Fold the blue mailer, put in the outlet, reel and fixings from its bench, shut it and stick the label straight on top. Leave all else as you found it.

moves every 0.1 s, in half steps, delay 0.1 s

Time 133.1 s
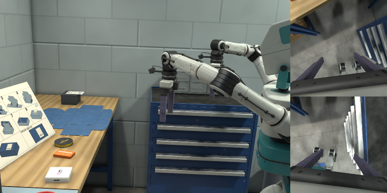C515 R599594636500600500531500595128e664539672 L531605563500600500531500595128e576550504

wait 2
L500502500500502500500
L498506501499506503500
L494510501498508505500
L492514501499512507500
L491518504499516509500e491514489
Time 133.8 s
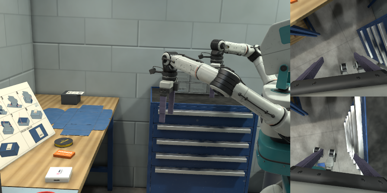C515 R599594636500600500531500595128e664539672 L530606563498600499535501594128e576551504

L489520505499520509500e489518489
L485520506498522512500e491518489
L484520509498526516500e492518486
L484520513499530518500e491518484
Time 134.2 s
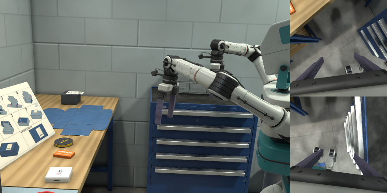C515 R599594636500600500531500595128e664539672 L527611564489599499550506587128e574555501

L482518519500534520500e491522480
L481516521501538523500e489524479
L480510526501542528500e490526476
L482502534502544530500e490528476
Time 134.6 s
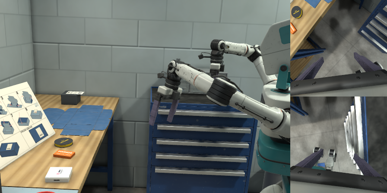C515 R599594636500600500531500595128e664539672 L524614568476597503567514573128e572559498

L484494539503546533500e491530473
L486482545506548539500e492532471
L491468550505552543500e493534468
L497454554505554548500e493536468
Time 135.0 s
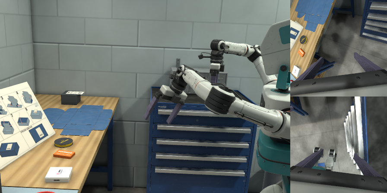C515 R599594636500600500531500595128e664539672 L520613576455587518582533547128e570565492

L506438556507554553500e495538467
L516420558512552558500e498538464
L520418561519548555500e500540459
L516440558528538536500e502532464
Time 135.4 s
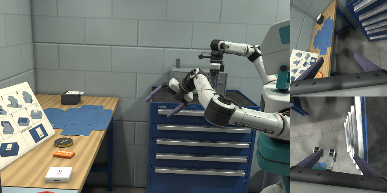C515 R599594636500600500531500595128e664539672 L522599588437563544575564516128e569573485

L510468550535530516500e506524463
L509482542536526504500e508520462
L512484534537526500500e508522464
L518478527537528500500e510520463
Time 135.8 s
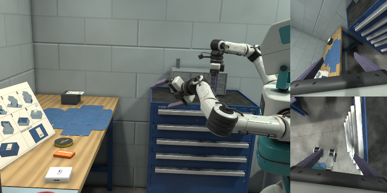C515 R599594636500600500531500595128e664539672 L525590599442538572567573515128e570578478

L526476521535530500500e511518465
L532466519532532508500e510514472
L538454518526534526500e507506482
L545448518520536542500
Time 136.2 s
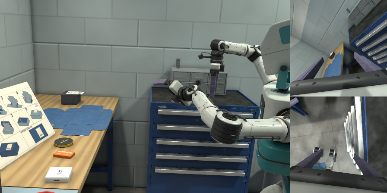C515 R599594636500600500531500595128e664539672 L530584605459516590569570518128e572582471

L555446516517538551500
L564452508517538556500
L573460497515538557500
L579472486515540557500e505484496
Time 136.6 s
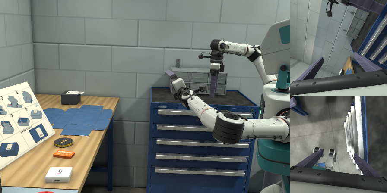C515 R599594636500600500531500595128e664539672 L544572608488491599539591513128e573581468

L583482476516540554500e505484496
L585492466516540552500e503492497
L588504456517542551500e503492497
L588516445517544549500e502492499
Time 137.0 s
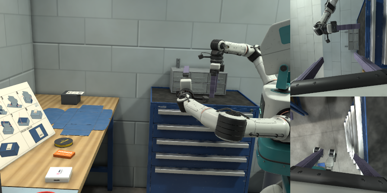C515 R599594636500600500531500595128e664539672 L559569603519482597508598517128e574579467

L584522436515544546500e502492499
L583528425515544546500e504486498
L587544419516546558500e504486498
L589560427516546578500e503478503
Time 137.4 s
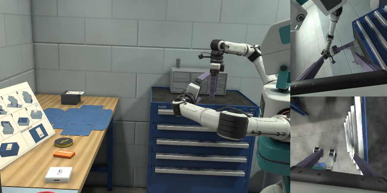C515 R599594636500600500531500595128e664539672 L578573589554484582480593531128e575576466

L575574442515542587500e501474508
L554578453514540590500
L531580454513540586500
L510578452510540580500
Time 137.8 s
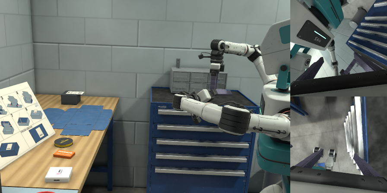C515 R599594636500600500531500595128e664539672 L594591574577524559440557556128e576571467

L494572450508540575500
L479564450506540569500
L466558451502540566500
L455550452500538561500
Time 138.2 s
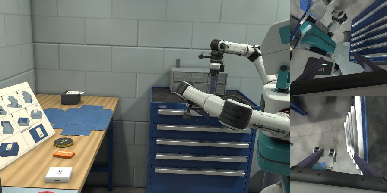C515 R599594636500600500531500595128e664539672 L593604564570558541437522575128e576568468

L450538454497536555500
L445530458496534552500
L442520462494532548500
L443512463492530543500
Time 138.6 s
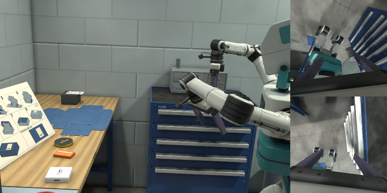C515 R599594636500600500531500595128e664539672 L582613554548584524456499590128e577564468

L444506465490526539500
L445502469490524537500
L451498471490522533500
L457494475492518527500
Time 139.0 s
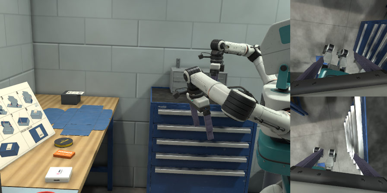C515 R599594636500600500531500595128e664539672 L568615546521597510480495598128e579560469

L461492480492514523500
L466490482493512518500
L472492486494510516500
L480494489495508513500
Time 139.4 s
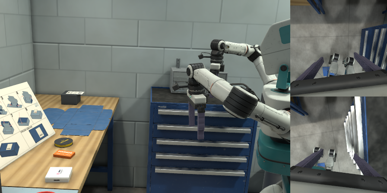C515 R599594636500600500531500595128e664539672 L560613541506600503491498600128e580558469

L486494493495506509500
L491496495
L495498498499500503500
hold
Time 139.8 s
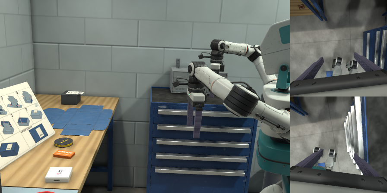C515 R599594636500600500531500595128e664539672 L557612540501600500495500600128e580558469

hold
hold
B503500500
B511500499
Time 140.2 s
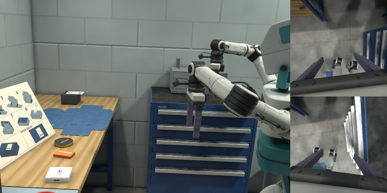C515 R599594636500600500531500595128e664539672 L557612540500600500495500600128e580557469

B520500499
L498502501 B529500499
B537500498
B545500498
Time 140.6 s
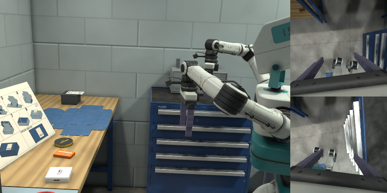C515 R590594639500600500532500595128e657539674 L548612543500600500495500600128e572557472

B551500498
B557500497
B561500497
B565500497
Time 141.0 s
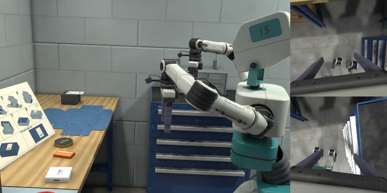C515 R566594648500600500532500595128e631539683 L522612553500600500496500600128e544557482

B568500497
B569499497
B569499497
B567500496
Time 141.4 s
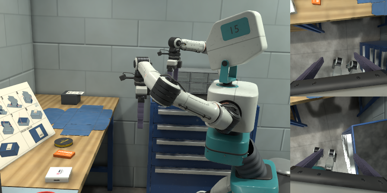C515 R541594658500600500533500594128e610539691 L497612562500600500497500600128e522557490

B565500496
B562500497
B558500498
B552500498
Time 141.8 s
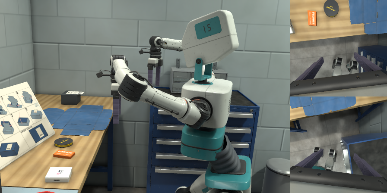C515 R512594669500600500534500594128e578539703 L468612574500600500498500600128e488557503

B545500498
B537500498
B530500498
B522500499
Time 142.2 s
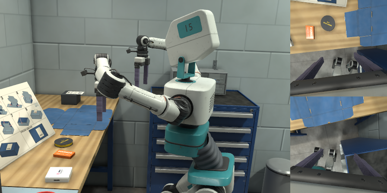C515 R498594675501600500535500594128e566539708 L453612580500600500498500600128e474557508

B513500500
hold
hold
B500500499
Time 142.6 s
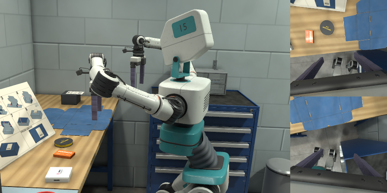C515 R494594676501600500535500594128e560539710 L448612582500600500498500600128e468557511

B503500499
B504500500
B505500500
B506500500
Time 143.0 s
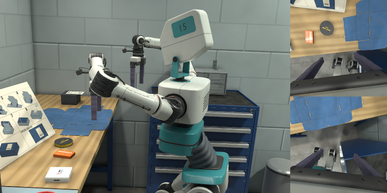C515 R493594677500600500535500594128e559539710 L447612582500600500498500600128e467557511

B506500500
B507500500
B507500499
B508500499
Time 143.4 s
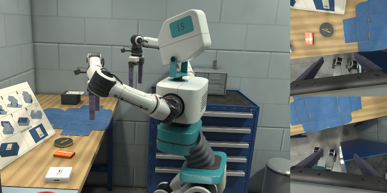C515 R490594678500600500535500594128e556539711 L444612584500600500499500600128e464557512

B509500500
B509500500
B509500500
B510500499
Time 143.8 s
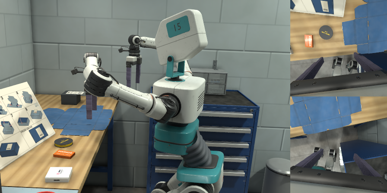C515 R487594679500600500535500594128e553539713 L441612585500600500499500600128e460557514

B511500499
B511500500
B510500500
B510500499
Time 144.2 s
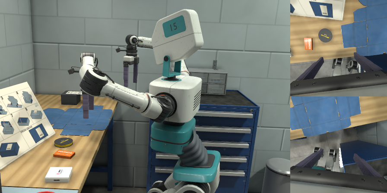C515 R483594681500600500535500594128e549539714 L437612587500600500499500600128e457557515

B511500499
B511500500
B510500500
B510500499
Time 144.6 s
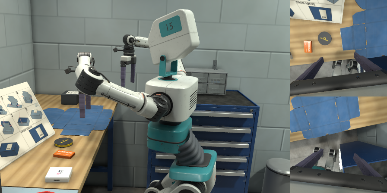C515 R478594683500600500535500594128e545539716 L432612589500600500499500600128e452557517

B510500499
B509500500
B509500500
B508500500
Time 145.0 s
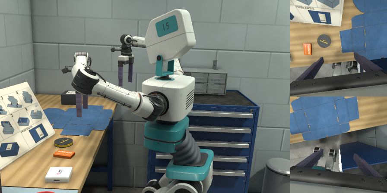C515 R475594684500600500536500593128e541539717 L429612590500600500499500600128e448557518

B508500499
B507500499
B506500500
B505500500
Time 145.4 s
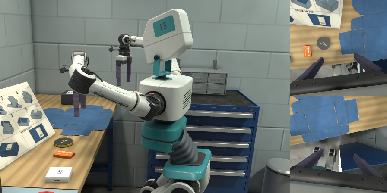C515 R472594686500600500536500593128e538539718 L425612592500600500499500600128e445557520

B505500500
B504500500
hold
B501500500
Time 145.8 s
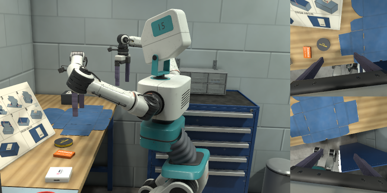C515 R470594686500600500536500593128e536539719 L424612592500600500499500600128e443557521

hold
hold
hold
hold
hold
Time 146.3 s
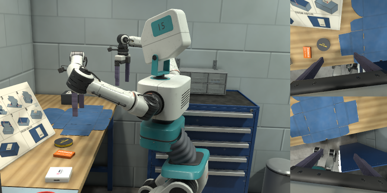C515 R470594686500600500536500593128e536539719 L424612592500600500499500600128e443557521

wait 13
R493504505500500500460 L498504501500500500460
R467522534502500504460 L492518497500500500460
R436540564503500507460 L485536495500500500460
R421550579504500509460e473526514 L481544495
R420550582505502511460e469524509 L481544495
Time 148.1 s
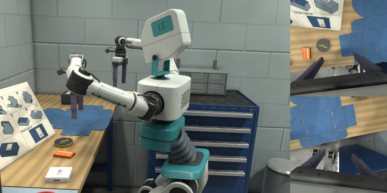C515 R463598693498600501536500593099e533542721 L422616592500600500499500600127e442559520

R421548579505502511460e463538516 L483544496500502500460
R419550580505500511460e460546517 L483546496500502500460
R418552583505500511460e460538508 L486544497500500500460
R419550580505500511460 L490540498500500500460
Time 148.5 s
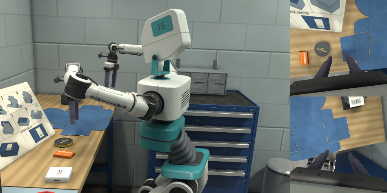C515 R445609711491600503536500593072e525549724 L418626591500600500500500600047e441564520

R419548580505502513460 L497540499500500500472
R419550580505502513469 L497540499
R424556576505500511500 L500540500
R431564568505500511500 L500538500
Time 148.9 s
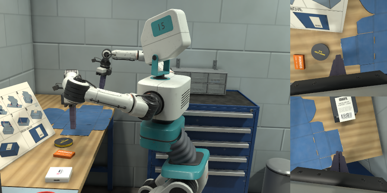C515 R428621728484599506537500593000e514558723 L417635591500600500500500600000e439568519

R452578546 L500524500
R474584522
R491554508
hold
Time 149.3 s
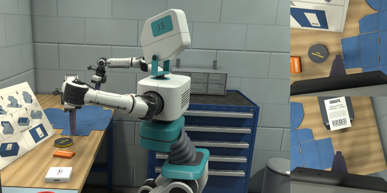C515 R418637739480598507537501593000e506568722 L417640591500600500500500600000e439570519

R500500500
hold
R500502500 L500502500
R497510499 L500512500
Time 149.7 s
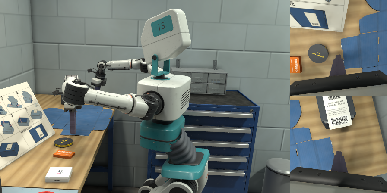C515 R418640739479598508537500593000e506569723 L417640591500600500500500600000e439570519

R497522499 L501522502
R497528499 L501528502
R497526499 L500526500e498504501
R497516499501500502500 L498516501e500498500
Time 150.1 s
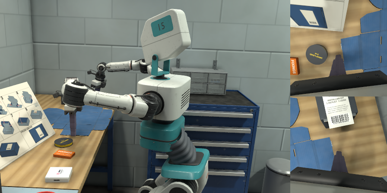C515 R417644739479598508537500593000e505571723 L417644591500600500500500600000e438571519

hold
hold
R499502487 L499504513
R500500478 L499502522
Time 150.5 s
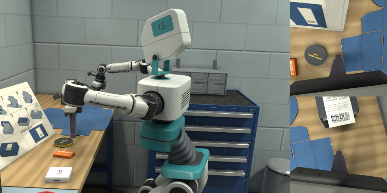C515 R417645739478597508537500593000e506571723 L417645591500600500500500600000e438571519

R499500483 L500500520
R504500494
R525500494497498497500 L508500508503506501500
R551500493495496493500 L515500509503512501500
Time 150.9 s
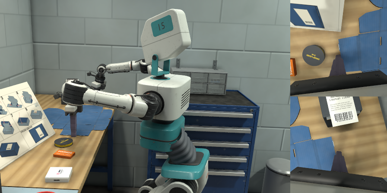C515 R417645736479597509537499593000e506570724 L417645593500600499500501600000e437571522

R564502492494494492500 L517500508502516499500
R567502489493494490500 L513500510504516498500
R567502489495496487500 L507500510504516498500
R566502487495496487500 L501500513502516499500
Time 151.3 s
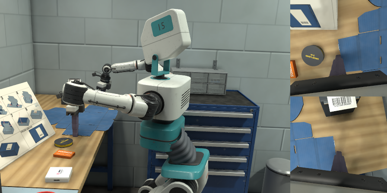C515 R430645736483598507535499594000e515569729 L419645593500600499509501600000e437571522

R566502487493494488500 L495500513502516499500
R567502484492494486500 L487500516504516498500
R568502480491492484500 L478500516504516500500
R562504478491492484500e525514513 L477500516504516500500
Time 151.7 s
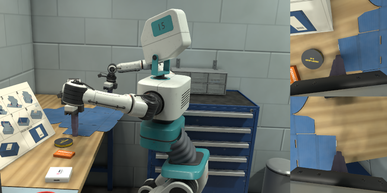C515 R444645735492600504531499595000e524569733 L417645594500600499520501598000e437571523

R539502484493494490500e515514509 L484500513
Re501508502 L494500511503504501500
R502502490497500497500
R499500492
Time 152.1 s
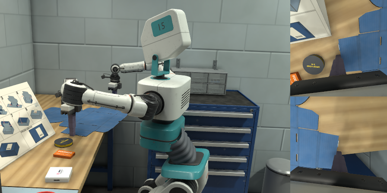C515 R453646733499600501527499596000e528570735 L414645596500600499527501596000e436572525

hold
R497490493 L499490509
R494480492 L499480509
R493468490 L502468510
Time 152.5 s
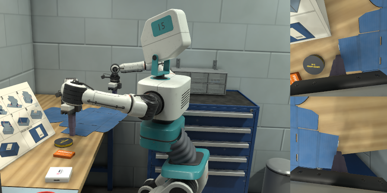C515 R453644733500600501528499596000e528570734 L414644596500600498527501596000e436571525

R494462485 L504460514
R493458479 L504456520
R493456473 L507456527e503476516
R489458463 L509458537e500474526
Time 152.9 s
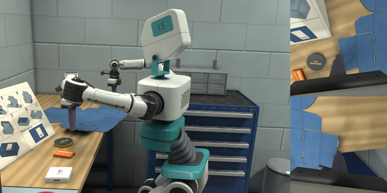C515 R452637731500600501528499596000e527568733 L414637597500600499527501596000e436569526

R489466463 L511464537
R498494501 L499492498
R512526543 L488526455
R514552548 L486554452
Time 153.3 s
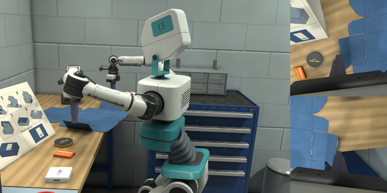C515 R451631728500600501528499596000e526565732 L415631601500600499528501596000e436565529

R509564531 L492564471
R502554510 L497552493
R498532494 L501530506
R495508483 L505508517
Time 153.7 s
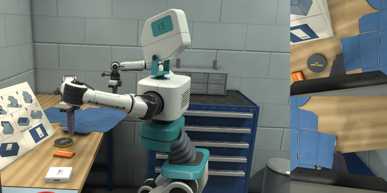C515 R453644734500600500528500596000e528571735 L413644594500600500528500596000e436572523

R494488476e493486494 L508488525
R494460475 L508462525e500476520
R491438469 L509438531e503466523
R486430456 L512428543502500499500e501464534
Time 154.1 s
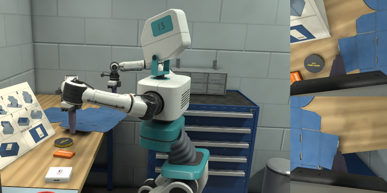C515 R452640731500600501528499596000e527569734 L414640598500600499527501596000e436569526

R483428444 L515428555
R481434430 L519434570
R479444420 L523444579
R476460417 L524460583
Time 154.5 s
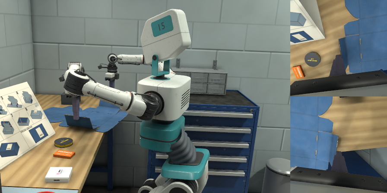C515 R449625720500600500528500596000e523562730 L417625609500600500527500596000e436562536

R477478421e466474471 L523478579
R482508436 L518508564
R486534452 L513536547
R492554471 L508554529e494516522
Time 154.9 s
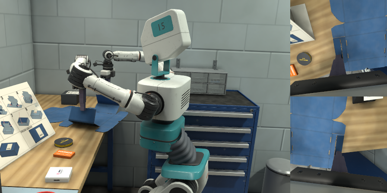C515 R444621704500600501528499596000e516557724 L422621625500600500527500596000e436559552

R496564484 L503562518e493518509
R498568494 L501568508
R499566498 L501566502
R500542500 L499542498
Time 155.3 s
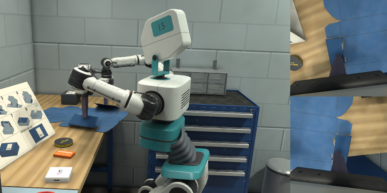C515 R443634699500600500528500596000e514562725 L423634629500600500527500596000e434564555

R501508502 L499508498
R503462507 L497462493
R504424514 L495424487
R506408519e514464492 L494408481
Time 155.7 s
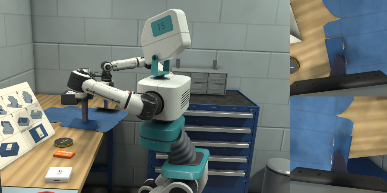C515 R443633700500600500528500596000e515561726 L423633628500600500527500596000e434563554

R499416524 L487416479
R456452534 L447452492502500499500
R414490543497500499500 L405490508504500498500
R402514546496500500500 L392514511
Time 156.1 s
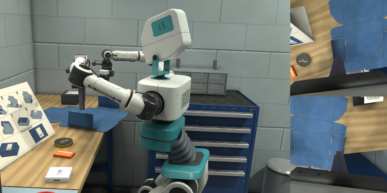C515 R440619705499600500528501596000e513558723 L418619626500600501527499596000e436559552

R410518545 L402516509503500501500
R433530542 L422530501
R460558539 L444560487499500503500e493526509
R482580540505500502500 L466580475496500502500
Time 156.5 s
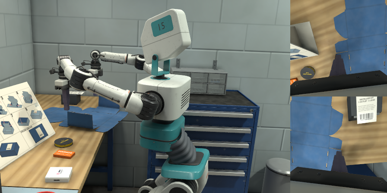C515 R422623715500600497528503596000e497564713 L397623627501600503527497596000e434565561

R494586537507500501500 L479584472495500504500
R498566527 L488566477497500503500
R499532513 L495532489
hold
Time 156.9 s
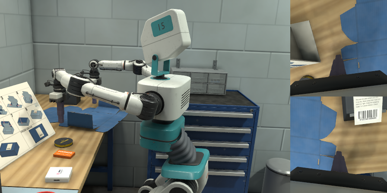C515 R420640722500600500528500596000e495573715 L392640622500600500527500596000e432572558

hold
R500500500
R500512500e497498499 L499510503
R497530499500498500500 L500530504
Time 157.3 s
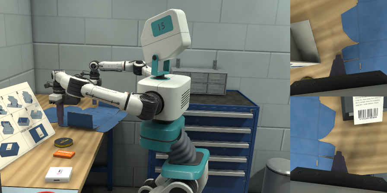C515 R420641723500600500528500596000e495572715 L392640621500600500527500596000e432573558

R495534493 L501536508
R495520487 L504520514
R496504486 L504504514
hold
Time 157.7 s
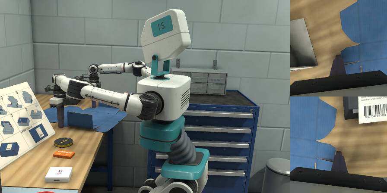C515 R419646721500600500527500596000e494574714 L392645624500600500527500596000e431575560

R498498496 L502498504
R498492494 L502492504500500500500
R498482494 L502482506
R499476492 L503476507
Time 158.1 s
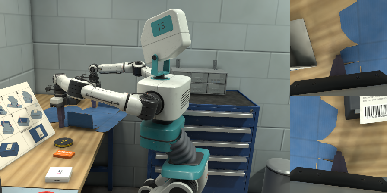C515 R419645721500600501527500596000e494574714 L392645624500600499527501596000e432575560

R498472490 L505470511
R496466484 L504464516
R493460479 L507460521
R492460471 L509460527
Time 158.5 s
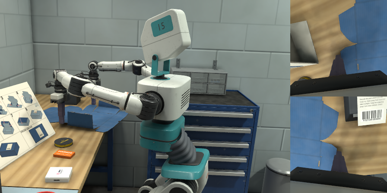C515 R419638719500600501527499596000e494570712 L392638625500600499527501596000e433571563

R491462465 L510462535
R489468459 L511466541
R487476453 L513474547
R486482447 L514482553
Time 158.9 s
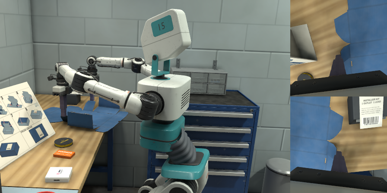C515 R417631714500600501527499596000e492568710 L394630631500600499527501596000e435569568

R485490445 L515490557504500498500
R485500443494500501500 L516500558508500499500
R484510442487500501500 L515510557512500497500
R485520443482500503500 L515520555517500495500
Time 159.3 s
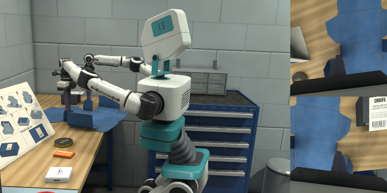C515 R414627703499600499527501596000e489566705 L397627642500600502527498596000e438569578

R486530452478500505500 L514530553521500493500
R488540457476500506500 L511536545524500494500
R491550469479500507500e508524523 L508544534522500495500
R496554484483500505500 L503548518517500495500
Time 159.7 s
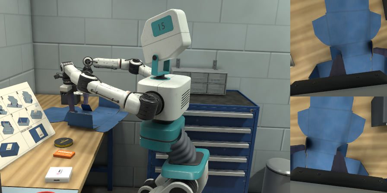C515 R411633690495598482527519595000e489571707 L400634654505598518526481595000e436575577

R498546494488500503500 L501544508512500497500
R500536500 L500536500
R501524502 L501524497e496504495
L499510498
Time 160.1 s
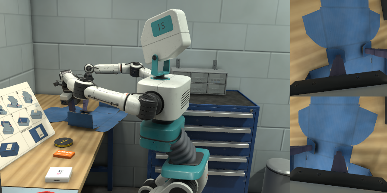C515 R410642689493597475526526593000e490575710 L401642655507597525526474593000e434579573

R501482502 L499482498
R502446504502500499500 L498444496
R502414504 L498414496498500501500
R502406504502500499500 L500408496
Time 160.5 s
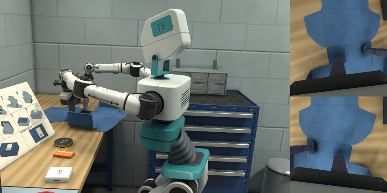C515 R410638690493597476526525593000e490573710 L401638655507597525526474593000e434576573

R521430504504500498500 L519430488496502500500
R556466498506500498500 L549466473494502501500
R586490498507500497500 L574490460492500501500
R601500498507500497500e581472563 L587498450492500501500
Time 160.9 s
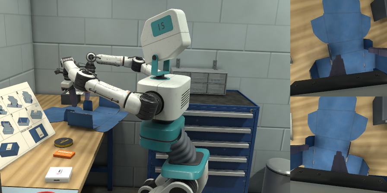C515 R416623690494597478526522594000e495566712 L405623652506597522527477594000e435568571

R607504500507500497500 L590502442490500502500e498472429
R609508506509500496500 L590508436490500502500e503472436
R609512512509498496500 L587512435489500500500
R609516517508498494500 L584516432489500500500
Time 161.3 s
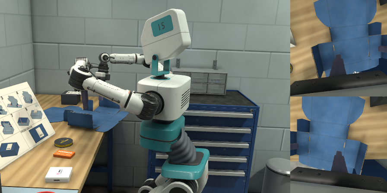C515 R442624691495599486527514595000e518561727 L427624638503599515527485595000e435561552

R607518522508500494500 L581520429489500500500
R604524525509500496500 L576524424487500501500
R596530531509500496500e575518527 L566530424487500501500e508490457
R568538538508500494500 L540538431489500500500
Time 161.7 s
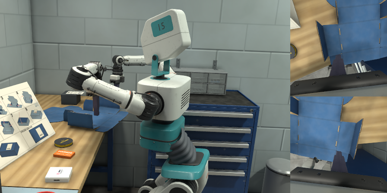C515 R462627695496600493527508596000e532564733 L442627624501600508527492596000e436560543

R541544546508500494500 L514544440491500499500
R524552551507500495500 L494552446491500499500
R516546548506500498500 L489546453
R507528527504500498500 L493528473496500500500
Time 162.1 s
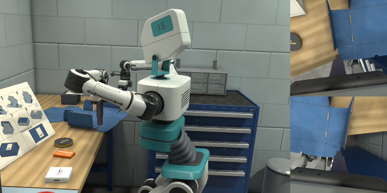C515 R473637704499600498527502596000e542569737 L446637610500600502527498596000e436562535

hold
hold
hold
R500510500 L498510501
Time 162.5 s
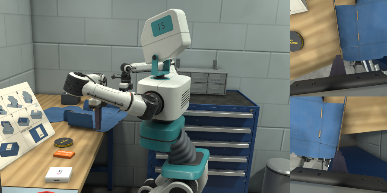C515 R474640708500600500527500596000e543571738 L445640607500600500527500596000e436564533

R500522500 L497520503
R498526501500502500500 L495526504
R498524501 L496524506500502500500
R497514493 L500514511
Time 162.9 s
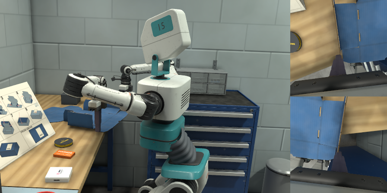C515 R473645708500600500528500596000e542573738 L445644608500600500527500596000e435566534

R496506486 L503504516
R498500490 L503500512
hold
R498492496 L502494506
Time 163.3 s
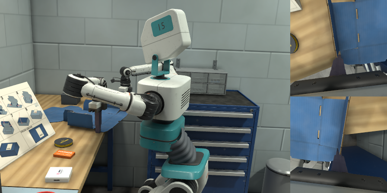C515 R473646706500600501528499596000e541572738 L445645609500600499528501596000e434566536

R498486496 L502488506
R498480494e498486496 L501480506e506486498
R497474493 L501474508
R497468488 L503466512
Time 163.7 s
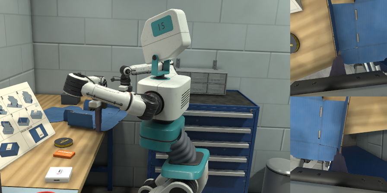C515 R473644706500600501528499596000e541571737 L445643609500600499528501596000e435565537

R495464483 L505462517
R494460476 L506460524
R491462469 L509460531
R491466463 L509464537
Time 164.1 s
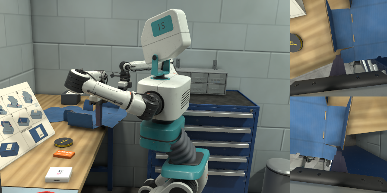C515 R472636704500600501528499596000e540568736 L446636612500600499528501596000e436561539

R488470457 L512470543
R486478452 L512478549
R485484450e466474482 L514486553e506484545
R484492448496500500500e471478484 L515494555506500499500
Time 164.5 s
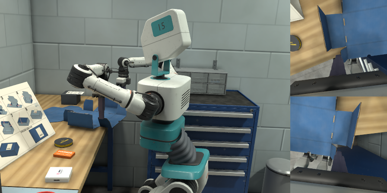C515 R470629695500600501528499596000e534563734 L448628620500600499528501596000e436558547

R484498446490500502500e476488489 L517502556510500498500
R483508444484500504500 L515510557516500496500
R484516446479500507500 L515518555521500493500
R489530453476500506500 L513530547524500494500
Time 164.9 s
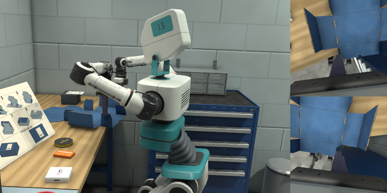C515 R466629684499600495528505596000e528560731 L452628632502600505528494596000e437557555

R490540461476500506500 L512540538524500494500
R494546475481500506500 L506546525519500494500
R495546489485500506500 L503548512516500496500
R499542498 L501540502
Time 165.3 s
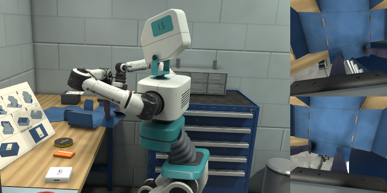C515 R464638675494597478527523593000e529569734 L454638641507597522527477593000e433566552

R501532502 L500530500
R501516502 L499518498
R501500502 L499500498
R502466504e505482496 L498462496
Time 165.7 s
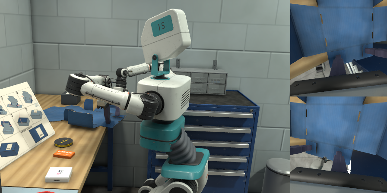C515 R464643675493597476527526593000e530571735 L454643641507597525527474593000e432569552

R501428506e509466492 L498426496498500501500
R500408504502500499500 L498410496e517452495
R502414504 L494416496497496499540
R501448502502500499500 L469442504494476496540
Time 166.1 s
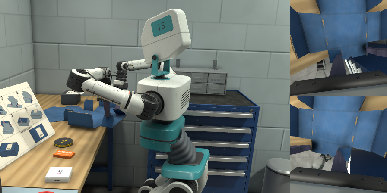C515 R464628676493597476527525593000e532564733 L454627640506597524526475593000e435560550

L445472515492454491540
R500500500 L432488520491444489540
R502502495502500499500 L431488521492442491540
R510506457508500503500 L432488518492442492540
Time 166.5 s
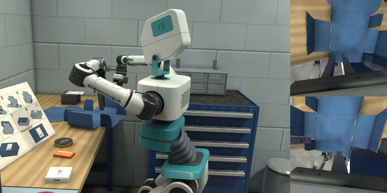C515 R464624676493597477527524593000e532563733 L444621643506598521498479598039e436558553

R517510417514500507500 L430490515492442491526
R520512398519500509500 L428494509494442492500
R520514398519502509500e437438438 L425496508495444493500e506496530
R514516401517502508500e430436423 L423500502493444494500e507498532
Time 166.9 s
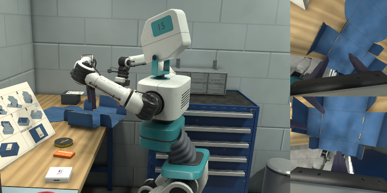C515 R467625661489599487526516595000e523556727 L428619646505598517454487588085e437558560

R509520403514500507500e426444412 L419500500493442494500
R501522406510500504500e427458405 L418504496493442494500
R495524411509502501500e431470403 L420506495494442496500
R491526413507502501500e435480399 L419506493492442497500
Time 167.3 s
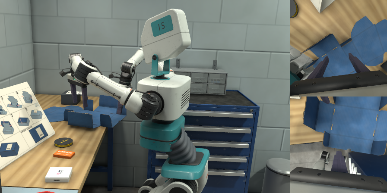C515 R469630640484599499527505596000e507543708 L411619646504599513421495561085e438559568

R490524420507500501500e446488403 L423506493492446497500
R494516450 L453504496497468499500
L482502499500490500500
R499498498498500501500
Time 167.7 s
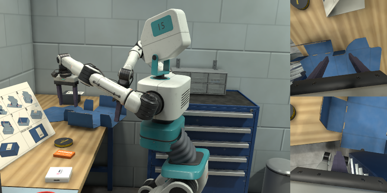C515 R468635624484599506528499596000e496540688 L396620644504599510404501528085e440564579

L501500502499500503500
hold
hold
R501500506 L499500507
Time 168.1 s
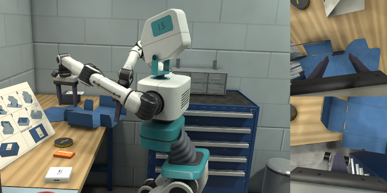C515 R468634624484599505528500596000e496540689 L396620644503599510404500528085e440563579

R498500512 L500508511
R491504510500502500500 L504546509500502500500
R487508505 L505582502
R484510504 L507574497
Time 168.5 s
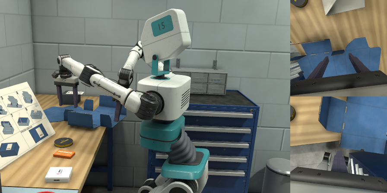C515 R467635626484599505528500596000e496541690 L396624646503599510404500528085e440565580

R484510504 L509542496
R486506504 L512516497
R486502504 L514504496
R491500504501500502500
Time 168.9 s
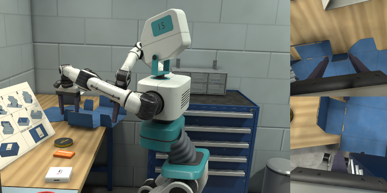C515 R463637627484599505528500596000e495543690 L399635645503599510404500528085e437568575

R494498502 L506496498
R492492501501500506500 L508494499
R488486503503500512500 L512488497
R483480505504500516500 L520482496
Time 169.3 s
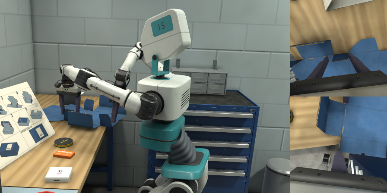C515 R462636627481598505528500596000e496541690 L400634645502599510404499528086e437566573

R475478506506500519500 L524480494
R469478509508500523500 L528480495
R463480511506500525500 L534482492498500496478
R457482512506500525500e517478484 L537484491
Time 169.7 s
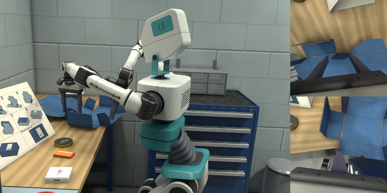C515 R459632628470595509528500596000e498538688 L403630644501599511404498528086e437563570

R454486515506500525500e514480481 L535488491
R452492516508500523500e507486482 L527492493
R454496515506500519500 L522496495
R458498514505500511500 L527502493
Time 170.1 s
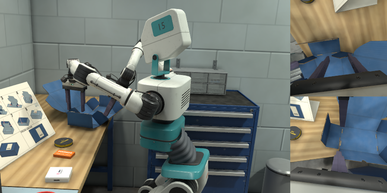C515 R450627630454588513528500596000e501534685 L408626642501599511404498528066e437559566

R461498515 L533504490
R461502515501502502500 L537506491
R464506513 L535510490
R470510511 L533512490
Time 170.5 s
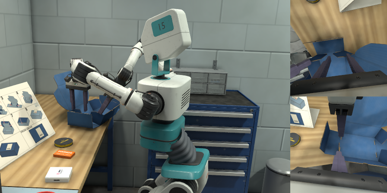C515 R443626633449585515528500596000e501534685 L414625641501599511404498528065e438558563

R476512510 L531514491e501496487
R487512505 L527516491e502494490
R495510504 L523516492
R495512504 L517518495
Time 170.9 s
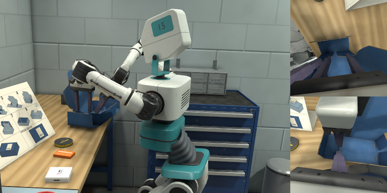C515 R438626634449585515528500596000e499536686 L420627639501599511404498528064e438556559

R491512504 L517520495
L517520495
R495508504 L516520496498502494500
R513484499
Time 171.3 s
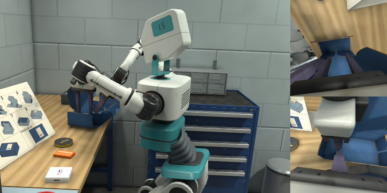C515 R437626634449585515528500596000e499536686 L421627639500599512404497527061e438555558

R533458501499500498540 L516520496496502495490
R551454537494498492540e555484563
R560466581488496483540e574508612
R554476605484496478540e581534633
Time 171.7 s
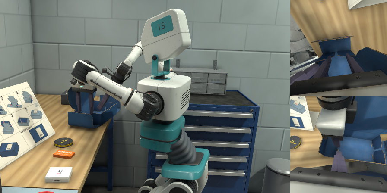C515 R444619637451586513528501596000e506534692 L422627638502599511404499528063e438555558

R541480613483496475540e579552625
R520488618485498474540 L506516498
R500494622487498475540
R487498623490498476540
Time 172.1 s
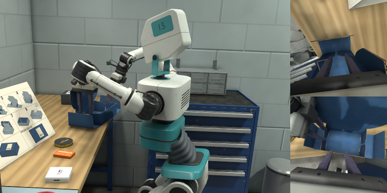C515 R453614661466594500526509596058e522544719 L423628638501599511404498528052e438555558

R483498623490500476540e519542533
R480500622490500476521e504532520
R478504622488498477500e490528513
R476510621490500481500
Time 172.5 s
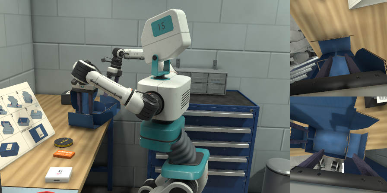C515 R449613690485598490526514596119e526556728 L423628638501599511404498528052e438555558

R476514612491500484500
R484510570495500489500
R493506525
hold
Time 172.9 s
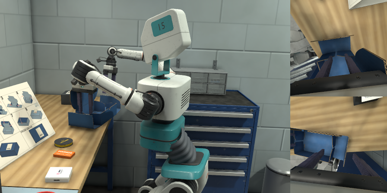C515 R445615708495598482527518594119e522560729 L423628638501599511404498528052e438555558

hold
hold
hold
R498500501
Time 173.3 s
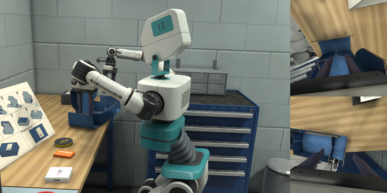C515 R445615709495599484528517595119e522559728 L423628638501599511404498528052e438555558

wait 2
R495536489
R493570479
R494584476e497524508
R494582476e496520506
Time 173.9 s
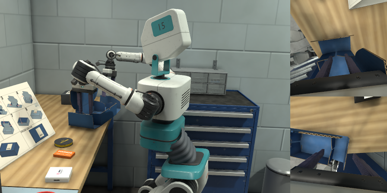C515 R445623706496599484527517595119e521562729 L423628638501599511404498528052e438555558

R494582475e491522504
R494576475e488524503
R494548476e488512498
R493512479496502502500e496506500
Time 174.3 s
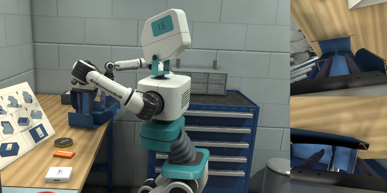C515 R443640701496599484528517595119e519567730 L423628638501599511404498528052e438555558

R492472482485502506500e514504507
R493442479472500510500e525506513
R492430475463498511500e528508514
R490434472463498509500
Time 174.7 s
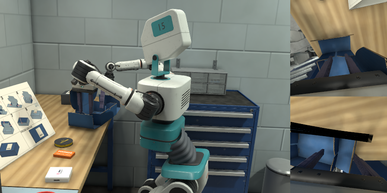C515 R442636697492596474528527592121e521568731 L423628638501599511404498528052e438555558

R490442465463500511500
R488452462463500511488
R490464465462500512500
R491478473465500510470
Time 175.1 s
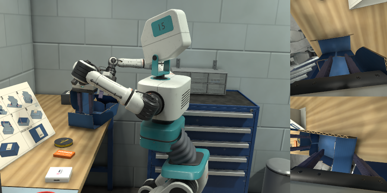C515 R441624691485585450524552582120e525571733 L423628638501599511404498528051e438555558

R495494489478500505500
R498506501492500501483
R501512508
R502514510498500501484
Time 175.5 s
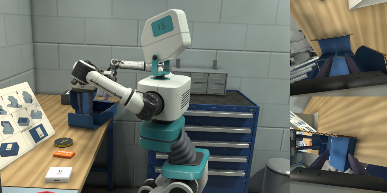C515 R440622688481575437522566572073e527576735 L423628638502599511404499528051e438555558

R503514512
R501512508
R501508506
hold
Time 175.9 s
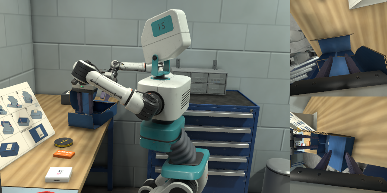C515 R440624690481575436521566572058e528577736 L423628638502599511404499528051e438555558

hold
R497506499516498496500
R498510496531498491500e476462484
R497510493537498491500e472454479
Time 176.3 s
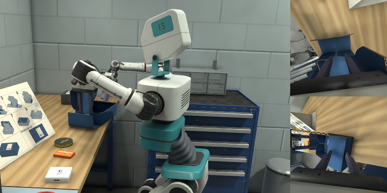C515 R440625691482578440522563575058e527576735 L423628639502599511404499528051e438556558

R498510494537500491496e468456477
R498510496537500489500
R499512498537500489488
R499520503537500489500
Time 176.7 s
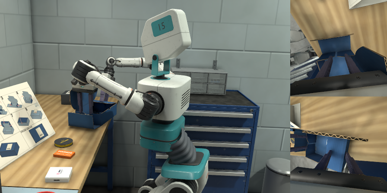C515 R440627690491594467526534590048e519564729 L423628638502599511404499528051e438555558

R500528504537500489495
R500540504533500490500
R502548504527500493496
R502550506517500495500
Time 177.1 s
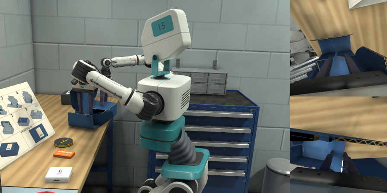C515 R440632690497599490527510596041e512561724 L423628638502599511404499528051e438555558

R502552504513500495495
R501544506514500496500e479500485
R501536506514500496465
R501522508509500496500
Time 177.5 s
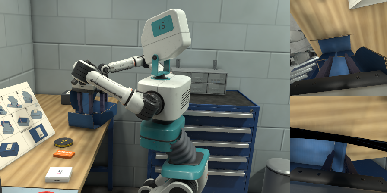C515 R441642692501600504528496596032e507560720 L423628638502599511404499528051e438555558

R501518508
R503518512
R503518512506500498500
R504516514502500499500
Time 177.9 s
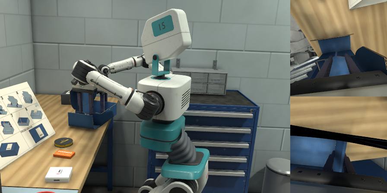C515 R441642692500600503527497596027e508561721 L423628638502599511404498528051e438555558

R504514514496500500500
R504514514492500501500
R504514514496500500500 L502516499
R503514512509500496500
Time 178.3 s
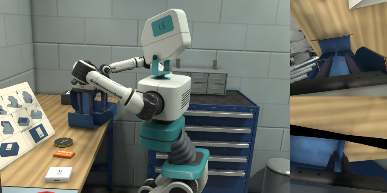C515 R441642693498600496527504596017e511563724 L423628638502599511404499528051e438555558

R503516512521500493500
R503518512511500495500
R502516510497500499500
R501516508496500500500
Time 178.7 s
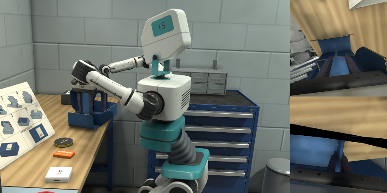C515 R441642694499600500527500596009e510562723 L423628638502599511404499528051e438555558

R502516504
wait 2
R502516504497500499509
hold
R501514502499500498517
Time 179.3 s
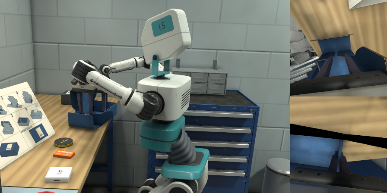C515 R441642694499600500527500596009e510562723 L423628638502599511404499528051e438555558

R500510500
R497496497
hold
R498480501502500499500
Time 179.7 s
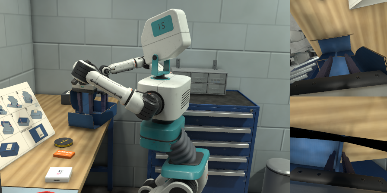C515 R441643694500600500527500596026e509563723 L423628638502599511404499528051e438555558

R498446501504500500500e503470488
R500420500506500499500e506458482
R501414502507500497500e502460480
R501434508507500497500
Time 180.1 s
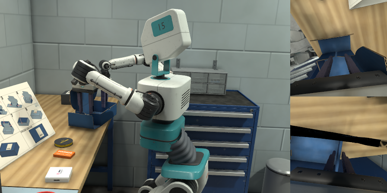C515 R442630694500600504527496596026e510555720 L423628638502599511404499528050e438555558

R504470520509500496500
R504506524509500496500
R502532514506500498500
R501534506
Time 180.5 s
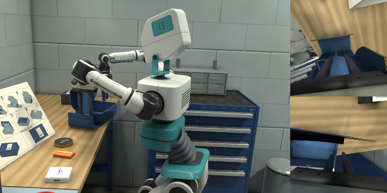C515 R442625698503599510527490596026e510554719 L423628638502599511404499528050e438555558

R502522504
hold
hold
R502518504 L507494497498500496510
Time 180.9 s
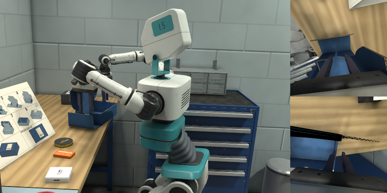C515 R442626698502600510527490596025e510554719 L423628638501599511404498528050e438555558

R502514504 L514472492498504496540
L517460484503526501540
L518462475506548504540
L515468470509556505540
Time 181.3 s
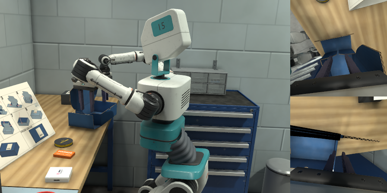C515 R442626698502600509527490596026e510554719 L426623636503599511407499536051e439554555

L513472469507558506540
L508476473507558506540
L501482478507556506526e500506470
L495490483503556507500
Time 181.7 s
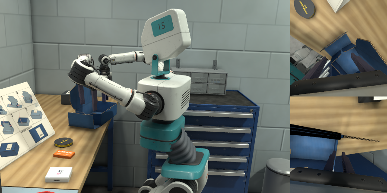C515 R442626698502600509527490596026e510554719 L429616630504599516431491571115e438555545

L490494487501558508500
L487498490501558508500
L483502492502558510500
L482502493502558510500
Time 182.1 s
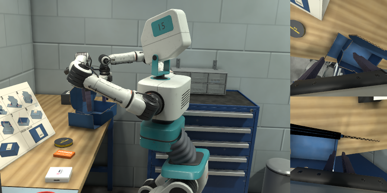C515 R442626698502600509527490596025e510555719 L427614626505598517468486594120e437557542

L480502493502556510500e497510497
L480502493502556510500e497508497
L482502493502554510500e495510498
L488502497502534506500
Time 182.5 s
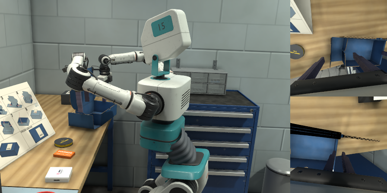C515 R442626698502600509527490596026e510555719 L423614624505598517512483598120e436560541

hold
hold
hold
hold
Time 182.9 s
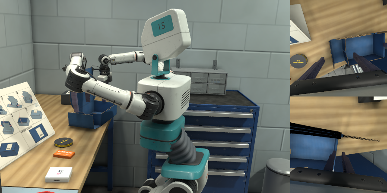C515 R442626698502600510527490596025e510554719 L422615624505598517527482595120e435561540

hold
L499502503
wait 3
L502538510
L506572519
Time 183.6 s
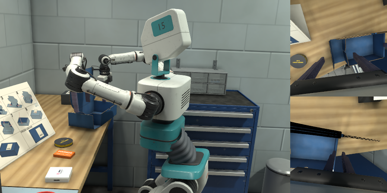C515 R442626698502600510527490596025e510554719 L421615624505598517527482595120e435561541

L506586524
L506584524
L508584523e491528519
L508578523
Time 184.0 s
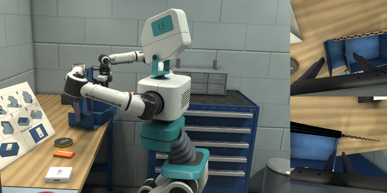C515 R442626698502600510527490596025e510554719 L423632629505598517527482595120e433568543

L505548522
L505512522502500499500
L502470521514500496500
L504442520527500493500
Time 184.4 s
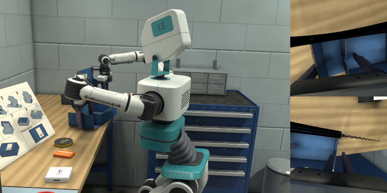C515 R442626698502600510527490596025e510555719 L424641633505598518527481595122e432572546

R501514502 L506432524535500491500
L508434529537500489500
L510444535537500489500
L510454539537500489487
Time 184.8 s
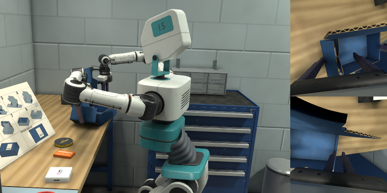C515 R442626698502599510527490596025e510555719 L425629637511592539525460588121e432573538

L509466535537500489500
L506478525535500490469e504532459
L503494512524500494500
L501506502510500498470
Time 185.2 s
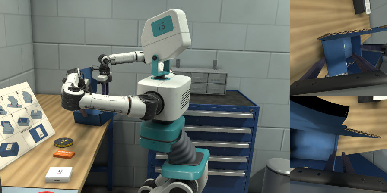C515 R442626698502599510527490596025e510554719 L427621644517576562520435573092e433580529

L498512494
L496514491500500500485
L495514487
L496512491
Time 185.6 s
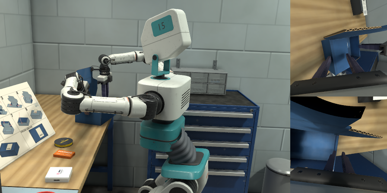C515 R442626698502599510527490596025e510554719 L427623642517575564520434572058e433582527

hold
L497504499
hold
hold
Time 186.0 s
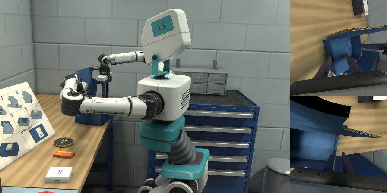C515 R442626698502599510527490596025e510554719 L427624641517575564521434572058e433583526

L499506507484500503500
L498510512468500507500
L501510513463502511500
L499510509463500511496
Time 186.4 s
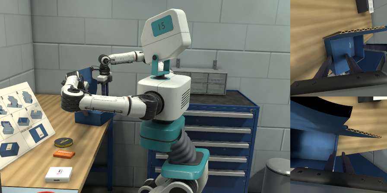C515 R442626698502599510527490596025e510554719 L427625642516582555522443579058e432578533

L500510504463500511500
L499512503463500511488
L497520499463500511500
L499528498465500510494e512472575
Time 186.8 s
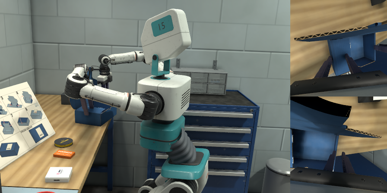C515 R442626698502599510527490596025e510554719 L427628643508595529526470592048e432569549

L498540496467500510500
L499550498473500507496
L498550496483500505500
L499554498488500503495
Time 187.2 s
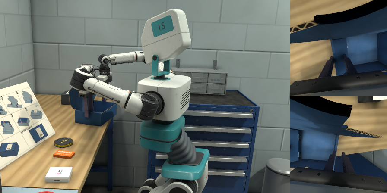C515 R442626698502599510527490596025e510555719 L426634642501600505527495596039e435566564

L498546496488500503500
L498536496486500504465
L498524494490500502500
L497520493
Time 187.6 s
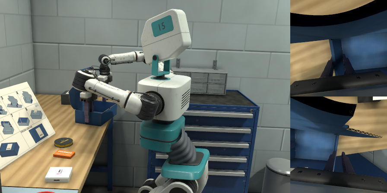C515 R442626698502599510527490596025e510555719 L426641641498600496527504596032e435568569

L497520488
L497520488494500501500
L496518486499500498500
L496516486506500498500
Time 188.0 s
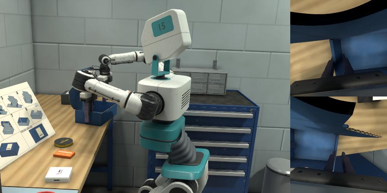C515 R442626698502599510527490596025e510555719 L426641641499600497527503596028e435568568

L496516486506500498500
L497514488501500497500
L497516488487500501500
L497518488478500505500
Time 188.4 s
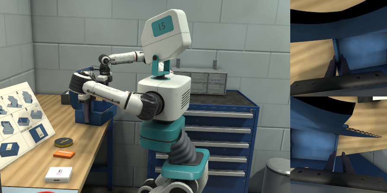C515 R442626698502599510527490596025e510555719 L426641639501600506527494596015e433569561

L496518491486500502500
L497518493501500497500
L498516496504500498500
hold
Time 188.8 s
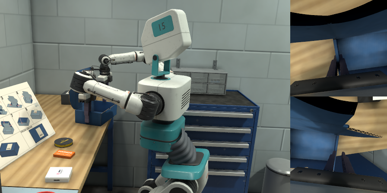C515 R442626698502599510527490596025e510555719 L425642639500600501527499596009e434569564

hold
L498516496499500498509
hold
L498516496501500497517
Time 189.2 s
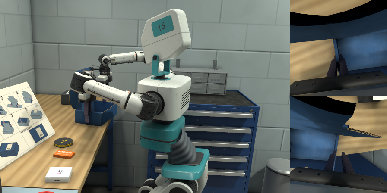C515 R442626698502599510527490596025e510555719 L425642639500600500527500596009e434569564

L499512498499500498500
L500496504
hold
L499492503500500500500
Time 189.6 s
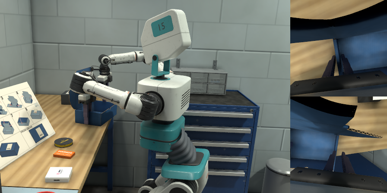C515 R442626698502599510527490596025e510555719 L425643638500600500527500596026e434569564

L498464501498500501500
L500430500494500502500e515460511
L500414500493500503500e520452517
L499420498492500501500e519460518
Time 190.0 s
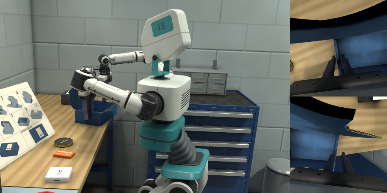C515 R442626698502599510527490596025e510555719 L425635639499600498527502596026e435565565

L495454487490500502500e513476510
L492488475488500503500
L494520481
L497534493
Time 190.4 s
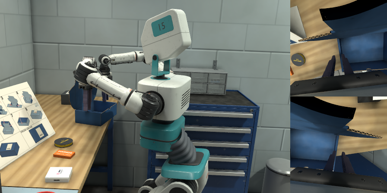C515 R442626698502599510527490596025e510555719 L425624635497599490527510596026e438560567

L497528499
hold
hold
hold
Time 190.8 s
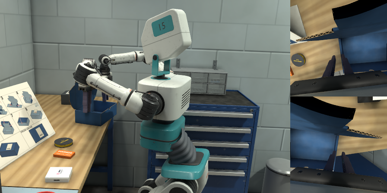C515 R442626698502599510527490596025e510554719 L425626635497600491527509596025e437560567

R499500503 L497486493
R499488503497500499500 L498456479497500499540
R495488489488500503500 L498450440500496500540
R494500476481500506500 L498470399503492501540e497478395
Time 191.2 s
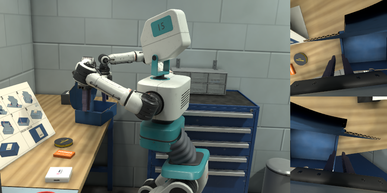C515 R442624698502600508527492596026e511555720 L424620632497600490527510596026e438557561

R494536481486500504500e503514512 L495488376502490499540
R497560493496500502474 L495496372502490499540
R499546498 L498498373502490499540
R500516500 L500500372501490497540
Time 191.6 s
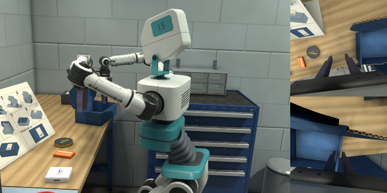C515 R441633695500600500527499596026e511558722 L423617605497600493520508598074e439557533

L500502372501490497534
L500506372502492499500e543530386
L502510371500492500500e551534391
R498500496 L504514372499490498500e556544398
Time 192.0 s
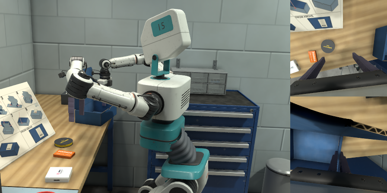C515 R441633695500600500527500596009e511558722 L423618581498600495514505599116e445562513

R493502479500502500500 L504518372501490497500e563554404
R487502460 L504522372502490499500e571560411
R486500452500504500500 L506522371502490499500
R483500451500504500500 L507522373500490500500
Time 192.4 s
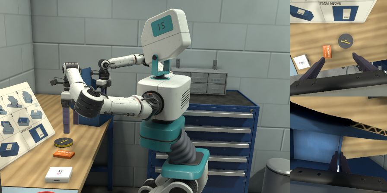C515 R440633691500600500528500596009e509558720 L424621553499600497507503600116e459574491

R484500452500504500500 L507522373500492500500
R485500454500504500500 L507522378500492500500
R488500462500504500500 L506518395499492498500
R489500468 L503514414499494498500
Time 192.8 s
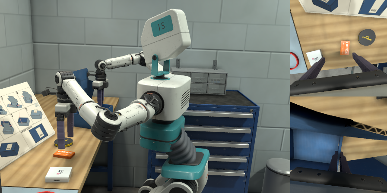C515 R436633680500600500532500595008e503557715 L425626526499600499500501600116e476588479

R490502472500502500500e485492480 L502514423500494500500e544520486
R493502479 L504516412500492500500e549512483
R498500490 L506520391500492500500e555508485
L505514411500494500500e544506490
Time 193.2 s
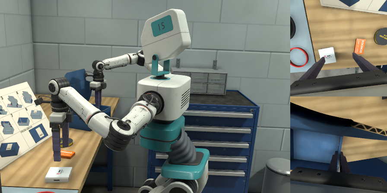C515 R434633674500600500533500594008e499556711 L426629507500600500495500600116e486594475

L502506458
hold
hold
R501500502500500500521 L500508500
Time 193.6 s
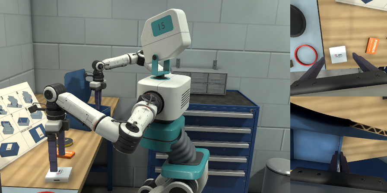C515 R434633674500600500533500594008e499556711 L427631495500600500493500600116e492594474

L502544499500498500500e522494495
L504576498
L502564499
L500536500501500502460
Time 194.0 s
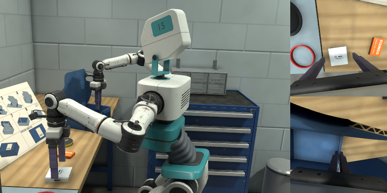C515 R434633674500600500533500594018e499556711 L427640495500600500492500600116e495594473

L500514500500500500460
L500504500500500500460
hold
L500500500500500500460
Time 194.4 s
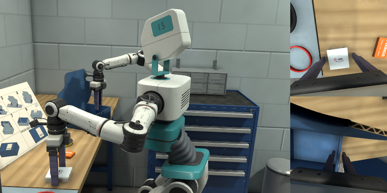C515 R434633674500600500533500594029e499556711 L427645495500600500492500600102e497594473

L500500500500500500460
L500500500500500500490
L500500500500500500490
L500500500500500500490
hold
R500496500
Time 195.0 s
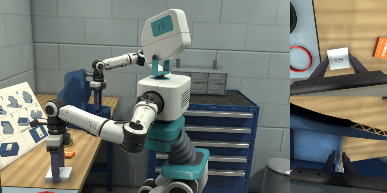C515 R434633674500600500533500594029e499556711 L427645495500600500492500600078e497594473

R500472500
R500446500 L500492500
R501436502 L500456500
R507438512497504499500 L500424500
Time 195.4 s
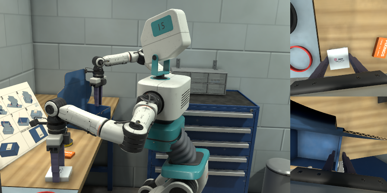C515 R435624674500600500533500594029e501553710 L427641495500600500492500600078e496593473

R522442543491526499500e541480524 L500442500
R540446574485550500500 L501480502
R549450590482560499500
R550456596482560499500 L500500500
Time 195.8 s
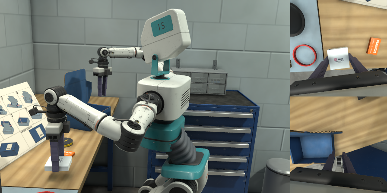C515 R441613686498600492556507583029e509550716 L427633495500600500492500600078e494593473

R550456596482560499500e583508547
R547458591482556499500e577508537
R530474555488534498500
R510492518
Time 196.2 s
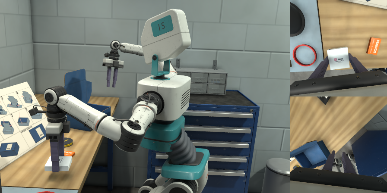C515 R451603705493598480585517551029e528552727 L427633495500600500492500600078e494593473

hold
R497500499502500499500
hold
R500502500
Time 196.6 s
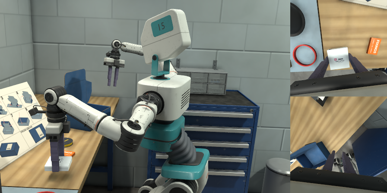C515 R451603706493598480586516549029e529553727 L427633495500600500492500600078e494593473

hold
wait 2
L499498498
hold
L500500500
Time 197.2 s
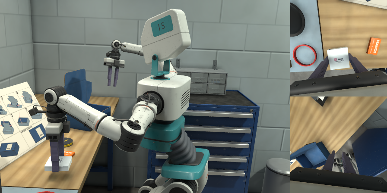C515 R451603706493598481586516549029e529553727 L427633495500600500492500600078e494593473

hold
L499494529500502500500
L496484582500506500500
L494476620500510500500
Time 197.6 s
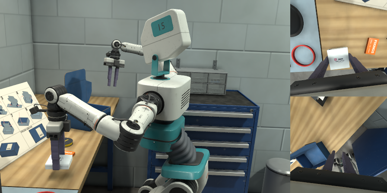C515 R451603706493598481586516549029e529553727 L427632500500600500493500600078e493592474

L495474631500512500500
L495474631502512499500
L495474631502512499500
L495474631502510499500
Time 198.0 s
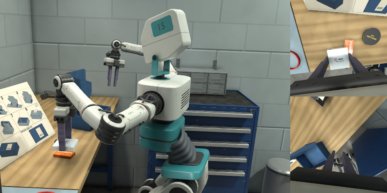C515 R451603706493598481586516549029e529553727 L425627528500600499502501600078e477589478

L495474631502510499500e408470559
L492476629502512499500e409464571
L492474629502512499500e413468581
L493478631502510499500e423464585
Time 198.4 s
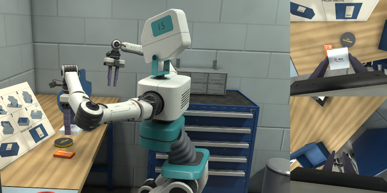C515 R451603706493598481586516549029e529552727 L424621556500600499510501599078e457582491

L493482631503510501500e435454593
L493486631503512501500e444456598
L493492631503512501500e450466606
L494498633503510501500e462462610
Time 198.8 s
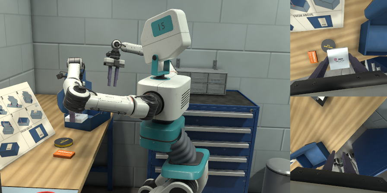C515 R451603706493598481586516549029e529552727 L423618589501600499519501598078e438571519

L493502631503510501500e472466612
L491504632503512501500e478476618
L491508632501512502500
L490512630501510502500
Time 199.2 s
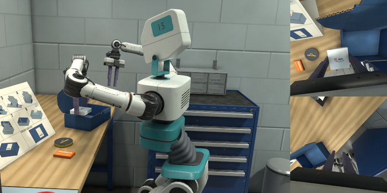C515 R451603706493598481586516549029e529552727 L422618614501600499526501596078e434566538

L490516630503510501500
L491534602503510503500
L495564554
L495582519
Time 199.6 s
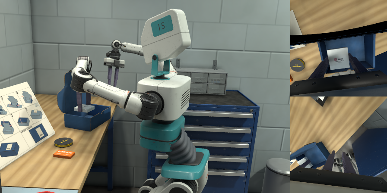C515 R451603706493598481586516549029e529552727 L421624638500600499533501594078e434568565

L495590504
L497576499
L499550498
L499526498500500500514
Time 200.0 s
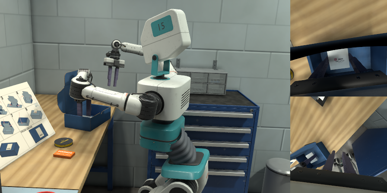C515 R451603706493598481586516549029e529553727 L421642639500600500533500594078e432576565

hold
L500502500
hold
hold
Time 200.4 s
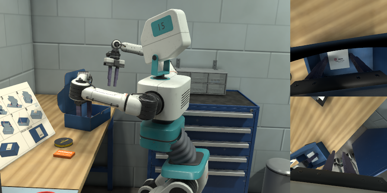C515 R451603706493598481586516549029e529553727 L420644639500600500533500594092e432578565

hold
L500474500
L500430500
L498400496
L499394487
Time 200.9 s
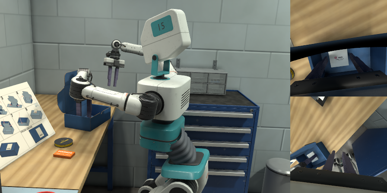C515 R451603706493598480586516549029e529553727 L420634639500600500533500594092e433572565

L495412457500500500530e507454466
L487442414e499468422
L483468383
L483486373
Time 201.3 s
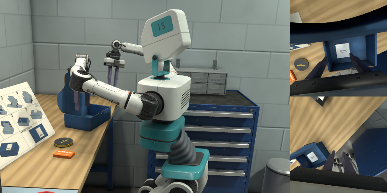C515 R451603706493598480586516549029e529553727 L418617626499600500533500594092e433565550

L484502370
L482518371
L483532373
L484544374e531532393
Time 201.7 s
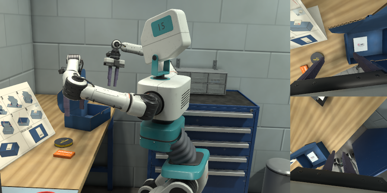C515 R451603706493598480586516549029e529553727 L414619598499600501533500594122e436571524

L483552379e538536399
L484554381e543538408
L488542410e538528432
L495520457
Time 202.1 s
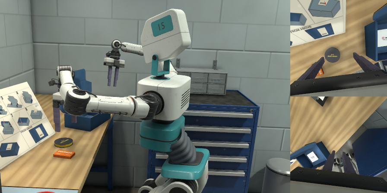C515 R451603706493598480586516549029e529552727 L411628575500600501533500594122e443577508

hold
hold
hold
L500544500
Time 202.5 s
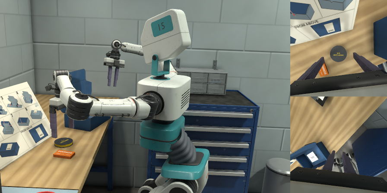C515 R451603706493598480586516549029e529553727 L411631569500600500533500594122e445578504

L500582500
L501570497
L502536499
L501514502
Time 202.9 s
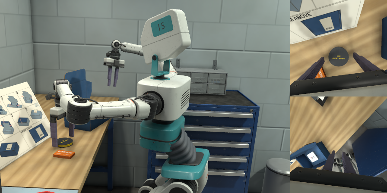C515 R451603706493598481586516549029e529553727 L411644569500600500533500594122e446583503

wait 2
L500498500500500500460
L500498500500500500460
L500500500500500500460
hold
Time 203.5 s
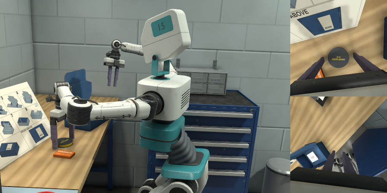C515 R451603706493598481586516549029e529553727 L411645569500600500533500594122e446583503

hold
hold
L500500500500500500460
L500500500500500500460
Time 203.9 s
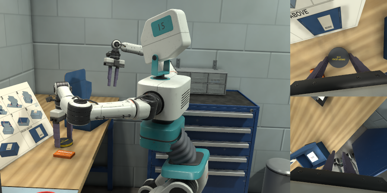C515 R451603706493598481586516549029e529553727 L411645569500600500533500594085e446583503

L500500500500500500490
L500500500500500500490
L500492500500500500490
L500456500
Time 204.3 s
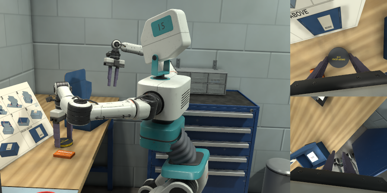C515 R451603706493598481586516549029e529553727 L411645569500600500533500594084e446583503

L498424501
L500442500
L500480500
hold
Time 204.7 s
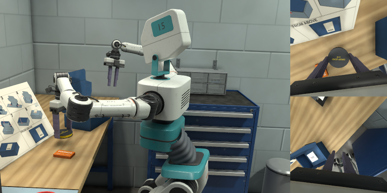C515 R451603706493598481586516549029e529553727 L411633569500600500533500594084e445580504

hold
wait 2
L506480541e484478529
L512460584
L513450603
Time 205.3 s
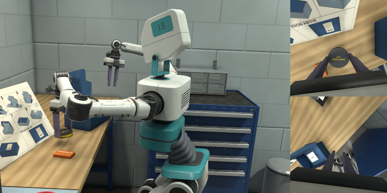C515 R451603705493598481586516549029e529553727 L411632572500600500533500594084e444578506

L513454601
L514460600
L514466605
L515474607
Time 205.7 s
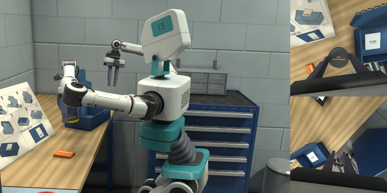C515 R451603706493598481586516549029e529553727 L414622595500600499533501594084e436571525

L515484607e489476596
L514496609e495482596
L514504609e498492598
L513514607e504500596
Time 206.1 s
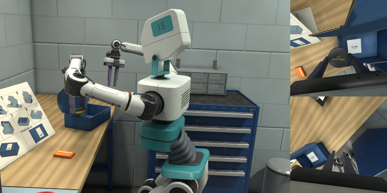C515 R451603706493598481586516549029e529552727 L417618618500600499533501594084e433566547

L514524599
L508542566
L503558532
L499566507
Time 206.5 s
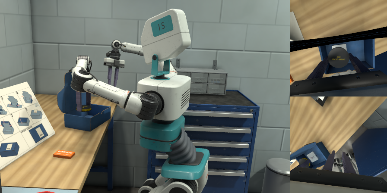C515 R451603706493598481586516549029e529552727 L420625639500600499533501594084e434570566

L500564500
L500550500
L500534500500500500514
L500516500
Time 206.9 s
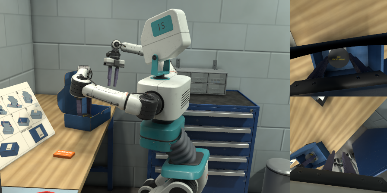C515 R451603706493598481586516549029e529552727 L420637639500600500533500594084e433574566

hold
hold
hold
hold
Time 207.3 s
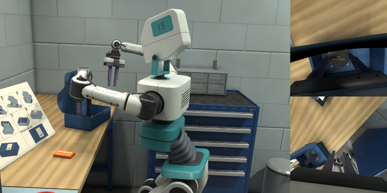C515 R451603706493598481586516549029e529552727 L420639639500600500533500594098e432575566

L500494500
L500464500
L499432498
L498418490
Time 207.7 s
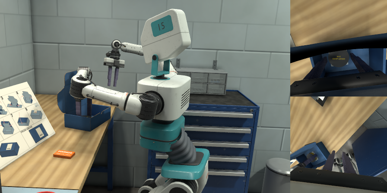C515 R451603706493598480586516549029e529552727 L420634639500600500533500594098e433572566

L496422476500500500483
L488448436500498500500
L480476396500496500500
L475498374499494498500e496502382
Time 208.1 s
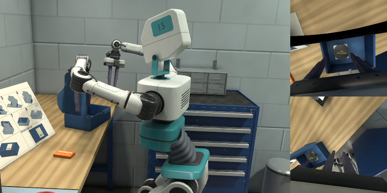C515 R451603706493598480586516549029e529552727 L419620633499600500533500594096e433567560

L477506370499494498500e505504383
L484510370499494498500
L488514370497494499500
L495516370497494499500
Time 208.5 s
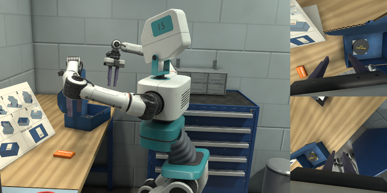C515 R451603706493598480586516549029e529553727 L414621605500600501528499596081e434569533

L501518369
L508520371499496498500
L514522370499494498500
L517522371498494501500
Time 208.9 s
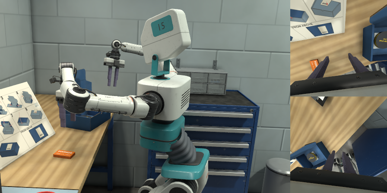C515 R451603706493598480586516549029e529553727 L415625573500600501524499597081e446577503

L520522372498494501500
L520522374497496499500
L519522381497496499500
L513514427
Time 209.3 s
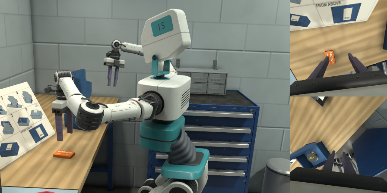C515 R451603706493598480586516549029e529553727 L418629548499600501521500598081e460583489

hold
hold
L498500501
L499508498
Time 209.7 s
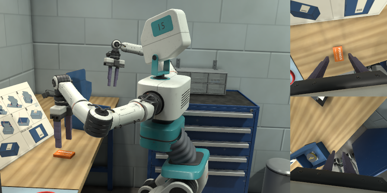C515 R451603706493598480586516549029e529552727 L420631539500600500520500598081e466586484

L500544500500498500500
L500576500
L499566498
L500536500
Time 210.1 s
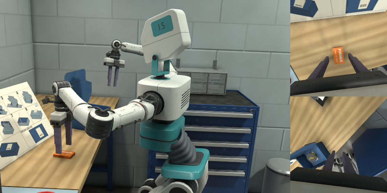C515 R451603706493598481586516549029e529552727 L420642539500600500519500598081e468588483

L501514502
L500504500
hold
L498498501500498500460
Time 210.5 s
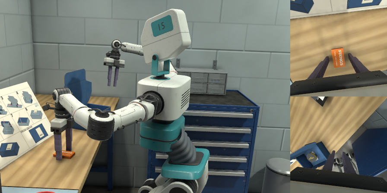C515 R451603706493598481586516549029e529552727 L420645539500600500519500598081e468588483

L500500500500500500460
L500500500500500500460
hold
hold
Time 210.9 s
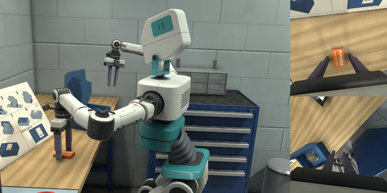C515 R451603706493598481586516549029e529552727 L420645539500600500519500598074e468588483

L500500500500500500460
L500500500500500500490
L500500500500500500490
L500500500500500500490
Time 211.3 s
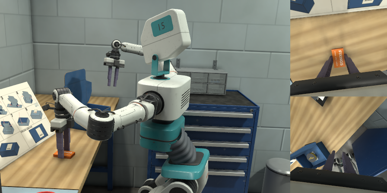C515 R451603706493598481586516549029e529552727 L419645539500600500519500598046e468588483

hold
L500492500
L500456500
L500424500
L501444502
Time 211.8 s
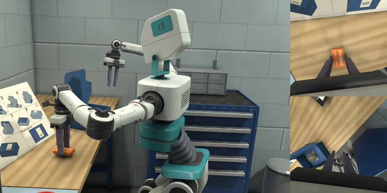C515 R451603706493598481586516549029e529552727 L419638539499600500519500598046e468588483

L500482500
hold
L500500500
L501498508e498490505
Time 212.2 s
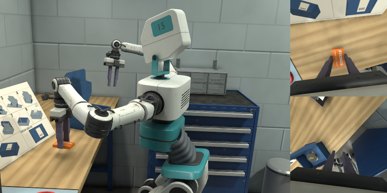C515 R451603706493598481586516549029e529552727 L419633539500600500518500598046e466586484

L502486551500502500500
L505472598500504500500
L509468618499504498500
L510468620502504499500
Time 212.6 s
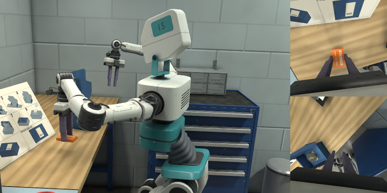C515 R451603706493598481586516549029e529553727 L420629553500600499520501598046e459582489

L508468621502506499500
L508468621e439460587
L508470621503504501500e449458594
L508472621503504501500e456462597
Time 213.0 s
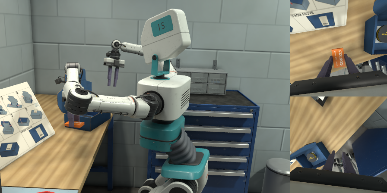C515 R451603706493598481586516549029e529552727 L422622583500600499524501597046e441572513

L508478621502504499500
L507484623502504499500
L507492623503506501500
L507498623
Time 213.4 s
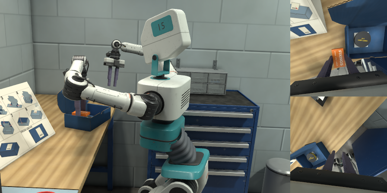C515 R451603706493598481586516549029e529552727 L424618606501600499527501596046e435567531

L507502623501504502500
L507504623501504502500e506488617
L507506623503506501500
L507508623
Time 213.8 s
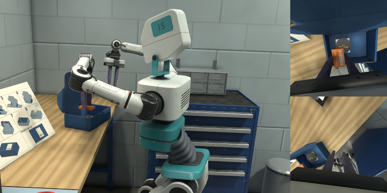C515 R451603706493598481586516549029e529553727 L426618636501600499530501595046e435564564

L507514623503504501500
L505524613502504504500
L502550575502504504500
L497574534
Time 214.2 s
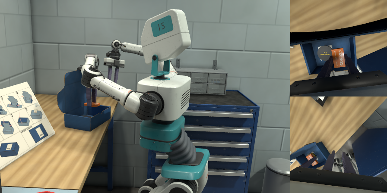C515 R451603706493598481586516549029e529553727 L428625659500600499533501594046e443568587

L495588509
L498586501
L499564498
R494496501497504499500 L499538498502500499511
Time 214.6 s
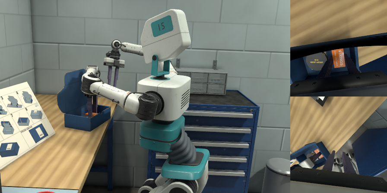C515 R451603706493598481586516549029e529553727 L428641661500600499533501594046e440575587

R464480498484522494500 L499516498
R431466492471542488500 L498496501500500500500
R416462481465550484500 L498454501
R418462470463552485500 L500412500
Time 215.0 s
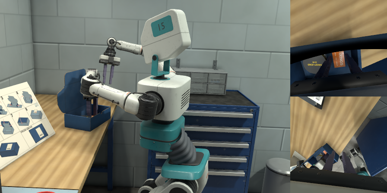C515 R441598705494594468595516528029e521552724 L428642660500600500533500594057e440578586

R424464454464552487500 L501392491
R428468444464552487500 L499396477500496500460
R429468435463554485500 L497422442506480493460
R434470437466550486500e477504482 L498450409512462486460e460476386
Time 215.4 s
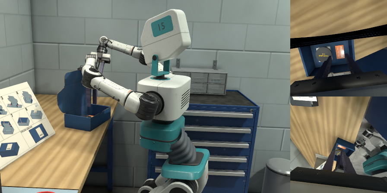C515 R425591694487583446599506485029e505555715 L428620657500600501530499595056e442568585

R457482460478530494500 L496468389513456484460e460488360
R486492487 L499476385511456485476
R498500501498502501500 L499478385511456485500
L496478384511456485500
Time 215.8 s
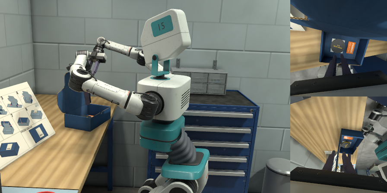C515 R417587687480576439594498467029e502556713 L427613633509599512498488599017e434565557

L495480385511456485500
L495480385510456483500
L493476388512456482500e537518373
L490472394512452482500
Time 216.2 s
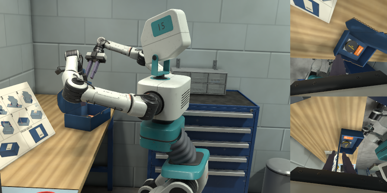C515 R417587687480576439594498467029e502556713 L425607605513595527460480589000e438569520

L483460418514448481500
L471448453514446481500
R501500502 L458436505514446481500
L449428550514448481500
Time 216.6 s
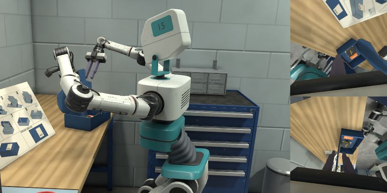C515 R417587687480576439594498467029e502556713 L419596595512589543426479563000e444570508

L443426576513452484500
L439430580512456486500e481456567
L424442571509470492500e481458578
L410456558506484498500
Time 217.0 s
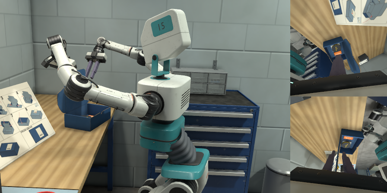C515 R417587687480576439594498467029e502556713 L408582610507585553409484538000e441564519

L412472544502492499500
L423480535
L432486533
L465492556
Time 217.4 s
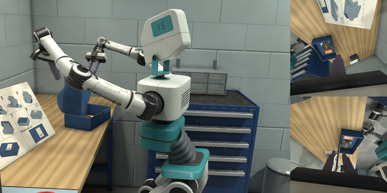C515 R417587687480577439594498467029e502556713 L390576619507584554407486533000e437558540

L503496584
L527498595
L535498592
L525498559
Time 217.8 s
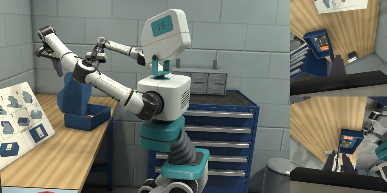C515 R417587687480576439594498467029e502556713 L392575639506584554407485533000e439555560

L509500522
hold
hold
hold
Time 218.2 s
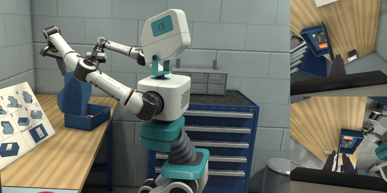C515 R417587687480576439594498467029e502556713 L394574642505584554407485533000e439554562

hold
hold
R502500499
hold
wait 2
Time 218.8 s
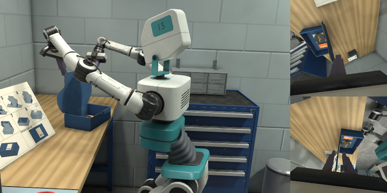C515 R418587687480576439594498467029e502556713 L394574642505584554407485533000e439554561

R494524481 L502500504
R487550460500500500485 L504500509
R484560452 L505502511
R485558454501500502500 L507502510
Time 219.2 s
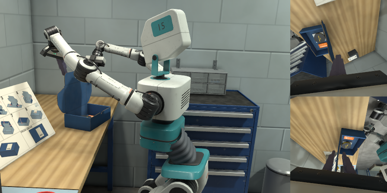C515 R415596680480577439594498467022e503558715 L394575643505584554407485533000e439554562

R485558454 L507502510
R486554458500500500485 L507502510
R491534473e494504496 L505504511
L504504509
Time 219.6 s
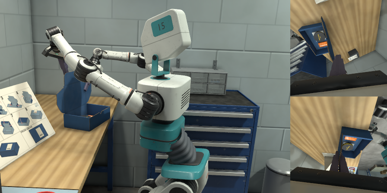C515 R413604673479576439594499467003e502560716 L396575645505584554407485533000e439555563

L504504505
L506504499
L507502497
L509502496
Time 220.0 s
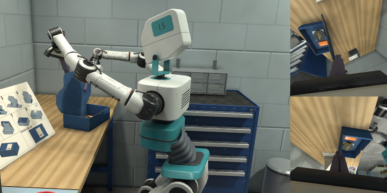C515 R413604672479576439594499467002e502560715 L398576645505584554407485533000e438555560

L525500492
L539500485
L549506481500500500500
R497520499 L551516483e500502439
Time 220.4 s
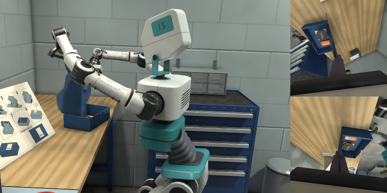C515 R413604672479576439595500468003e502559715 L403576643504584554407484532000e438555554

L548534484
L539552485
L524566490
L510568493
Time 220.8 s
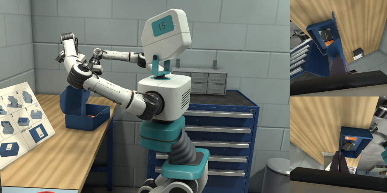C515 R413604671479576439595500468003e502560715 L414584640504583556407483532000e437559539

L498560496
L493550499
L487544501
L487538495
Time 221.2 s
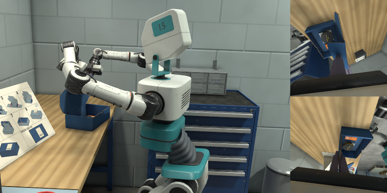C515 R413604671479576439595501468003e502560715 L413591640504583556407483532000e435563537

L487510460
R499520503501504497527 L486480421495500498500
R501520502 L479476400488498492500
L470496398476498484538
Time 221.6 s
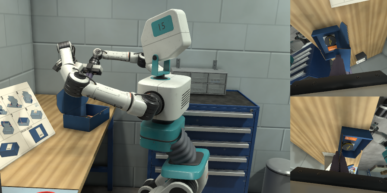C515 R413604672478576439594501467003e502560715 L411590629505584554407485533000e436563532

L458516402472498486500e503486503
L456528408472500490500
L450544417473500498500
R500500504502500499500 L440560434476500504500
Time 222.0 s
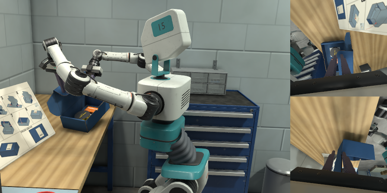C515 R413606672479577439594500467030e502560716 L401594606512593536406499533037e437562530

R506506525515500494500 L437574475480500504500
R516510548528500488500 L443578520486500502500
R520512561534500488500 L471562556
R520510563536500487500 L502536571
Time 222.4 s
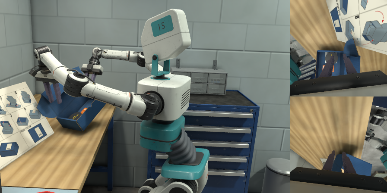C515 R415608679484585450594499467030e501558714 L391606606510596527406501533038e435565536

R523506560536500487500 L512514549498500501497
R521506554532498489500
R512506534521498493500
R503502512
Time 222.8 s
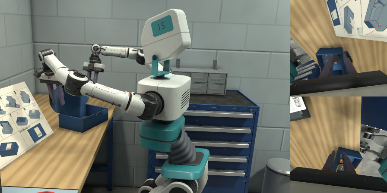C515 R420609691492596473594499467030e500553709 L393609614510596526406501533037e433566543

hold
hold
hold
hold
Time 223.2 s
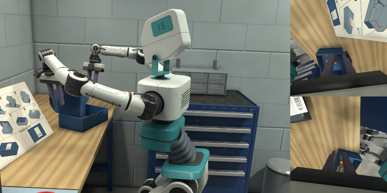C515 R420609692492596474594499467030e500553709 L393609614510596526406501533035e433566543

R499500498500502500500 L527504491
R499500498500504500500 L550506481499504503505
R500500496500504500500 L545506483496526510500e510494461
R501500497499504498500 L529508492493548518500
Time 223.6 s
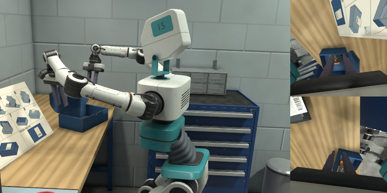C515 R419609691491596474594499466030e500553709 L399610612509596525407499537035e434566537

R499502498499504498500 L521510498492560521500
R500500496e500492496 L518512497490562522500
R500500496500502500500 L519514498490562522500
R500500496500504500500 L520514500490562522500
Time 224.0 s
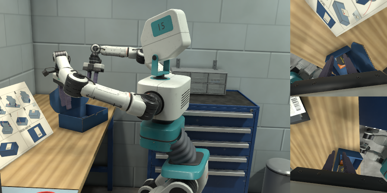C515 R420609690492596474593498463030e500552708 L404613611502599515433490574040e435565535

R498500496499504498500 L518514501490560524500
R498498496499504498500 L518512501492560523500
R500500496 L518512501492560521500
R501500497500504500500 L519512503490560522500e504496490
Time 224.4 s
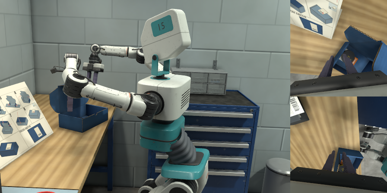C515 R419609689492596474592497461030e500551708 L408616611488599510481488597040e435566533

R499500498500504500500 L519512503490560524500
R498500496500504500500 L517512504490562524500
L515514505492562521500
R500500496499502498500 L510518504491556519500
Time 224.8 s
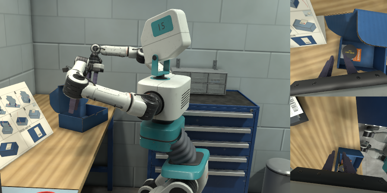C515 R419609689491596474591497458030e500551708 L412619612476596512530496595040e436566530

R500500496499504498500 L508532503495534513500
L503546503
R499500498500504500500 L499552503
R501500497500504500470 L499552503500500500460
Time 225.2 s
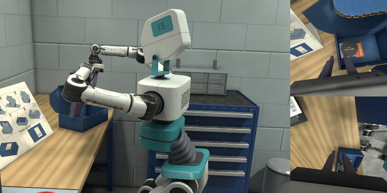C515 R419609688491596474590496456030e500551707 L413626613472595513544500590040e435569529

R501500497 L498532501500500500500
hold
hold
hold
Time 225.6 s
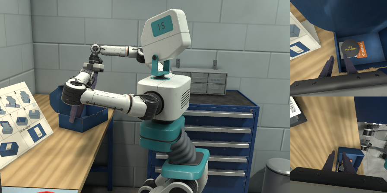C515 R419609688491596474589496455027e500551707 L413632613472595513544500590037e434572529

hold
hold
hold
L503500501
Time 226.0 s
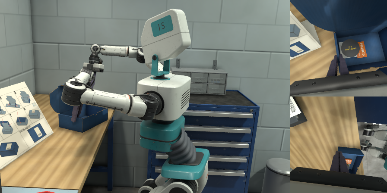C515 R419609688491596474589496455002e500551707 L413632613472595513544500590009e434572529

R500502504500496500500 L511500506500496500500e501490506
R499502509500492500500 L522500510500492500500
R498502512499490498500 L524500511500492500500
R498502512500490500500 L524500511500492500500
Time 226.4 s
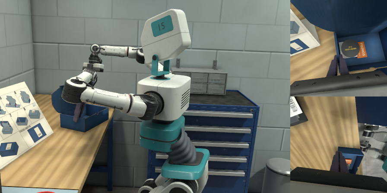C515 R419609689492596473591496459002e500551707 L416632614471595512539500592009e434571530

R498502512500490500500 L525500513500492500500
R501502513500492500500 L525500513500492500540
L514500507500496500540
R499502503500498500500 L503500503502500499540
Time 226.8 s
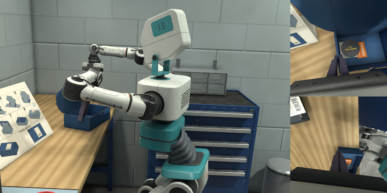C515 R419609692494596473593495465002e498553707 L421632616470595510533501595009e434569535

L500500500502502499540
L500500500500502500540
L500500500500500500521
hold
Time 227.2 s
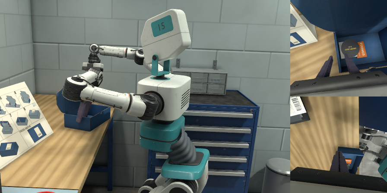C515 R419609692495596473594495465002e497554706 L421631616471595511533500594049e434569535

hold
hold
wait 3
L496504484
L493510473
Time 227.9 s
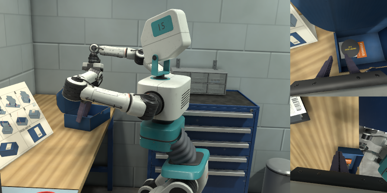C515 R419609692495596473594495465002e497554707 L421631616471595511533500594050e434569533

L495526478499498498500
L496540491
L490530502498500501500
L479510507
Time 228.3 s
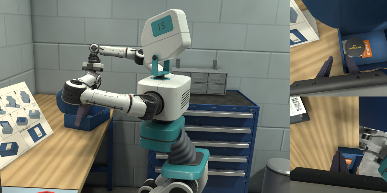C515 R419609692495596473594496465002e497554707 L420637612471595510532500595050e434572531

L473500509
L475502508
L485508506
L495514504
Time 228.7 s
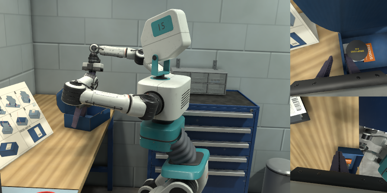C515 R419609692495596473594496465002e497554707 L415638614471595510532500595050e433574533

L501510508
L504510516
L509510520
L509508520
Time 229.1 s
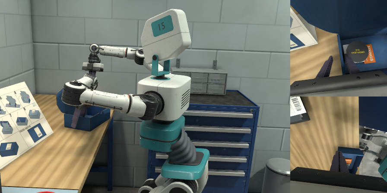C515 R419609692494596473594496465002e497554707 L415639616470595510532500595050e433574534

L509508520
L509508520
hold
L504504505
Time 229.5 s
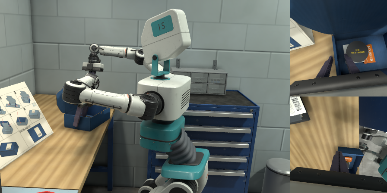C515 R419609692494596473594496465002e497554707 L416639620470595510532500595050e432573538

L504472498e505480496
L507442495e509466496
L503450497
hold
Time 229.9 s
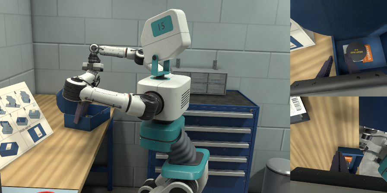C515 R419609692495596473594495465002e497554707 L417633620471595510532500595050e433570538

hold
hold
L502464490
L501432482502496499490
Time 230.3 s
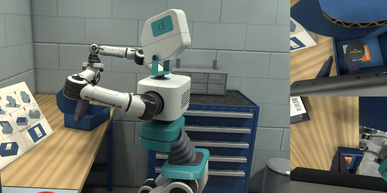C515 R419609692495596473594496465002e497554707 L417630620471595510532500595050e433569539

L493438473507478491500
L481462467512458482500
L475474463515450479500
L472478460515448479500
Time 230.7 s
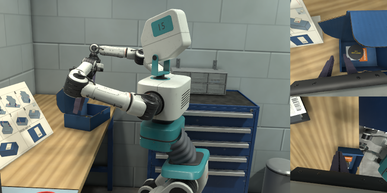C515 R419609692495596473594496465002e497554707 L415618615475596510516494598040e435565533

L472480460515448479500
L472478460515448479500e510500467
L471478462515450479500e511498469
L470478465515450479500
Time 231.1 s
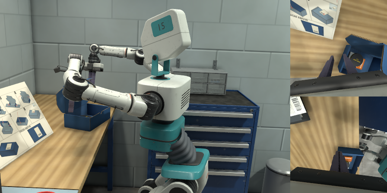C515 R419609692495596473594496465002e497553707 L408613605488598515470482594040e438566524

L468480470515448479500
L465484480513450479500
L464490492508454477500
L462494503501458478500
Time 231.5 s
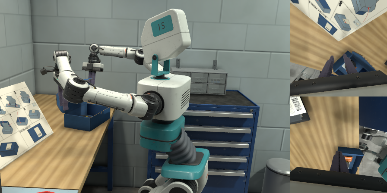C515 R419609692495596473594496465002e497553707 L401609599498597523435481573040e438567523

L459498515500460478500
L457500522500460478500
L459502526500460478500
L465502530500462480500
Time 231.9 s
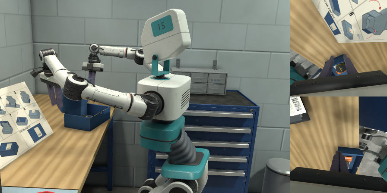C515 R419609692495596473594496465002e497553707 L392608602508597524413495549040e434567536

L483504536499476487500
L500506537
L509504537
L511502537
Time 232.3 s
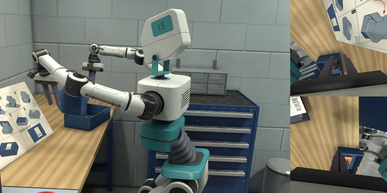C515 R419609692495596473594495465002e497553707 L390609609513596525407503536040e433567543

L508502523
hold
hold
hold
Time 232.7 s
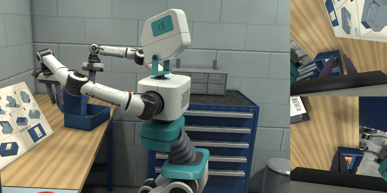C515 R419609692495596473594496465002e497553707 L391609614512596524407503537040e433567546

hold
L500500504500500500490
L501500506500498500460
hold
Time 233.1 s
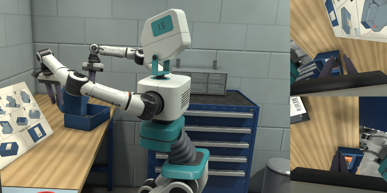C515 R419609692495596473594496465002e497553707 L391609614512596525407503536040e433567546

hold
hold
hold
hold
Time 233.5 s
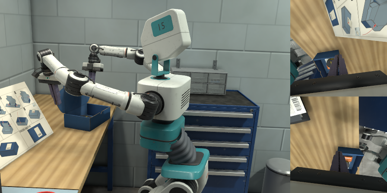C515 R419609692494596473594496466002e498553707 L391609615512596525407503536003e433566546

R500502500500504500500 L501500502501498502500
R507502497501516502500 L508500499501482502500
R513502495502534504500e545482533 L518500497501462502500
R521500487502552504500e559476536 L527500497501444502500
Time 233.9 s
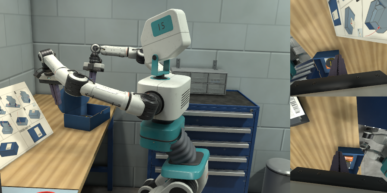C515 R421609691490596475589498454002e503551710 L393609614507596526402502522002e434566541

R523500482501566502500e561474531 L532500499500432500500e517482443
R522500475499576503500e554472519 L536500504502424499500e518476455
R521500472498578501500e543472508 L537500510502420499500e517474473
R518500466498578501500e528472495 L535500516501420497500e515470494
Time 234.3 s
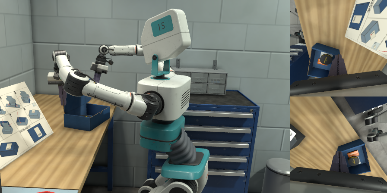C515 R425609687478596484558500419002e512546715 L400609614493596527403500474002e437563532

R513500464498578501500e513472484 L533500521502420499500
R508500462500576504500e507470475 L532500523503422503500
R508502462501574508500e500470470 L528502525505426507500
R507506465501568513500e499470468 L526506526507432510500
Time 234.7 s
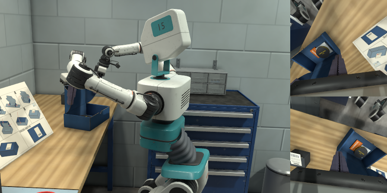C515 R428610680470595500504501400002e517540712 L407610618477595519435499424002e440555532

R504508468502560519500e501466461 L525508524511438515500
R507514475505546526500e510472472 L522514517514454522500
R512518482508530534500e513486490 L521518508515470531500
R517524488510516539500e513496505 L520524500516484539500
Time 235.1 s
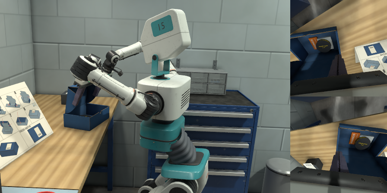C515 R430612674457589516464500407002e518533705 L412612622456589514470501405002e443548538

R518530492514506542500e505506513 L519530494516494543500
R518532497517496540500e488522518 L516532491512502543500
R513528501519492533500e479528518 L509528492508508540500
R508516503514490518500e487516510 L506516493502510525500
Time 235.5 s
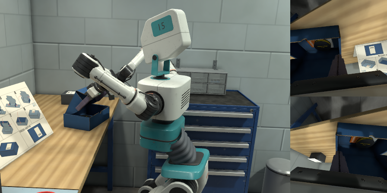C515 R434619672431568525464497407002e519535708 L416618621431569522471502404002e445545538

R503504503509490505500e502504506 L501506493498510510500
hold
hold
hold
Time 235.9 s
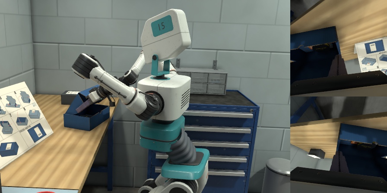C515 R434620673427563525469501405002e518537710 L416620620427564526466499406002e444546538

hold
hold
hold
R498498501
hold
hold
hold
L500500500501500502516
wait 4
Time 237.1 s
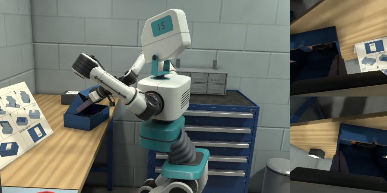C515 R434619673426563525469501405002e518537710 L416620620427564525466499406002e444546538

hold
hold
hold
L521498493496500491500
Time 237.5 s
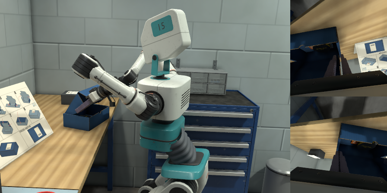C515 R434619673427564524469501405002e518537710 L416620620427563526466499406018e444546538

L559496481492500477500
L566486466489500468500
L540476455487500464500
L513456453486514467500
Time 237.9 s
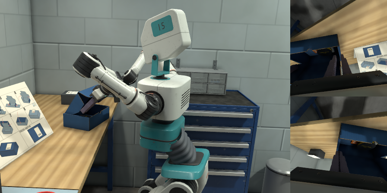C515 R434619673427564524469501405002e518537710 L425618616437574522466499406018e447544533

L499432452483536475500
L492422462481552482538
L490424481480558484500
L487434501478558483500
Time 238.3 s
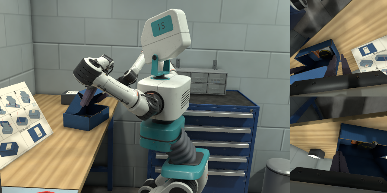C515 R434619673427563525469501405002e518537710 L426603606460588524440495420018e451549515

L488442514478558483500
L491448525480558484500
L493458534480558484500
L497470545479558485500
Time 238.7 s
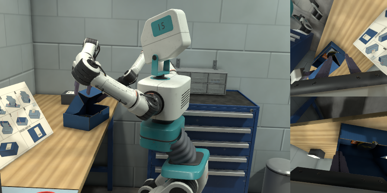C515 R434619673427564525469501405002e518537710 L424591609480595523414495449056e448548522

L501482558481558486500e481486604
L505494568481558486500e485492617
L507502573480558484500e490500630
L508508575480558484500e500506639
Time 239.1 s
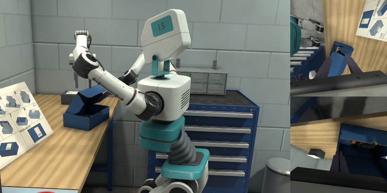C515 R434619673427564525469501405002e518537710 L425587623503599510400503497056e443546552

L506512571481558486500e520506644
L505518557487544490500e524510614
R500500500 L503526533494520496500
R499500498500500500500 L499534513
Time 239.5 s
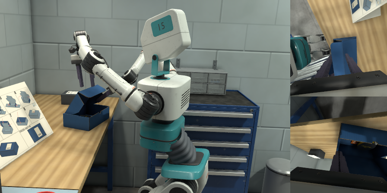C515 R434620673427564525469501405002e518537710 L427590636514599495406515532056e447549575

L499538507
R500500500501500502516 L501530506
hold
hold
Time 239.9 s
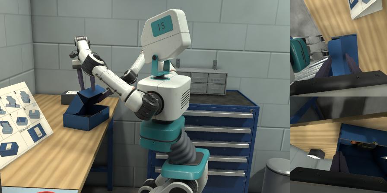C515 R434620673427564525469501405002e518537710 L427596638513599495406514532056e445550574

hold
hold
R500500500
R521500493496500491500
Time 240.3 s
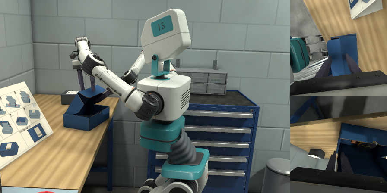C515 R434619673427563525469501405018e518537709 L427597638513599495406514532056e445550574

R559498479492500475500
R573488487490500467500
R557476511490500465500e553510538
R534470533498488470526e549532555 L498508501502500506500
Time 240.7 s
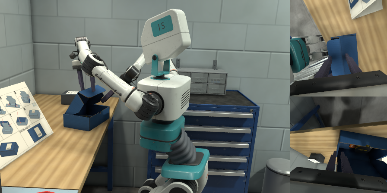C515 R444618670437574522469501405018e525535711 L427597638513599495406514532056e445550574

R514472548516468480500e548536551 L494522502505500517500
R500474556528454490500e546532541 L496532500507500521500
R491476560534448492500e544530536 L496536500507500517500
R480480565534448494500e532544539 L500540500504500516500
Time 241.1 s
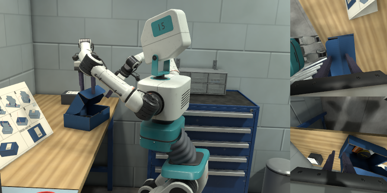C515 R448612680445582517490514401041e536542722 L426600638503600499405503532057e444549568

R468486572535448496500e521554539 L507542497506500519497
R453494583538450497500 L513544495509500527509
R436502590539452499500 L515544494511500530500
R425506595537454500500 L515544494510500533500
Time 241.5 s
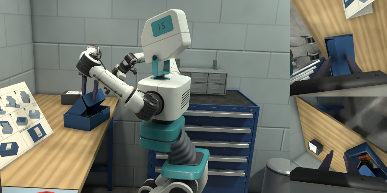C515 R441609695442580516528538412044e541552730 L428609638486599505406486532057e443548560

R421508596535454500500 L515542494510500533500
R421508595536454502500e482522508 L513538495510500533500
R422508592538456501500e477514503 L513536495509500531500
R422508592538456501500e468516501 L511532495503500512500e508490503
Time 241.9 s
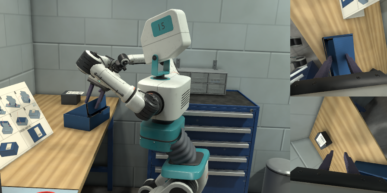C515 R425611716437576515555558440044e538558732 L431617637461591513414459530056e445544554

R422508592536454502500e459522500 L509524496492500477500
R420508593536454502500 L509520496486500456509
R420508593536454502500 L511522495484500452500
R438506570529464501500 L511522495486500456500
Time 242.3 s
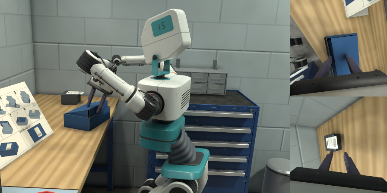C515 R408613737432572512569569478044e529563732 L433622636468594511411466531056e443546555

R469502530514484503500 L510520498487500460500
R491498504 L506516498490502472500
R497498499501500502500 L502512499495502487500
R499498498 L499490498
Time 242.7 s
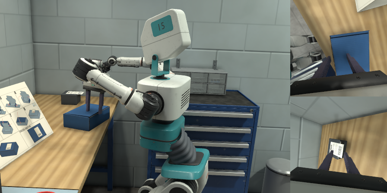C515 R400614746430570510571571499044e523567732 L435626635496600501406495533066e439554559

L495456498
L481442497509498492460
L462458492526498480460
L444476485538498471460
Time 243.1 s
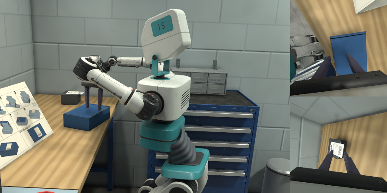C515 R401613746429570510570571499044e523567732 L432618635501600506405498532066e438555553

L436480482541498469460
L435480484542498471463
L434480482542496471500
L448484485532498478500e492542466
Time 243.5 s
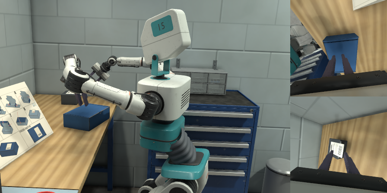C515 R400613746430570510570571499044e523567732 L420614631520592533406509532016e434564540

L475492493515500489500e499514487
L496498502
hold
hold
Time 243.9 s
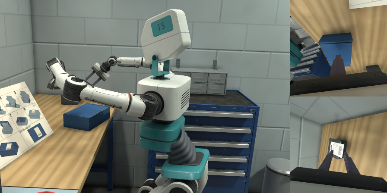C515 R400614746430570510571571499044e523567732 L413612629529584546407514533000e433570536

hold
hold
R484542503
R468578503
R464566502
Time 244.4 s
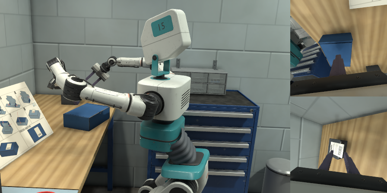C515 R398619746430571510571571499044e519571731 L413612629528584546407514533000e433570536

R468526501
R470504500
R471500499
R478492500
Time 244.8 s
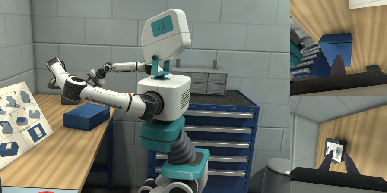C515 R391625746430570510571571499044e512574728 L413612629528584546407514533000e433570536

R487486501
R492488501
hold
hold
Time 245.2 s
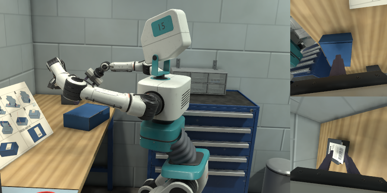C515 R389623746430571510571570499045e510573727 L413612629528584546407514533000e433570536

R496500500501500502460
R496500500501500502460
R496500500501500502460
R494500501501500502460
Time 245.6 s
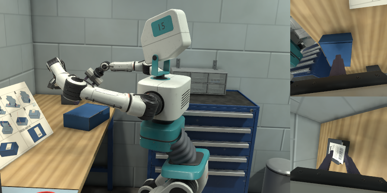C515 R389624746430571510571570499043e510573727 L413612629529584546407514533000e433570536

R494504501501500502480
hold
R503502501
hold
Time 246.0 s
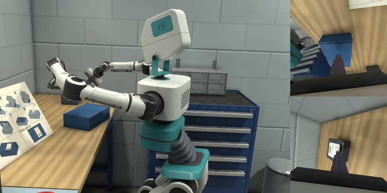C515 R388623746429570510570571499000e510573727 L413612629529584546407514533000e433570536

R500490500
R498468501
R494444501
R492432501e486470482
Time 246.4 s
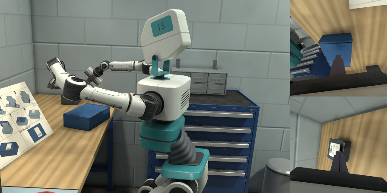C515 R388619746429570510570571499000e509571726 L413612629529584546407514533000e433570536

R491426499
R493422499
R496440500
R496472502
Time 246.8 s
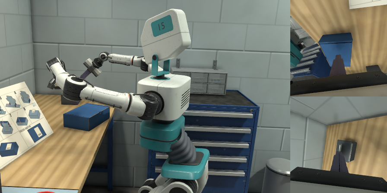C515 R386605746429570510570571499000e507566723 L413612629529584546407514533000e433569536

R498494501
hold
hold
R514500461500504500500
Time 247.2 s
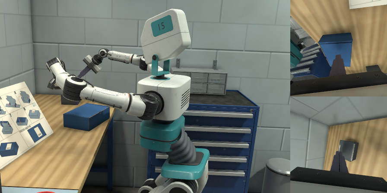C515 R386601746429570510570571499000e505565721 L413612629529584546407514533000e433570536

R529502420500508500500
R539502398500510500500
R543504392499510498500
R545506387499510498500e528450488
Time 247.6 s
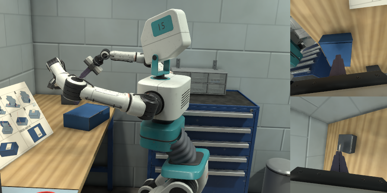C515 R392601729430570514570571495000e515556724 L413612629529584546407514533000e433570536

R545504385499510498500e517450480
R545504385497510499500e508454473
R543504386497510499500e499458468
R544504388499510498500e492458460
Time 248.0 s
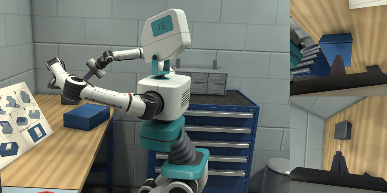C515 R401602708431570519569571490000e518548720 L413612629529584546407514533000e433570536

R545504385499510498500e486458452
R545504385497510499500e481460445
R544504388497510499500e476460438
R544504388499510498500
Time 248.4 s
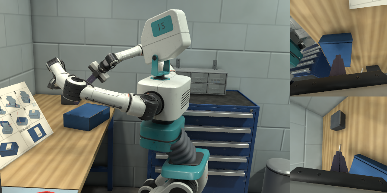C515 R410602683433570524568571485000e515539710 L413612629529584546407514533000e433570536

R545504387499510498500
R545506387499510498500
R544510390500510500500
R540522416500508500500e481482425
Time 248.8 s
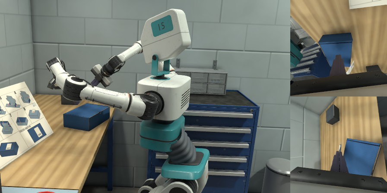C515 R421603655435570530567571479000e508530688 L413612629529584546407514533000e433569536

R532536454
R524542481
R522546491
R518544492 L500508526
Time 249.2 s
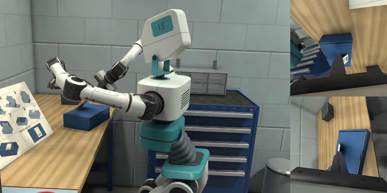C515 R428610646436570532566571477000e506529682 L413612629529584546407514533000e433570536

R513540495 L504522566
R510538498499500498500 L507536593
R508536499 L507540599
R506526498 L506542576
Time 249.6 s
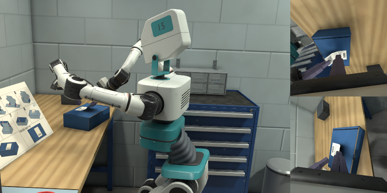C515 R431619645436570532567571477000e502531680 L414616642529584546407514533000e432571547

L505548543
L503536516
L501516506
hold
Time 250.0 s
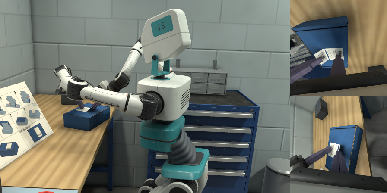C515 R432622644437570532567571477000e501532679 L415624652529584546407514533000e431575556

hold
R499500498500500500513
hold
hold
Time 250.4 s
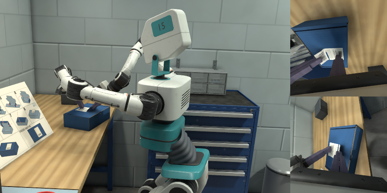C515 R432622644437570532567571477000e501532679 L415624652529584546407514533000e431575556

hold
R506492498
R529472492e527478502
R549452499497498497540e549470523
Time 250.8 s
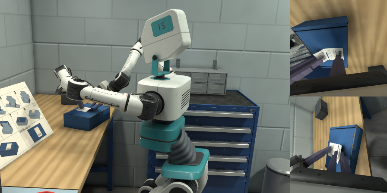C515 R432622644437570532567571477013e501532679 L415624653529584546407514533000e431575556

R543456540486494488540e564488594 L500512500
R528468586474492479536e578522658 L500508500
R523474610469490474500e591552674 L506494498
R524474614471488473500e594572654 L514480496
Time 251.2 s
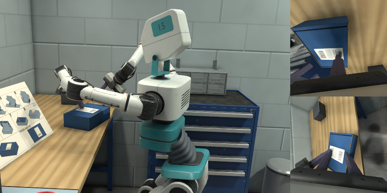C515 R441613652441578522573563473053e515530697 L415624653528584546407514533000e431575556

R524472612472488475500e587580624 L537480489
R524472612470490476500e576578592 L550494481
R524472612471490473500e560570564 L537516484
R523472605474490474500e536554539 L515528494
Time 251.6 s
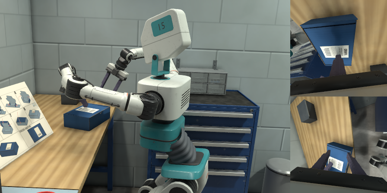C515 R446607677456590498585541468069e534547726 L422622651528584546406514533000e431572550

R513484566485494485500 L504524498
R505494522496498495500 L502508499
L507492497
L515478494
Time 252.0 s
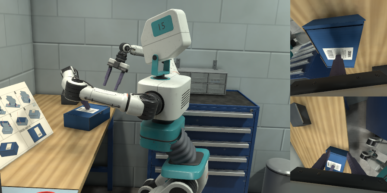C515 R450603691467593483591526468069e540555731 L424625650528584547406513533000e431574548

L534478488e506480478
L549494483e506484467
L538518486e502500475
R498502501 L517532493
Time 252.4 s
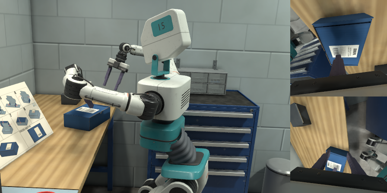C515 R450603691468593484591526468069e539555731 L432622647528584546406513533000e432571543

L504524498
hold
hold
hold
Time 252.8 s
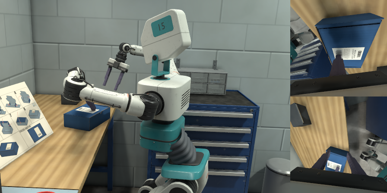C515 R450603691467593484591526468069e539555731 L433625647528584547406513533000e432572542

hold
hold
R498502501
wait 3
L500480496
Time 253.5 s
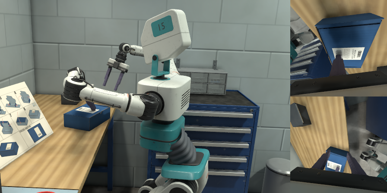C515 R449603691468593484591526468069e539555731 L433625647528584547406513533000e432572542

L496450484498500501540
L483440449498500505540
L471452410493502509540
L463462392492502512540e521480428
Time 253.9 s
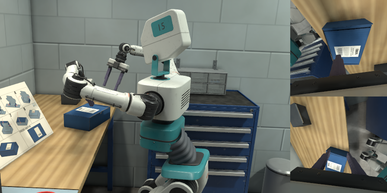C515 R449603691468593484591526468069e539555731 L429615636525586544406511533018e434568535

L462466390492502512540e526482428
L463468388491502510531e527488432
L462468386489502511500
L462468386490502513500
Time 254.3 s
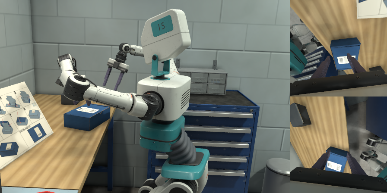C515 R449603691468593484591526468069e539555731 L421607611518590539406504533070e440565519

L466470395492500512500
L479480435494500507500
L492494477
hold
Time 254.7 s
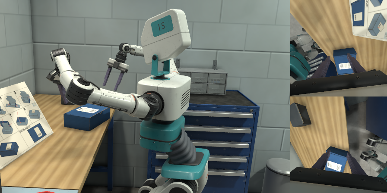C515 R449603691468593484591526468069e539555731 L416603597512592536406500533070e444566511

hold
hold
hold
hold
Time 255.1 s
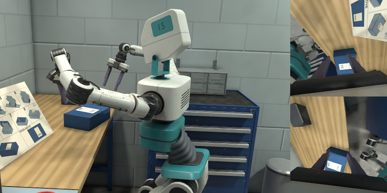C515 R449603691468593484591526468069e539555731 L416603597512593536406500533070e444565512

hold
hold
hold
hold
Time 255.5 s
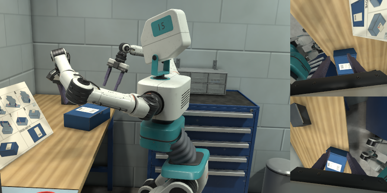C515 R449603691468593484591526468069e539555731 L416603597512593535406500533070e444565512

done
